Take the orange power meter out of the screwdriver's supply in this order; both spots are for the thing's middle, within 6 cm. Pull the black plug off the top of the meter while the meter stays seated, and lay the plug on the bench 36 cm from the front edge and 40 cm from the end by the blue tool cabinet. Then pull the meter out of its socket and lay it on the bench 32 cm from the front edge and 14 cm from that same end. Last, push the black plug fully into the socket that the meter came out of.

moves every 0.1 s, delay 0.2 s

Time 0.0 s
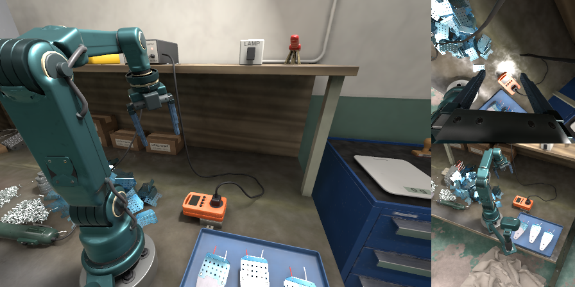C525 R463551365506597523586483548080

hold
R502501500499497499500
R504504500498492496500
R509508499496483492500
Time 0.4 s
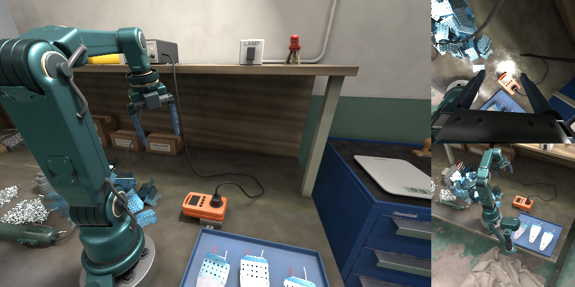C525 R463551365506597523586483548080

R514512498493472488495
R519515497490463485500
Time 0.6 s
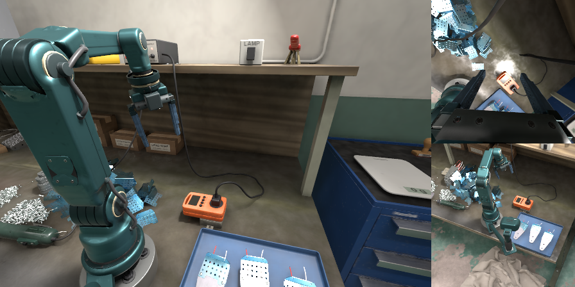C525 R464552365507597522583482553080

R522517497487457483493
R523518496486454483500
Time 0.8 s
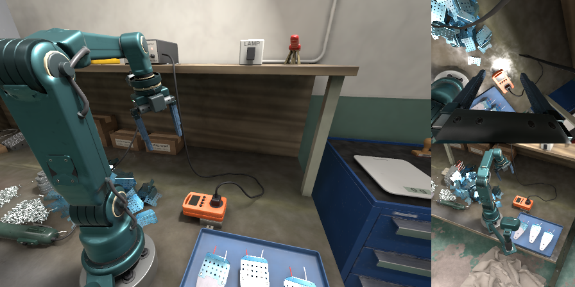C525 R466554365511597520572479567075

R523518495484453483500
R522517495483452484500
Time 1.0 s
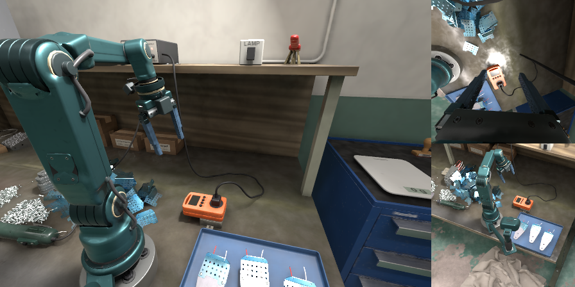C525 R470557364516597516551478584073

R521517495481451485496
R521516494479451487500
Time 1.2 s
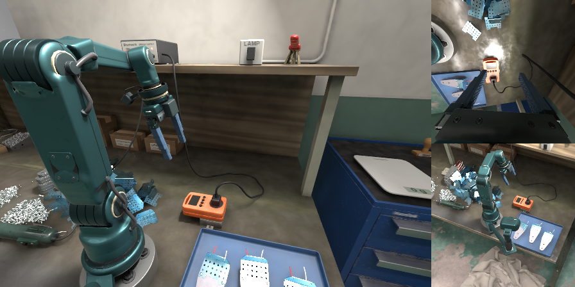C525 R474560363521597512524483596073

R520516494478450488500
R519515494477450489500
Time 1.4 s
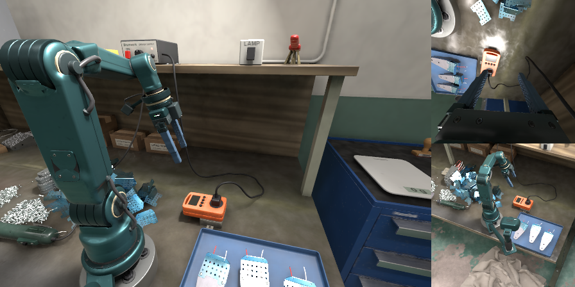C525 R477563363527596508495493600069

R518514493476450490496
R518514493475450491500
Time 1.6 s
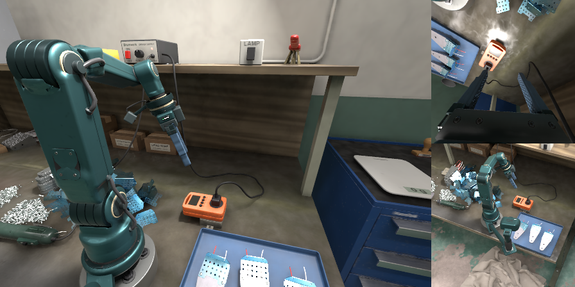C525 R481565362532595504468506594069

R517514493474450493500
R516514493472450494500
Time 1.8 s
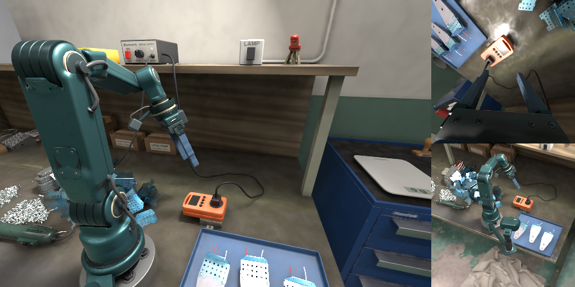C525 R484568361536593501443521579065

R515514493471450495496
R514514493470450496500
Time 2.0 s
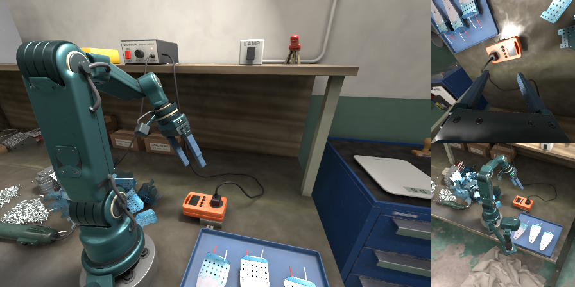C525 R486570359540591498425534556065

R513514492470450497500
R512514492469450498500
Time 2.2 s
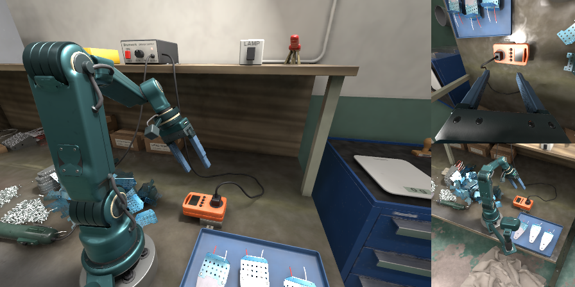C525 R489572358544590495414544526061

R511514492468450499496
R510514492467450500500
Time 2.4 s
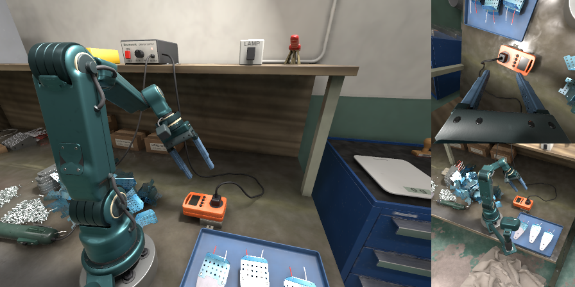C525 R491575357548588493412547493061

R509514493466450501500
R508514493466451502500
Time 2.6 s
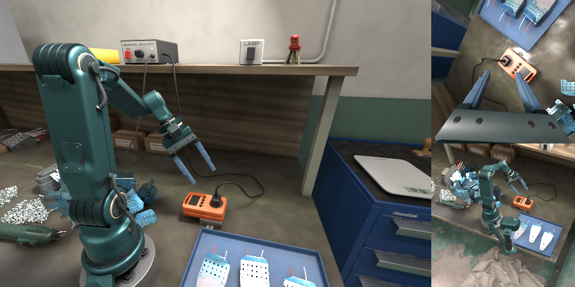C525 R493577356551586491419543460057

R507514492467452503497
R505512493471459504500
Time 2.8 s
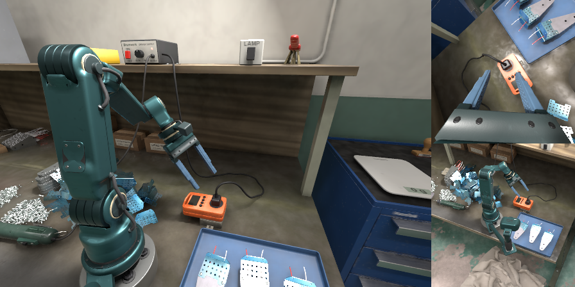C525 R495579354553584489435532431057

R503509494478469503500
R502506496486481502500
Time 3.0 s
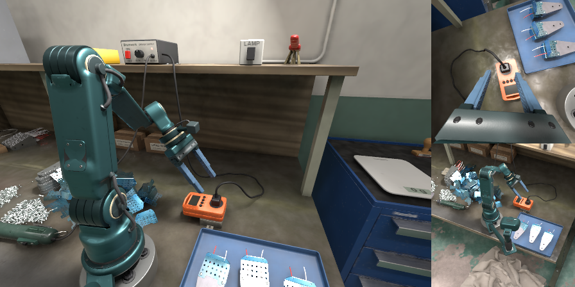C525 R496582353555583488456516412054

R501503498493490501500
hold
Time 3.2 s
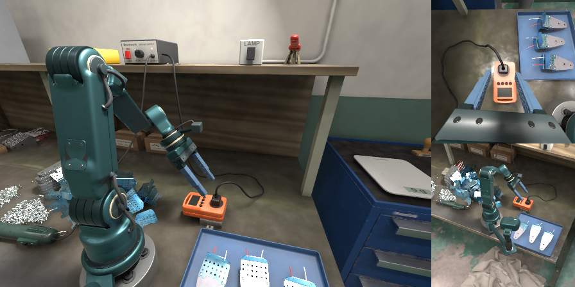C525 R496583352556582487472504404054

R500500500
hold
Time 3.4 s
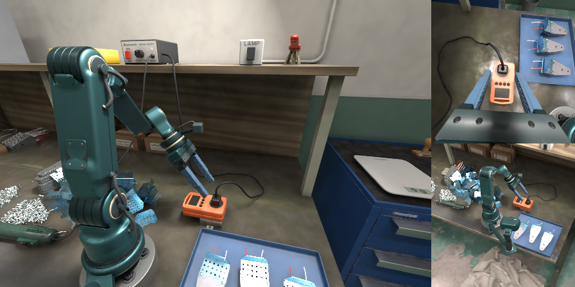C525 R496584352556582487477500403054

hold
R503505500
R507511499500500500495
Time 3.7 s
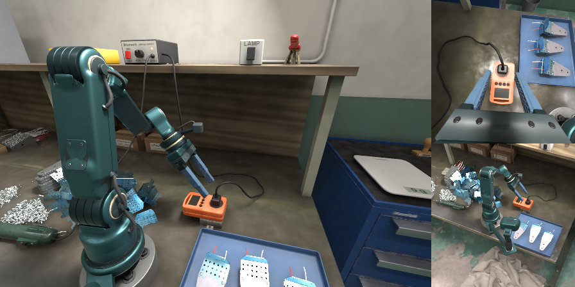C525 R496584352556582487478500403054

R512520497
R516526497500500500496
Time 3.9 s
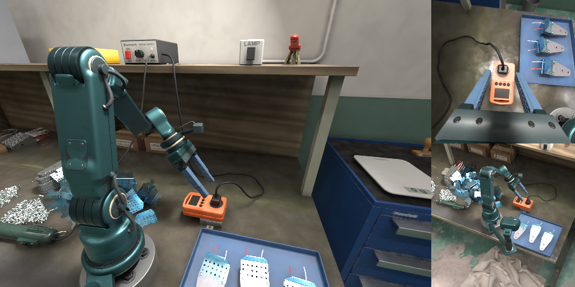C525 R497584352556582487478500403054

R515526496
R512522497
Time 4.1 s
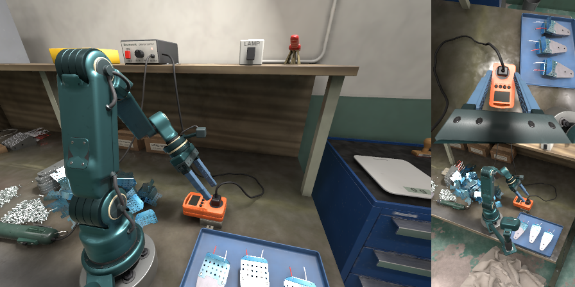C525 R499588352556582487478499403048

R507513498
hold
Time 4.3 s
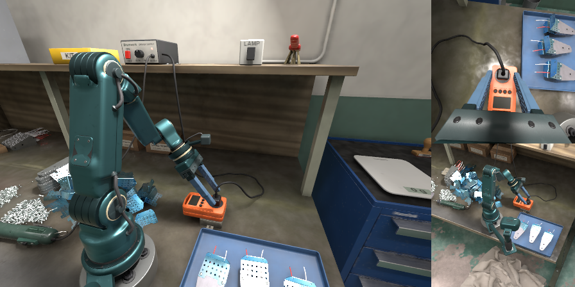C525 R502592351556582486477499403048

hold
hold
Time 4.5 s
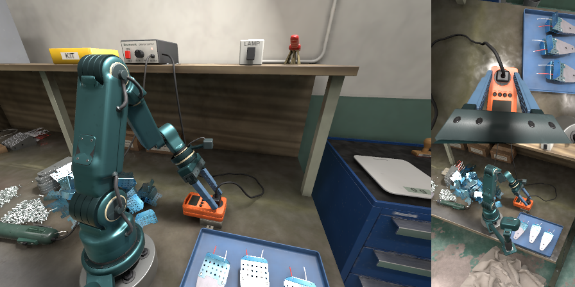C525 R503595351556582487477499403048

R500500500
R500500500500500500460
R500500500500500500460
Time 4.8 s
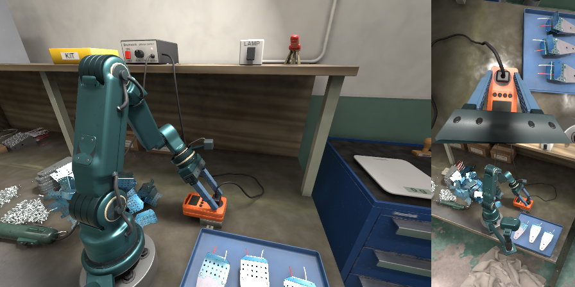C525 R503595351556582487478500403048

R500500500500500500460
R500500500500500500490
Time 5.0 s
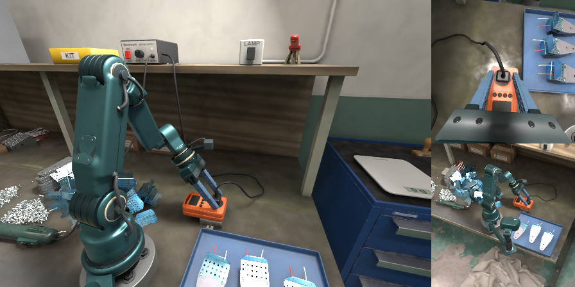C525 R503595351556582487478500403030

R500500500500500500490
R500500500500500500490
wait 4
R500497500
R500494500
R500490500
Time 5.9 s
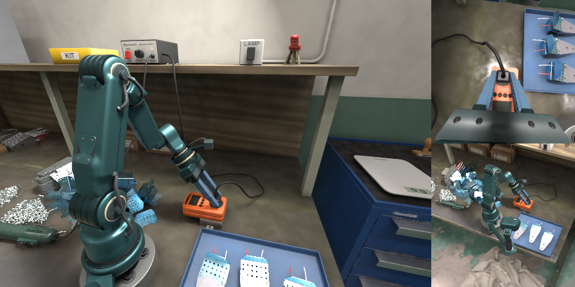C525 R503595351556582487478500403029

R500486500
R500482500
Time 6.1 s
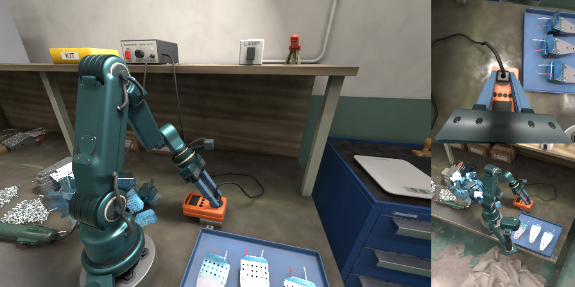C525 R503595351555582487478500403029

R500481500
R500482500
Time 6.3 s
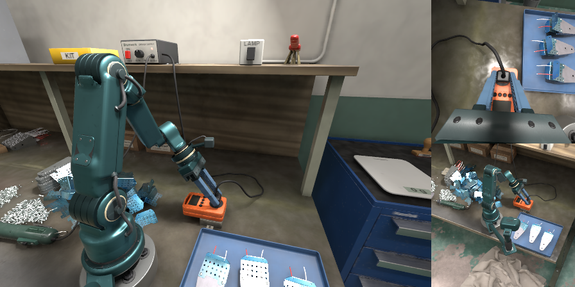C525 R503592351555582487478499403029

R500485500
R500489500
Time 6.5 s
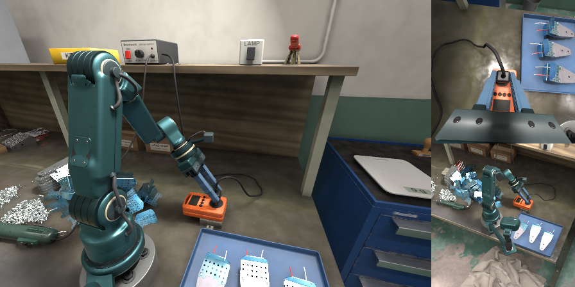C525 R503589351556582487478500403029

hold
hold
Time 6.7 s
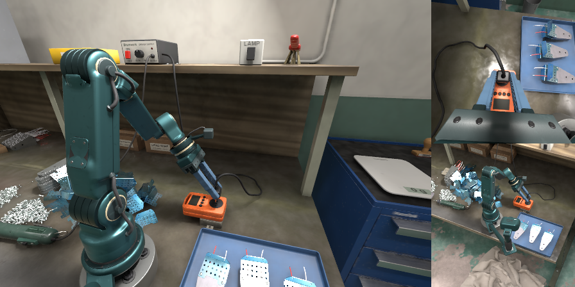C525 R503587351556582487478500403029

hold
hold
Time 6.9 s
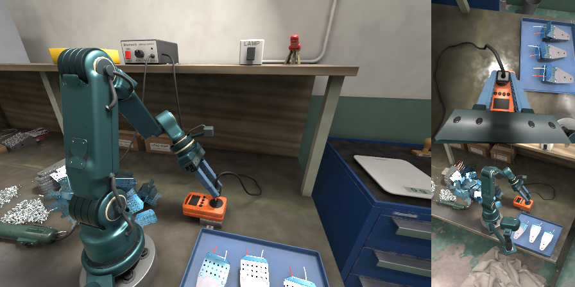C525 R503586351556582487478500403029

R499500502501500502500
R498500503501500506500
R496500507502499512500
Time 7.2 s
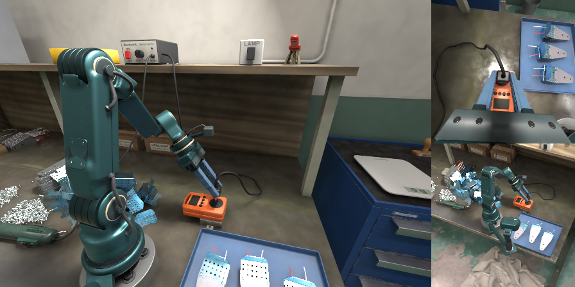C525 R503586351556582487478500403029

R494501510503499517500
R493502513504498521500
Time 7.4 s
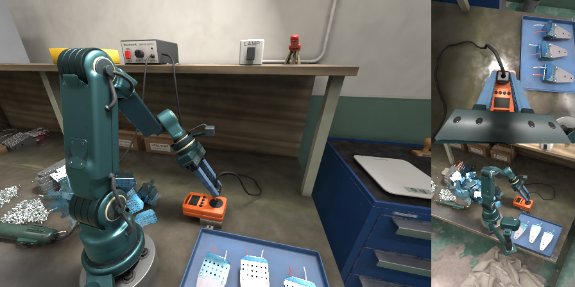C525 R503586351553584487478499403029

R492502514504498523500
R492502514504498524500
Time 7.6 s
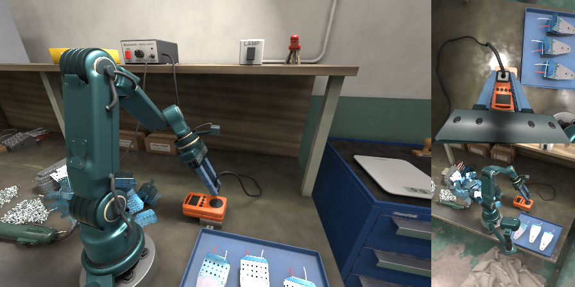C525 R502586353544589489478499402029

R491502515504497524500
R491503516505497524500
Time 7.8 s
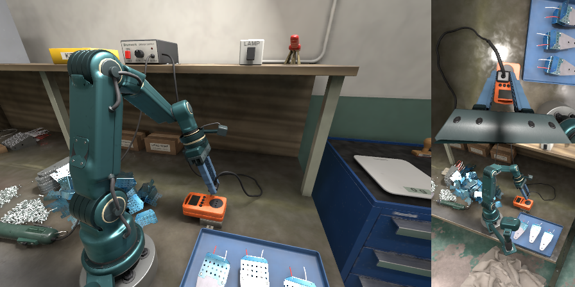C525 R501586355531595491479498402029

R490503516505497525500
R490503516505498525500
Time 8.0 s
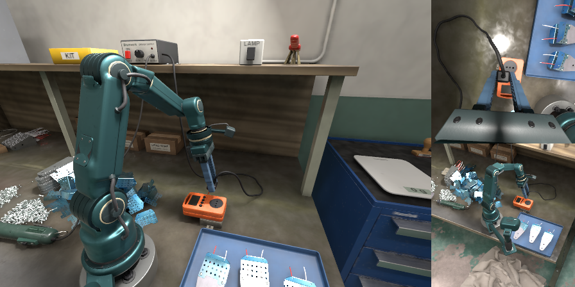C525 R499587357518598494481497402029

R490503515505498525500
R490504515505498524500
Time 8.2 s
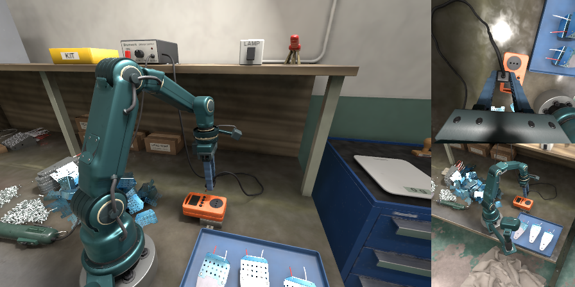C525 R497587360504600496482497402029

R490505515505498524500
R490505515505498524500
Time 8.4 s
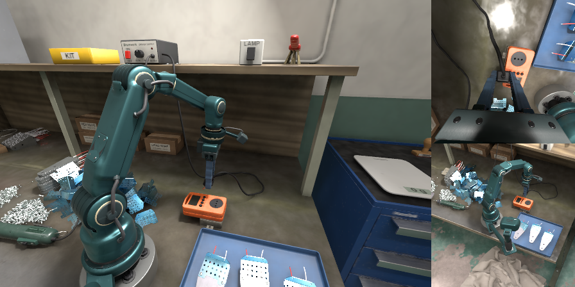C525 R496588362489599499484497401029

R489505515504498525500
R489505515504498525500
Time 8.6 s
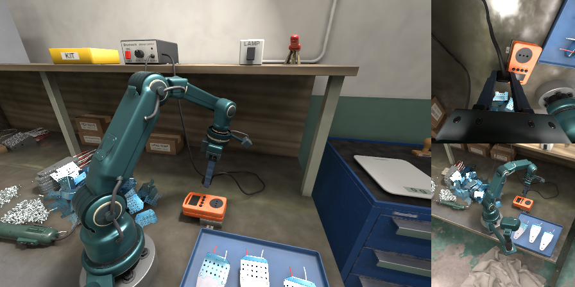C525 R494589365476597501485497401029

R489506515504498525500
R488511515505498525500
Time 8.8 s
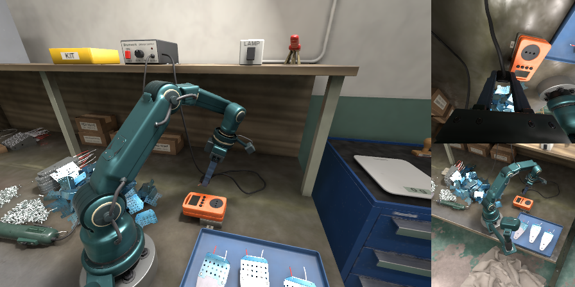C525 R492589367462592503487498401029

R488518515505498524500
R488529514504498522500
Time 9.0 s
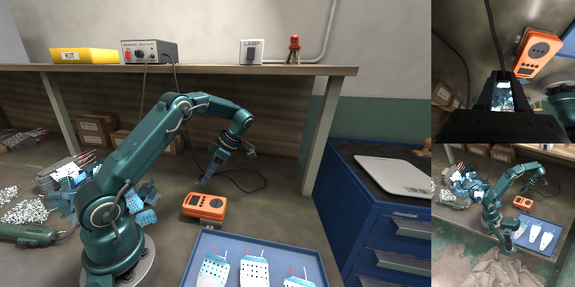C525 R490591370449586504488498401029

R490537512504498520500
R492537509502499515500
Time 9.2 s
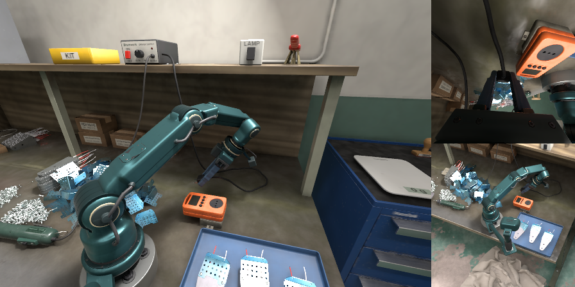C525 R488594372437578506490499401029

R495531505502500509500
R498523503501500504500
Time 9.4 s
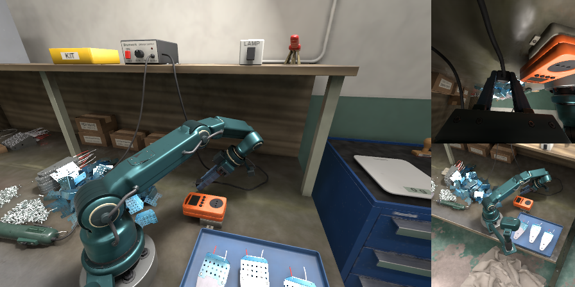C525 R486600374429570506491500400029

R499517501
R500510501
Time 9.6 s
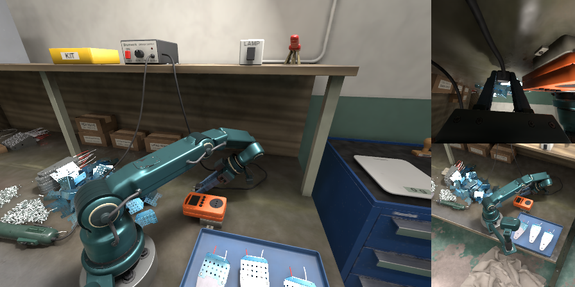C525 R486605375425566507491500400029

R500505500500500500518
hold
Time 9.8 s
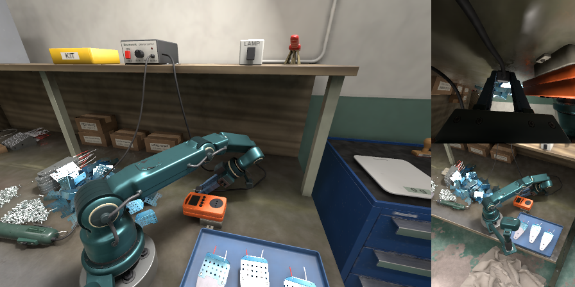C525 R486608375425566507491500400029

hold
hold
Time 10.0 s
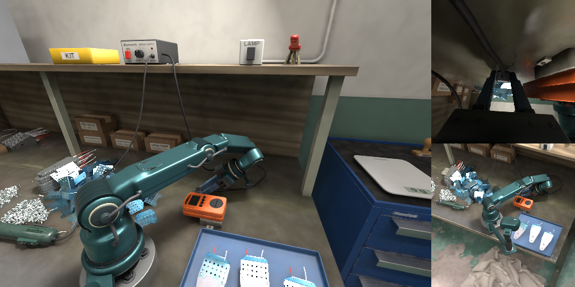C525 R486608375425566507491500400045

hold
hold
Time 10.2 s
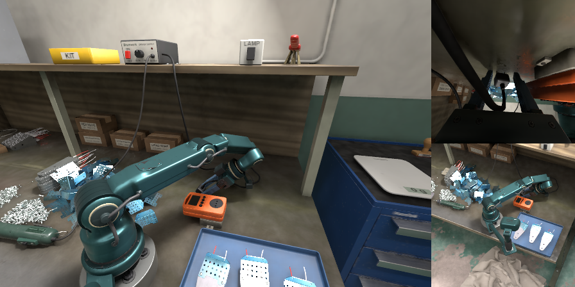C525 R486609375425566507491500400047

hold
hold
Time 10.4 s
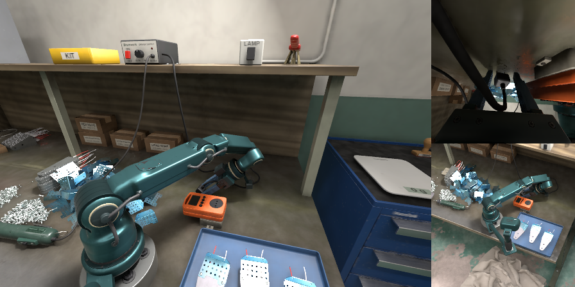C525 R486609375425566507491500400047

hold
R500494500
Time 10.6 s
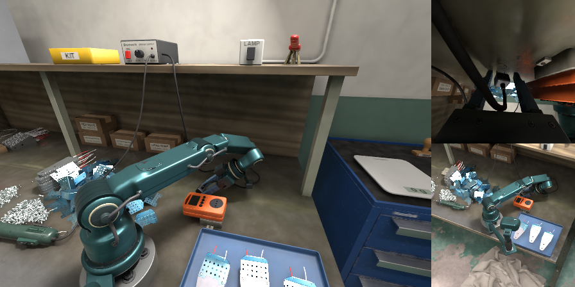C525 R486609375425566507491500400047

R500487500
R500473500
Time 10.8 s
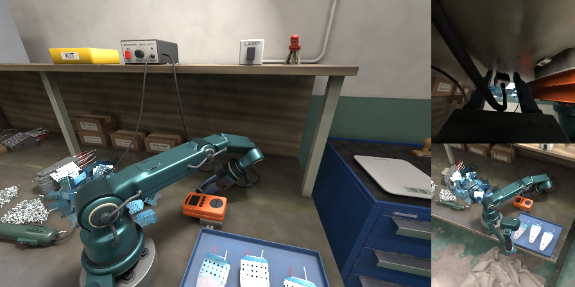C525 R486608375425566507491500400047

R500461500500500499504
R500453498499500497500
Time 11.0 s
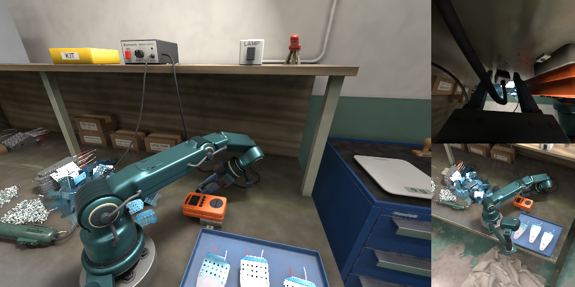C525 R486606375425566507491500400047

R501452496499500494503
R502462492498501488500
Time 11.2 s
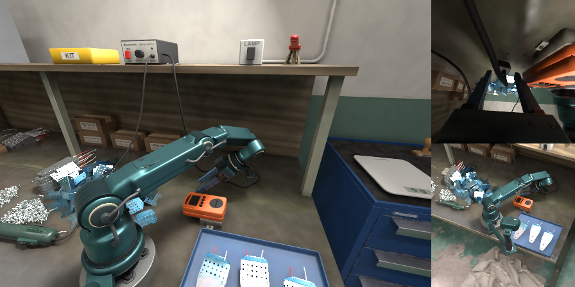C525 R486599375426566507491500400051

R503474489497502483503
R503487487496502479500
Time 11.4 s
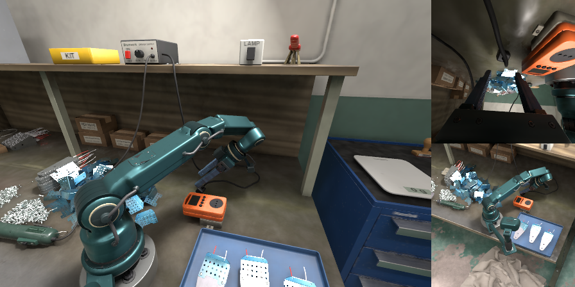C525 R486591375428569506491500400054

R504495486496502478504
R504500485496502477500
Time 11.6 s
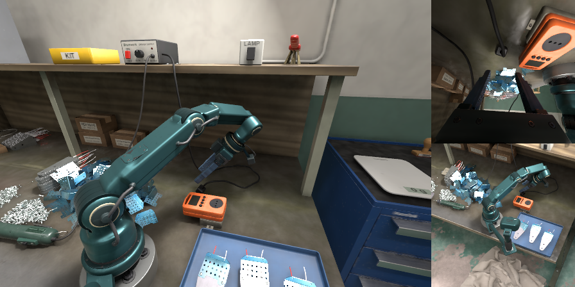C525 R487587373436577506489499401057

R505502484496502477503
R505502484496501477500
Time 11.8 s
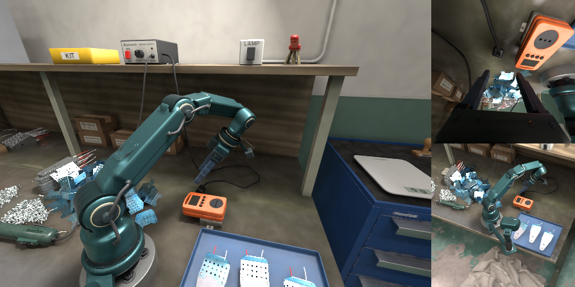C525 R487587371447584505488499401061

R505502485496501477503
R505502485496502476500
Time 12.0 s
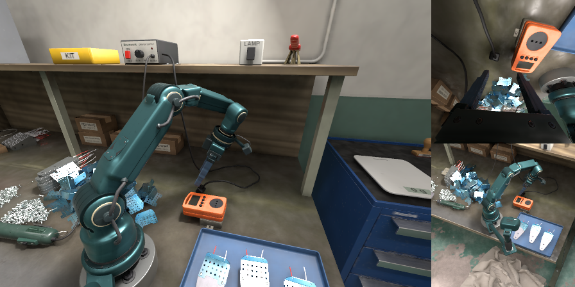C525 R488587368458591504486498401064

R505502485496502476503
R505502485496502476500
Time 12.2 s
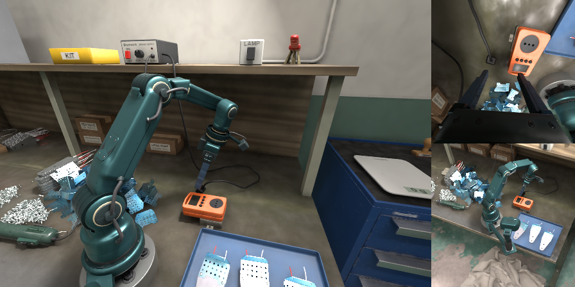C525 R489587366471596502486498401067

R505502485495502477503
R505502485496502477500
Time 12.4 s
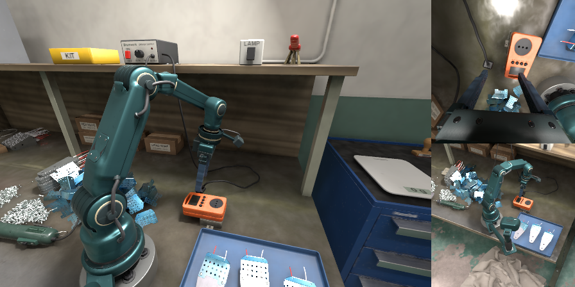C525 R490588363485599500484498401070

R505501485496502477503
R505501485496502476500
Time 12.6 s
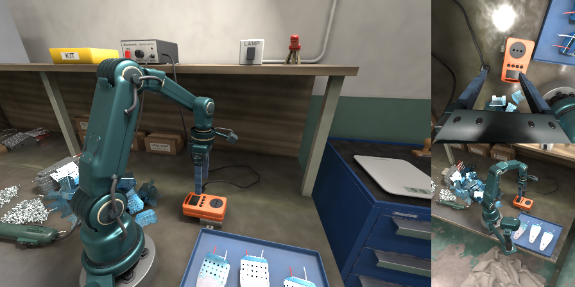C525 R491588360498600498482498402073

R504501485496502477503
R504501486496502477500
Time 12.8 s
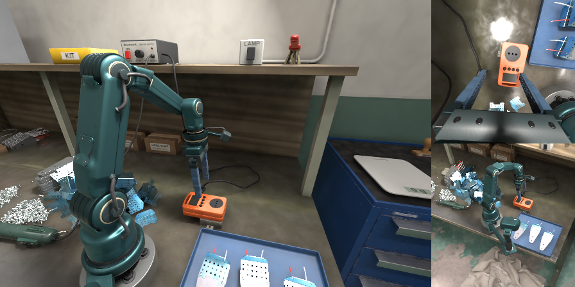C525 R491588358512599496481498402076

R504501487497502479500
R503500491498502483500
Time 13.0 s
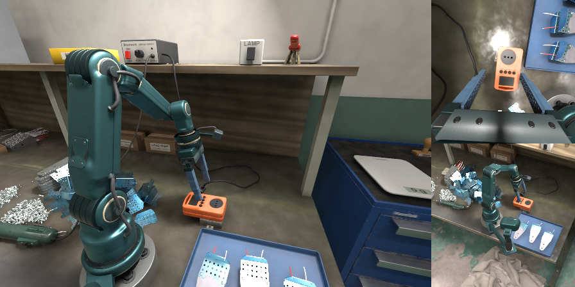C525 R492588355525596493480498402079

R502500494499501488500
R502500497
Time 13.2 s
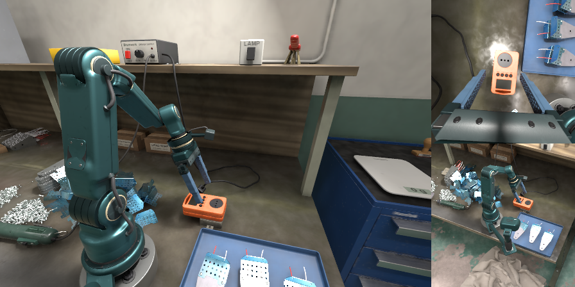C525 R493589353537592491479499402079

R501500498
hold
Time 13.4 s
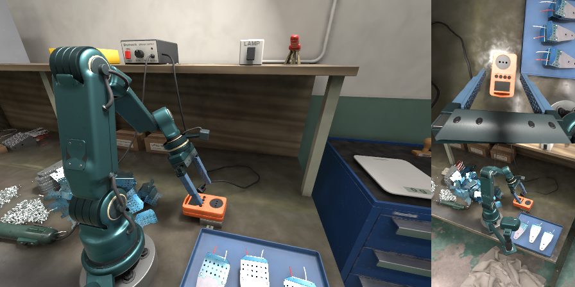C525 R493589352543590490478500402079

hold
hold
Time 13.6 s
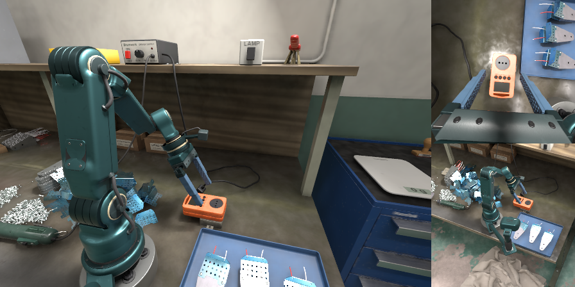C525 R493589352544589490478500402079

R503506499
R507514498
R512524497
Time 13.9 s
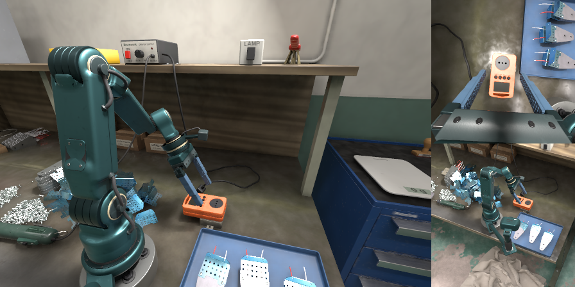C525 R493589352544589490478500402079

R515530496500500499500
R514530496
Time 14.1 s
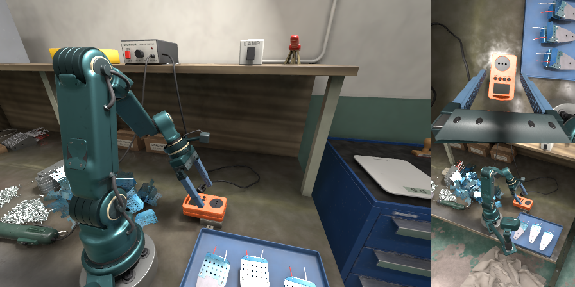C525 R495591352544589490478500402079

R511525496500500500500
R507516498
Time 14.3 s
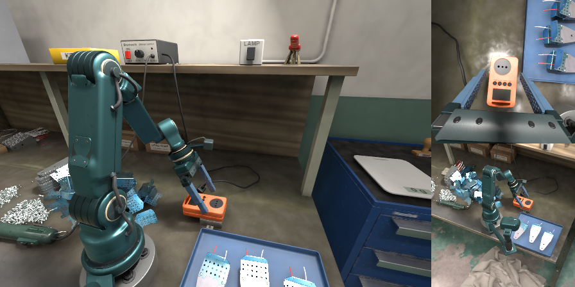C525 R498596351545589490478500403079

hold
hold
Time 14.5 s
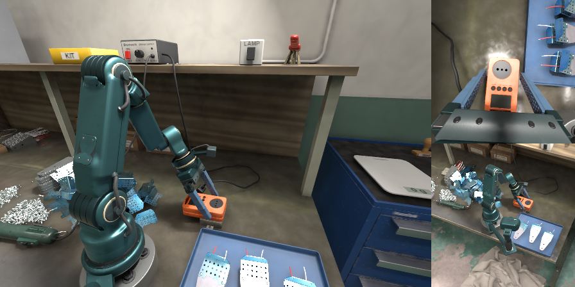C525 R499600351545589490478500403079

R500500500
hold
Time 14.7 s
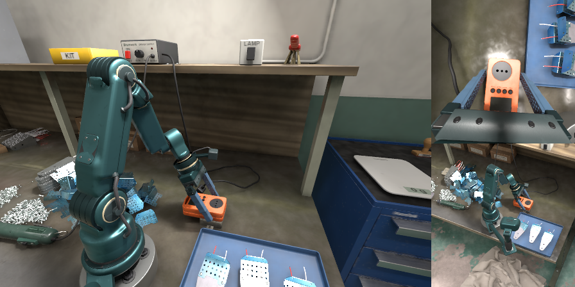C525 R500602350544589490478500403079

R500500500500500500460
R500500500500500500460
R500500500500500500460
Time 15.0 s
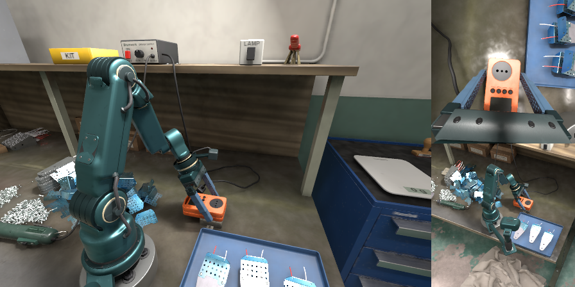C525 R500602350544589490478500403079

R500500500500500500490
R500500500500500500490
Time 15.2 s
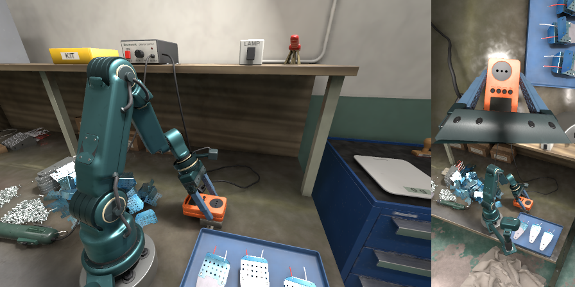C525 R500602350544589490478500403068

R500500500500500500490
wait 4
R500497500
R500494500
R500490500
R500485500
R500480500
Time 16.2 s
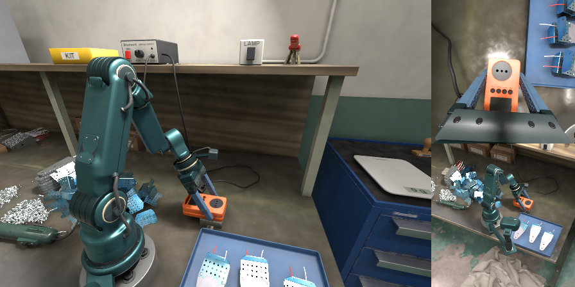C525 R500602350544589490478500403068

R500482501
R500483500
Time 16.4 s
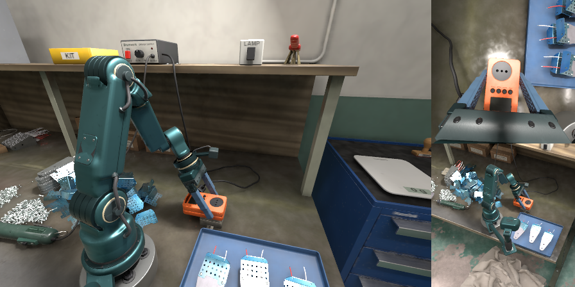C525 R500599350544589490478500403068

R499483500
R499488500
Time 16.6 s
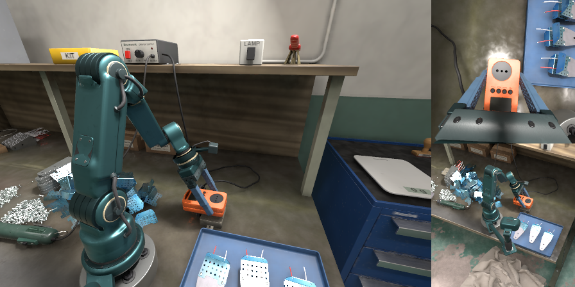C525 R500596350544589490478500403068

hold
hold
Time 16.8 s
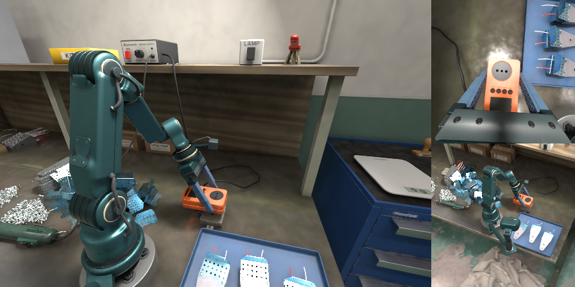C525 R500593350544589490478500402068

hold
R508499499
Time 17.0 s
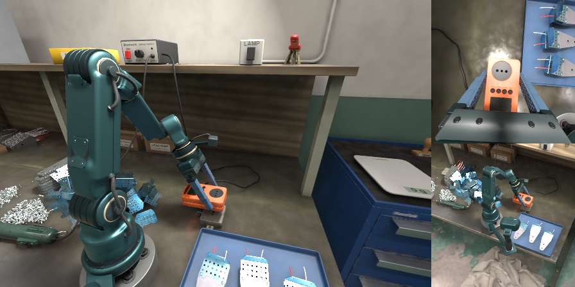C525 R500592351544589490478500403068

R518499497499499498500
R535499496499498497500
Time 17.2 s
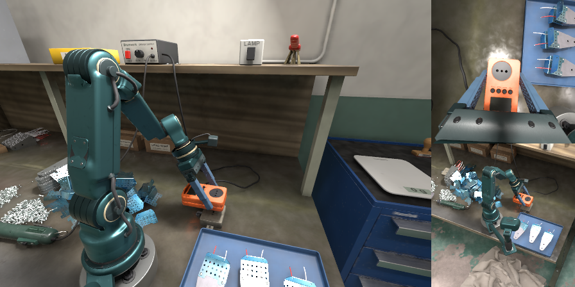C525 R500592351544589490478500403068

R551499494499496495500
R563498493499496494500
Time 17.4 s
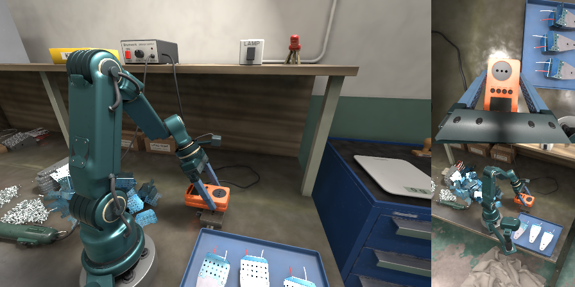C525 R503592350545589490478500402068

R569497492499495492500
R572497492499495492500
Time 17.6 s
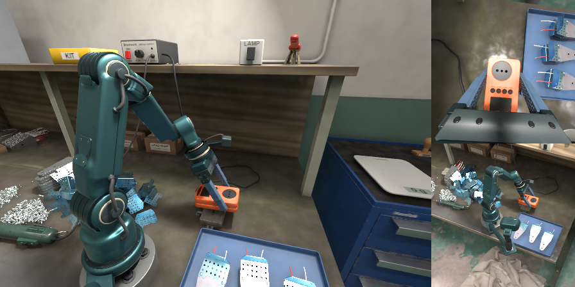C525 R512592349547588490480500402068

R572498491499495492500
R569499492499495492500
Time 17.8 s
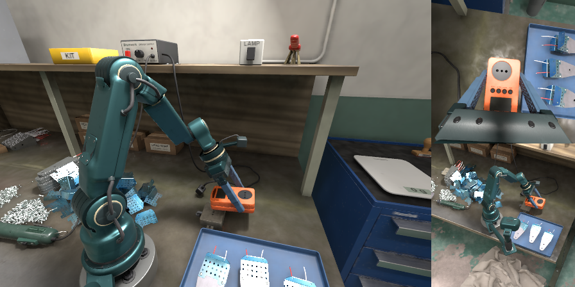C525 R523592348551586491483500402068

R562502493499495493500
R547511495499496494500
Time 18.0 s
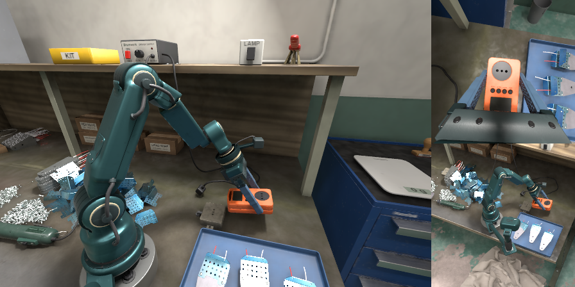C525 R535592347554584492485500401068

R530521496
R515526499
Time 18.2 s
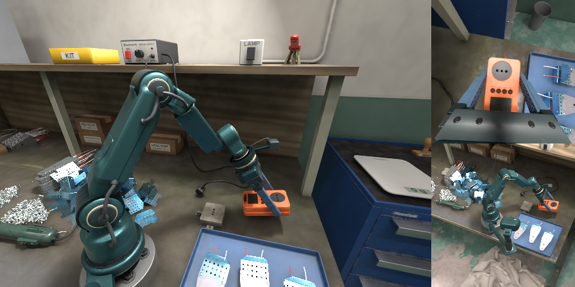C525 R545592346558581493488500401068

R505526500
R501521501
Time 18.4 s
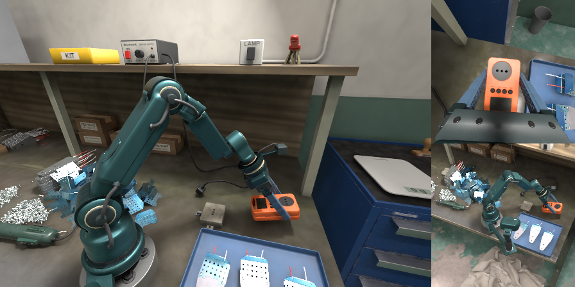C525 R550596345559580493489499401068

R499515500
R499509500
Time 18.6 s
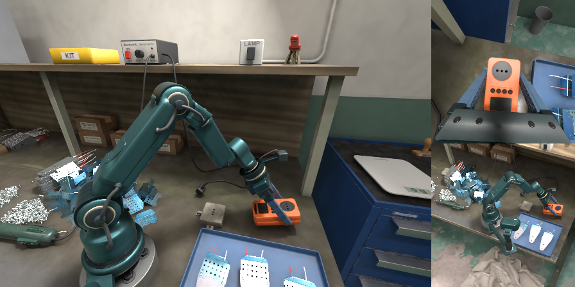C525 R551600345560580493489500401068

R500504500500500500512
R500502500
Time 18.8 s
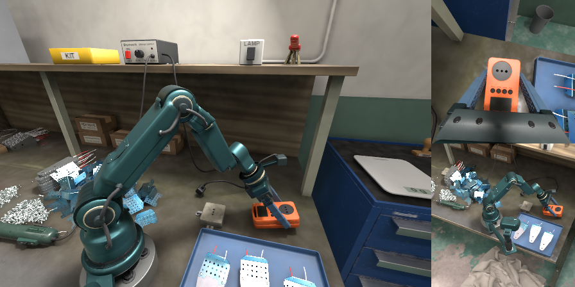C525 R551603345560580493489500401068

hold
hold
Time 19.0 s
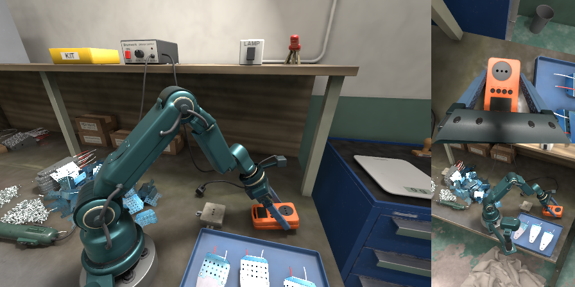C525 R551603345560580493489500401080

hold
hold
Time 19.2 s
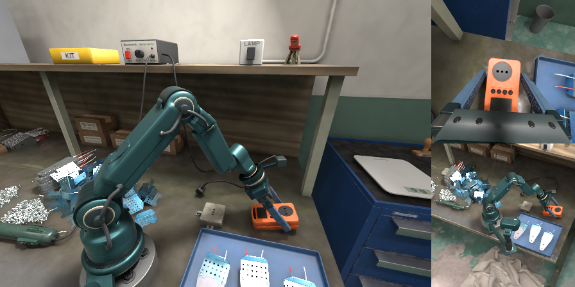C525 R551603345560580493489500401080

R498492500
R496481500
R492466501
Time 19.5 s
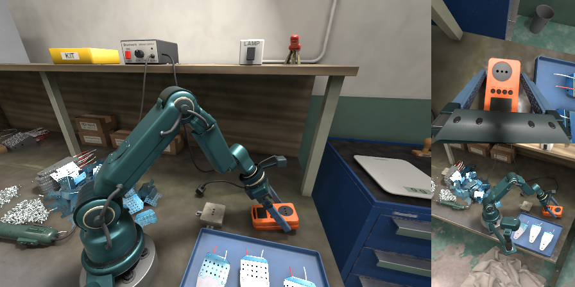C525 R551604345560580493489500401080

R487456503500501501497
R477461508501502505500
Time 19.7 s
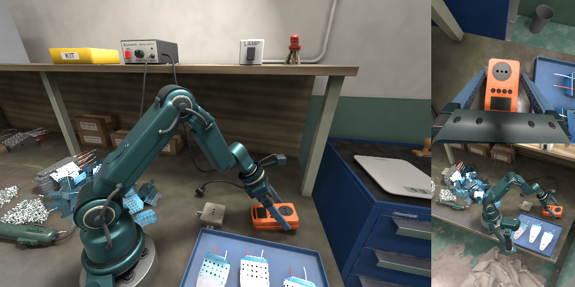C525 R550601345560580493489500401080

R468472514503503510494
R457486521504505515500
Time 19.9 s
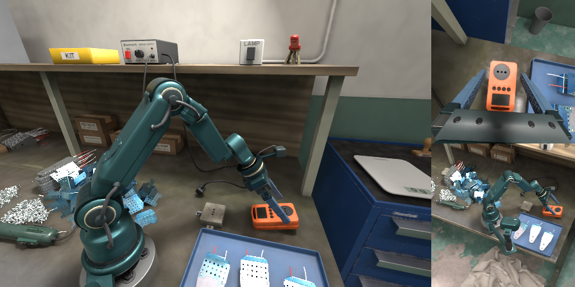C525 R549594345560580493489500401079

R448494526505507520495
R442498530506508523500
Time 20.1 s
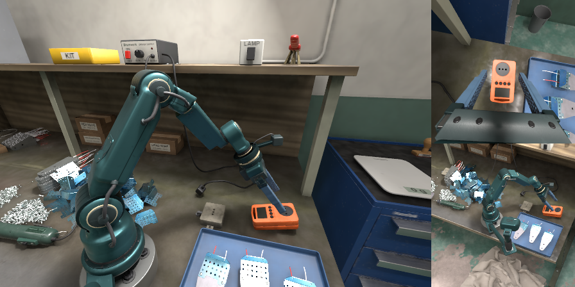C525 R544588347557582493487501401073

R438500532506508524496
R437500533506508524500
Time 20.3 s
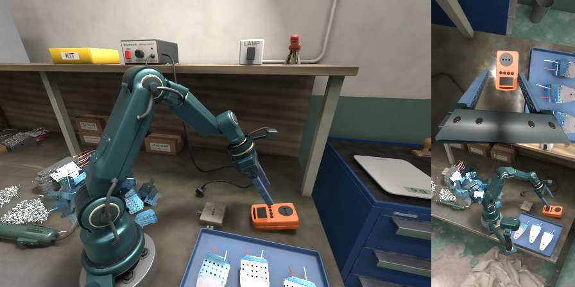C525 R537587351549587493484502401068

R438499532506509524495
R439498532506509525500
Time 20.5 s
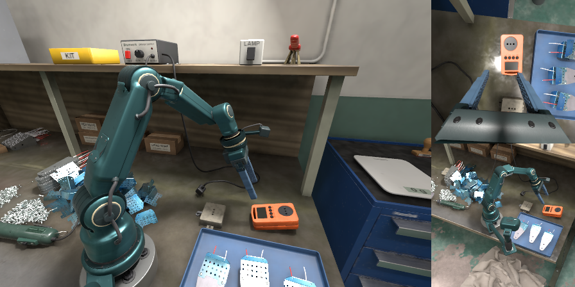C525 R527586356536593495479503402064

R439498531506509524496
R442499530506508523500
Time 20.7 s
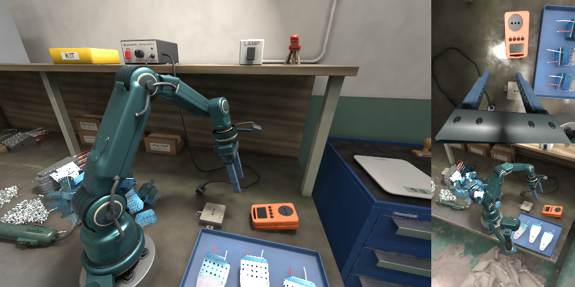C525 R517586361524597496474503404059

R446501528505508521500
R459509521504507517500
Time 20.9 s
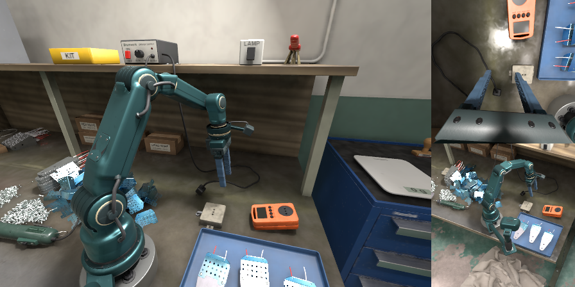C525 R507586366510599499469502405055

R472519514503505512500
R485520507
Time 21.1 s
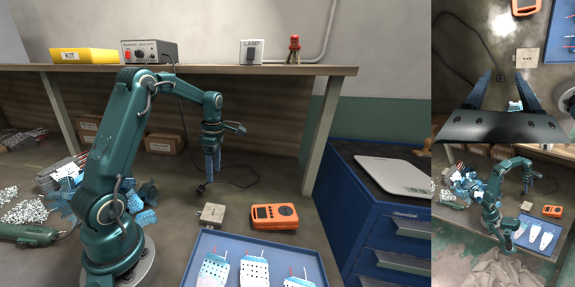C525 R497586371498600502464501407055

hold
R498506501
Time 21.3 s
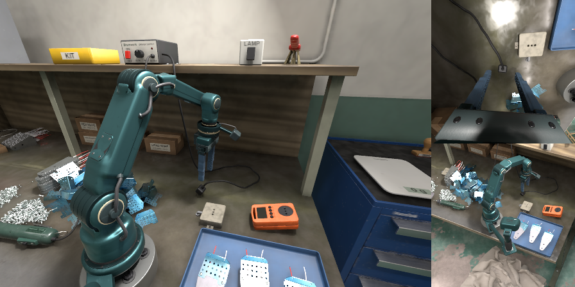C525 R492588374490599504461500408055

hold
hold
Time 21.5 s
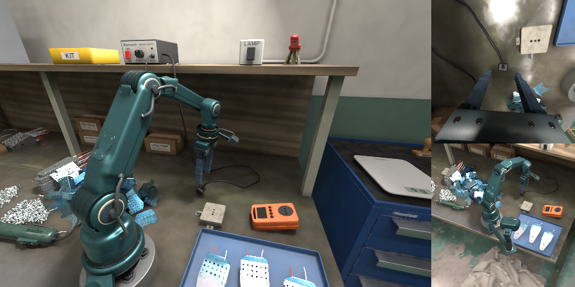C525 R490591375488599505461500408055

hold
R500507500500500500497
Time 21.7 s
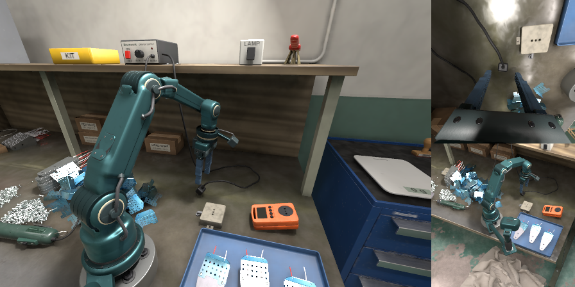C525 R490591375488599505460500408055

R499516501500500500495
R497527502500501500500
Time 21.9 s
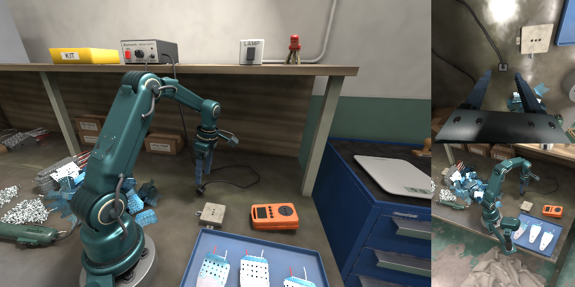C525 R490591375488599505460500408055

R495534502
R495534502
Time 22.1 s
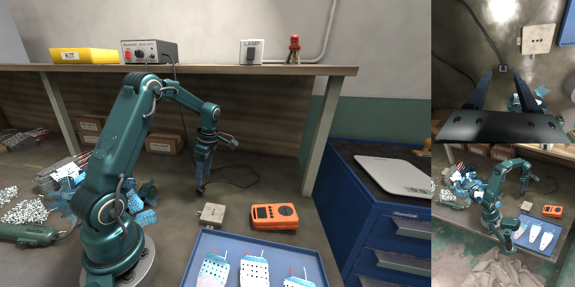C525 R490594375488599505460500408050

R496529501
R498518501
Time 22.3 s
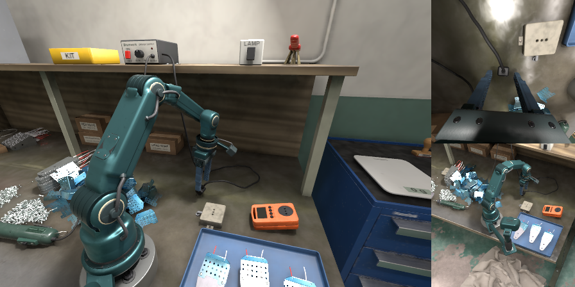C525 R489600375488599505460499408050

hold
hold
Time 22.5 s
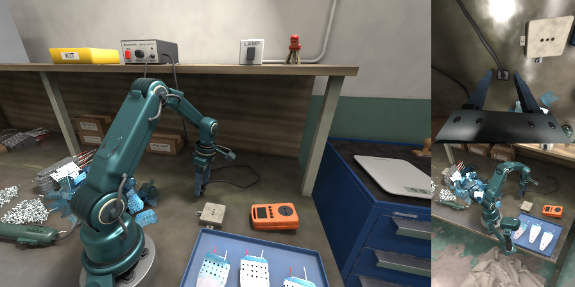C525 R488605375488599505460499409050

hold
R500500500500500499460
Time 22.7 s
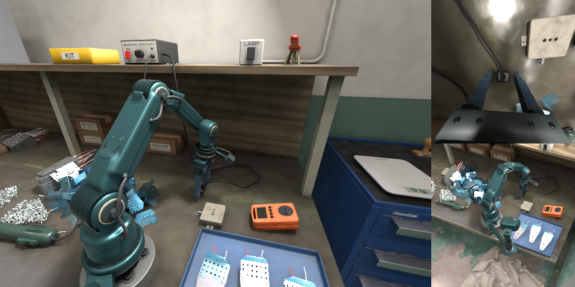C525 R488606376488599505460500409050

R500500500500500499460
R500500500500500500471
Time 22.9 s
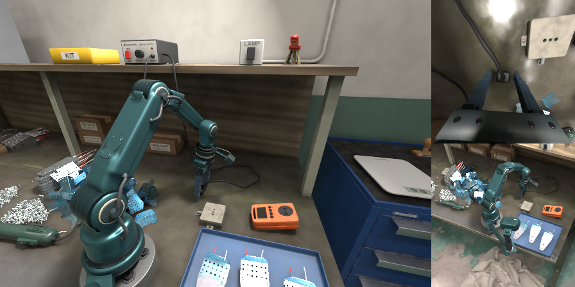C525 R488606376488599505460500409044

hold
hold
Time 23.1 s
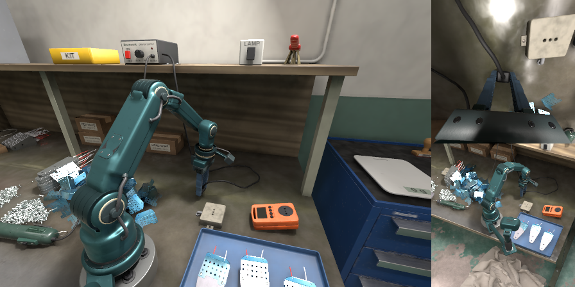C525 R488606376489599505460500409029

hold
R500491500
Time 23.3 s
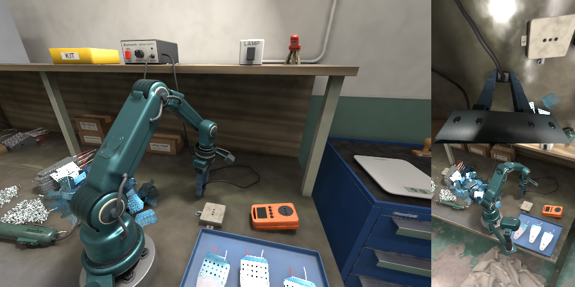C525 R488606376488599505460500409029

R500482500
R501473499500500499500
R501471496499499497500
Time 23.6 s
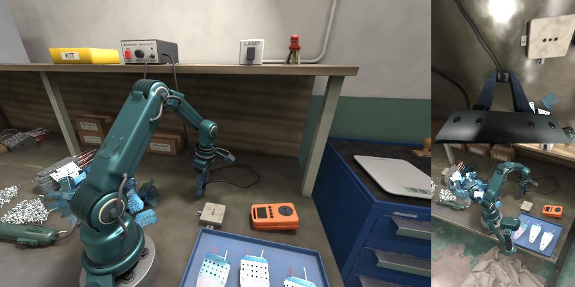C525 R488606376488599505460500409029

R503478490498498493500
R506487482496496488500
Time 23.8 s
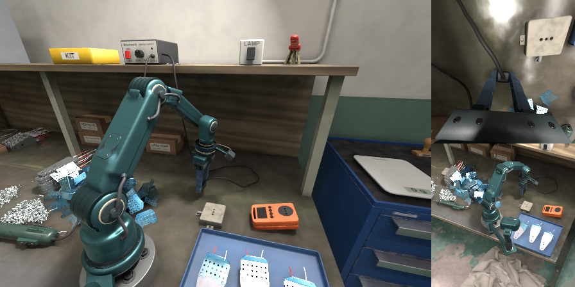C525 R488602375488599505460500409029

R508495475494494483500
R510497470493493480500
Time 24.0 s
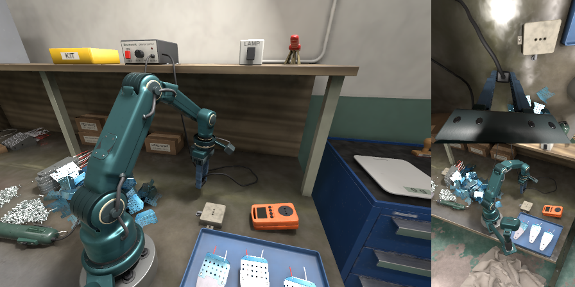C525 R488597374491600504460500408029

R511498468492492478500
R511498467492492478500
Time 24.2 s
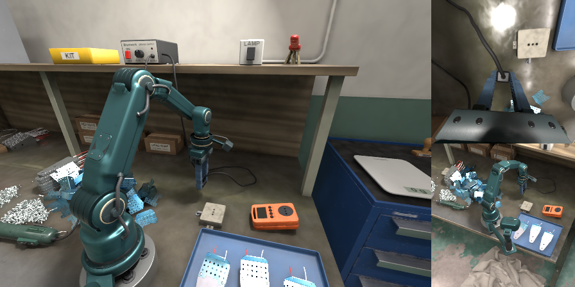C525 R490596370500600501463501407029

R510499468492492478500
R509499470493493480500
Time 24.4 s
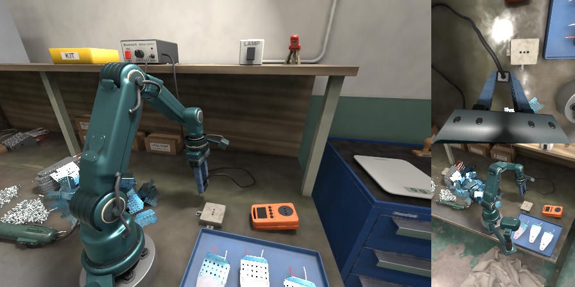C525 R492596365512599497467501406029

R507499476495494484500
R505499483496496489500
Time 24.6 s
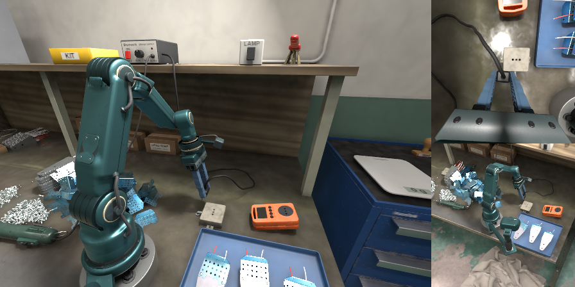C525 R494595360525597493472501404029

R503500491
R502500496499499497500
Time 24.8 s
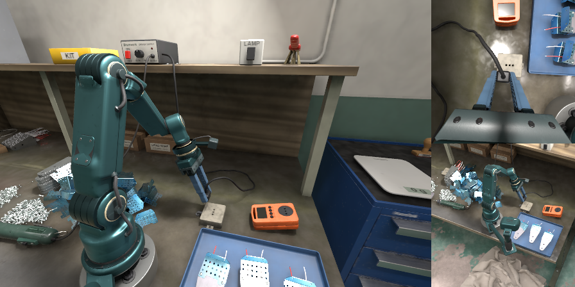C525 R495595355536593491476500403029

hold
hold
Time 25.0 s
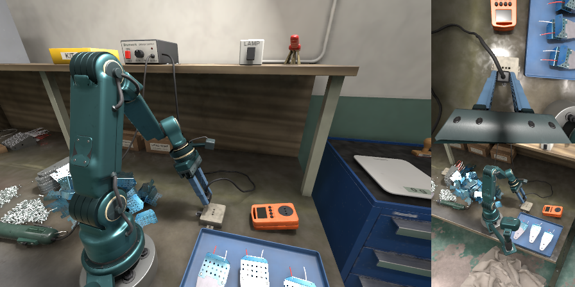C525 R495595353540591491477500403029

hold
hold
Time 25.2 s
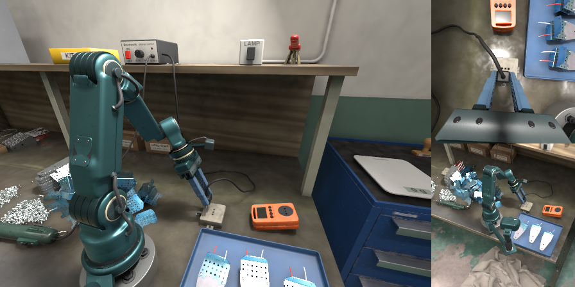C525 R496595353541591491478500403029

R504501498
R508502495
R512504493500500499500
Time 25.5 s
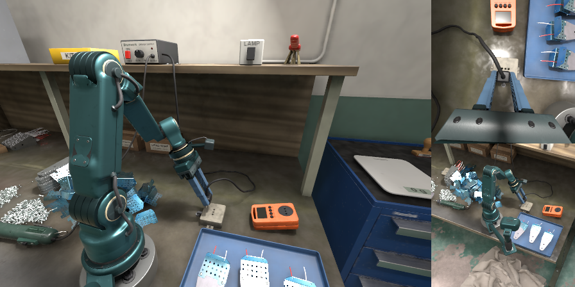C525 R496595353541591491478500403029

R514505493
R511505494
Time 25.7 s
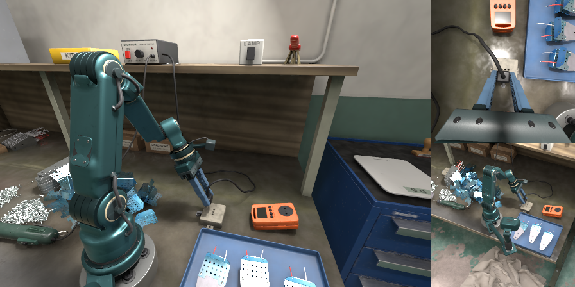C525 R497596352541591491478500403029

R507506497
R503507499
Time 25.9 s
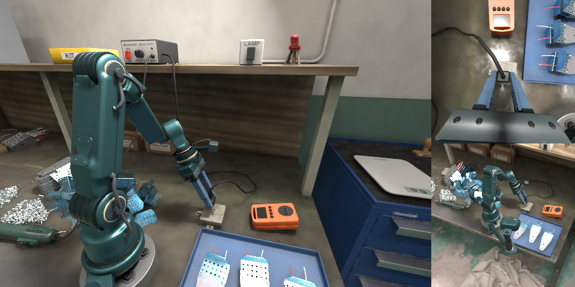C525 R499596351541591491478500403029

R501510500
R500512500
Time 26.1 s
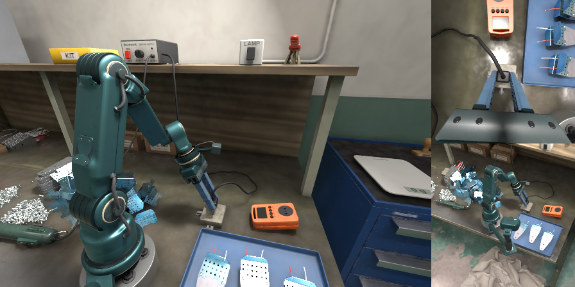C525 R501597350542590491478500403029

R500515500
R501516500
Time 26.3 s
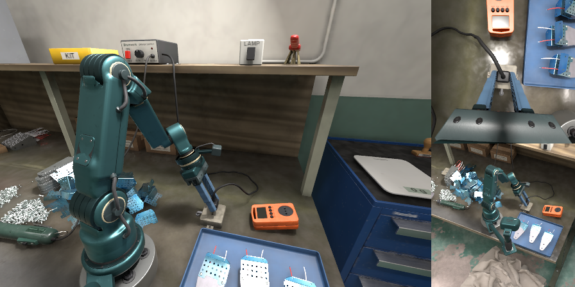C525 R501599350542590491478500403029

R501515500
R501512500
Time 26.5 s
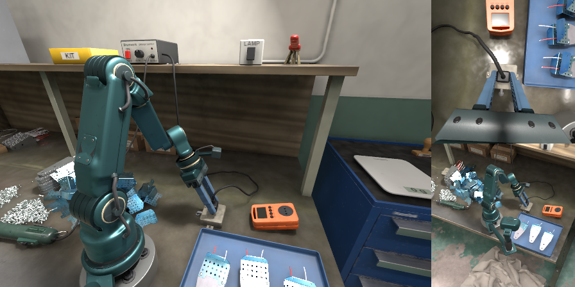C525 R501601350542590491478500403029

hold
hold
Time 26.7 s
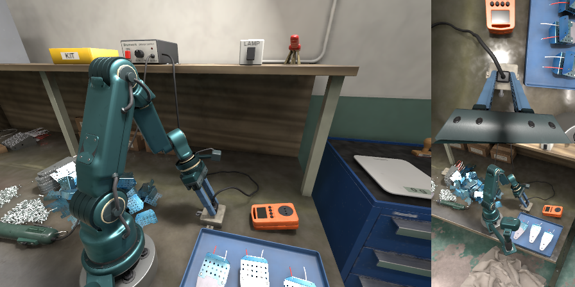C525 R501603350542590491478500403029

hold
R500500500500500500500
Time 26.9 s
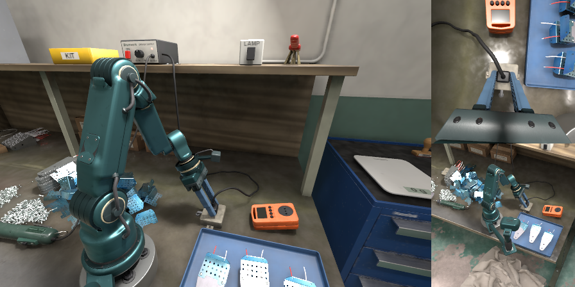C525 R501603350543590491478500403029

hold
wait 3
R500499500
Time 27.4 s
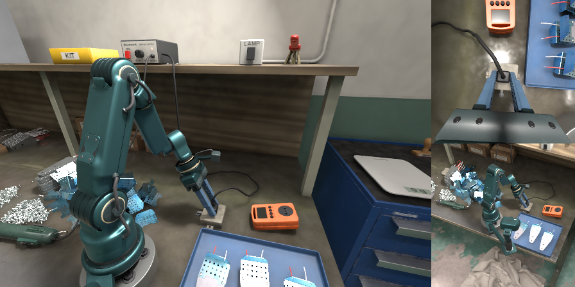C525 R501603350543590491478500403029

R500498500
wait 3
R500498500500500500526
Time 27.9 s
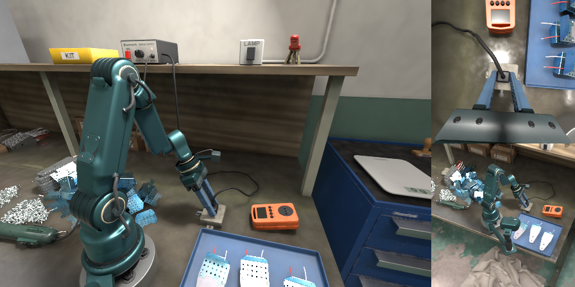C525 R501603350542590491478500403029

hold
hold
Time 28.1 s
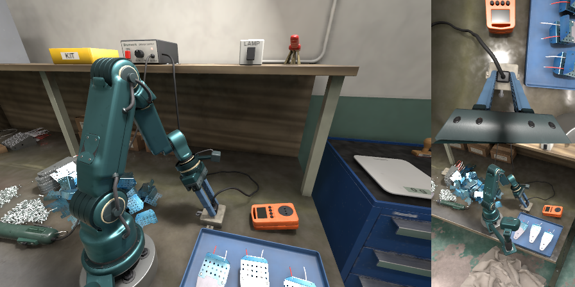C525 R501603350542590491478500403030

hold
R500499500500500500503
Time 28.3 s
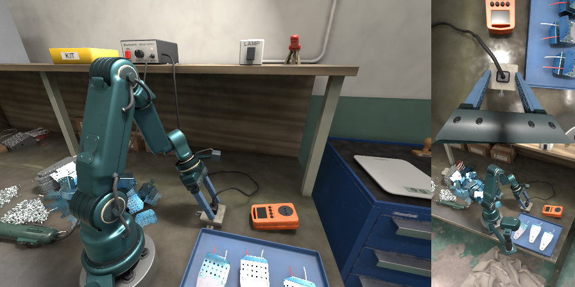C525 R501602350542590491478500403055

R498493500
R496484501500500500510
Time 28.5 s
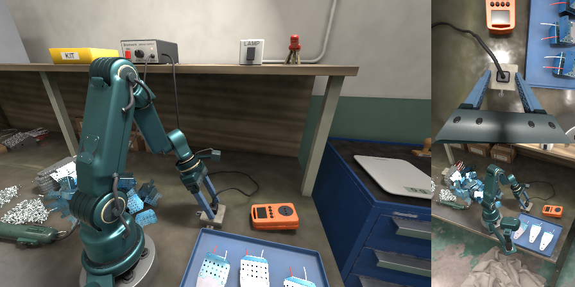C525 R501602350542590491478500403058

R492469502
R488455503500500500509
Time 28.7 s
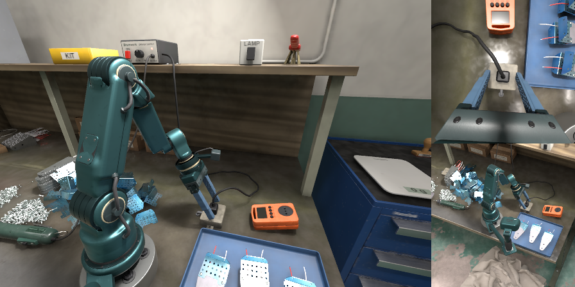C525 R500601350543590491478500403068

R484446504
R482445504500500501503
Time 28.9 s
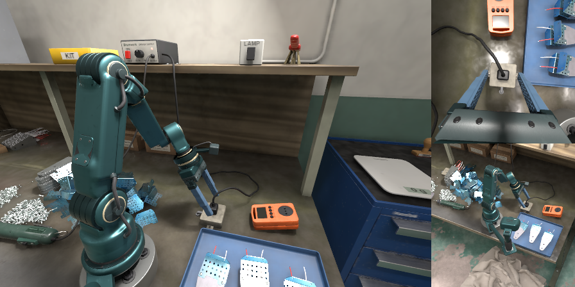C525 R499596351543590491478501403077

R485454502
R489467501
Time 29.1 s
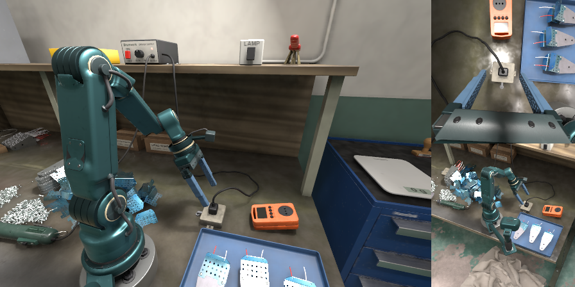C525 R497586351543590491478501403080

R494481500
hold
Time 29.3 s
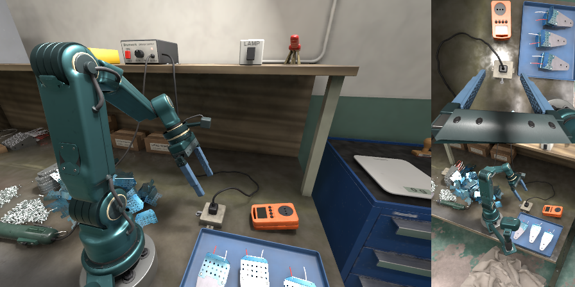C525 R494579352542590491478501402080

hold
hold
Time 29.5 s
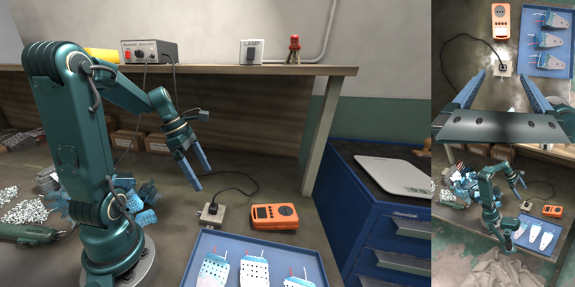C525 R493576352542590491478501402080

hold
hold
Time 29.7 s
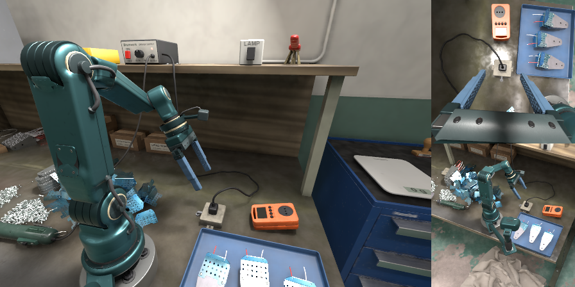C525 R493575352542590491478501403080

hold
hold
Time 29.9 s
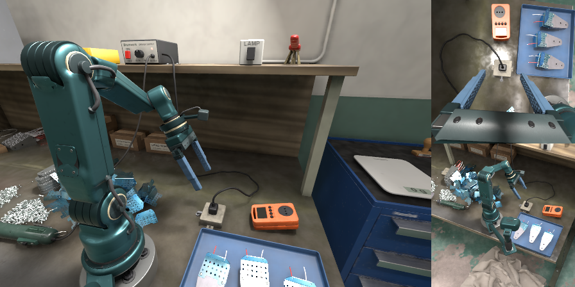C525 R493575352542590491478501403080

hold
hold
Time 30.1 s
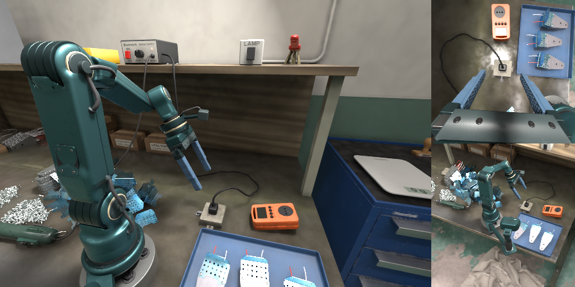C525 R493575352542590491478501403080

hold
hold
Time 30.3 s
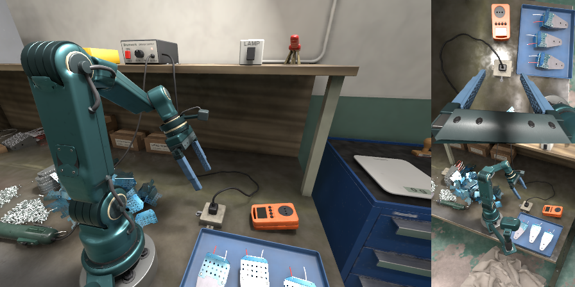C525 R493575352542590491478501403080

done
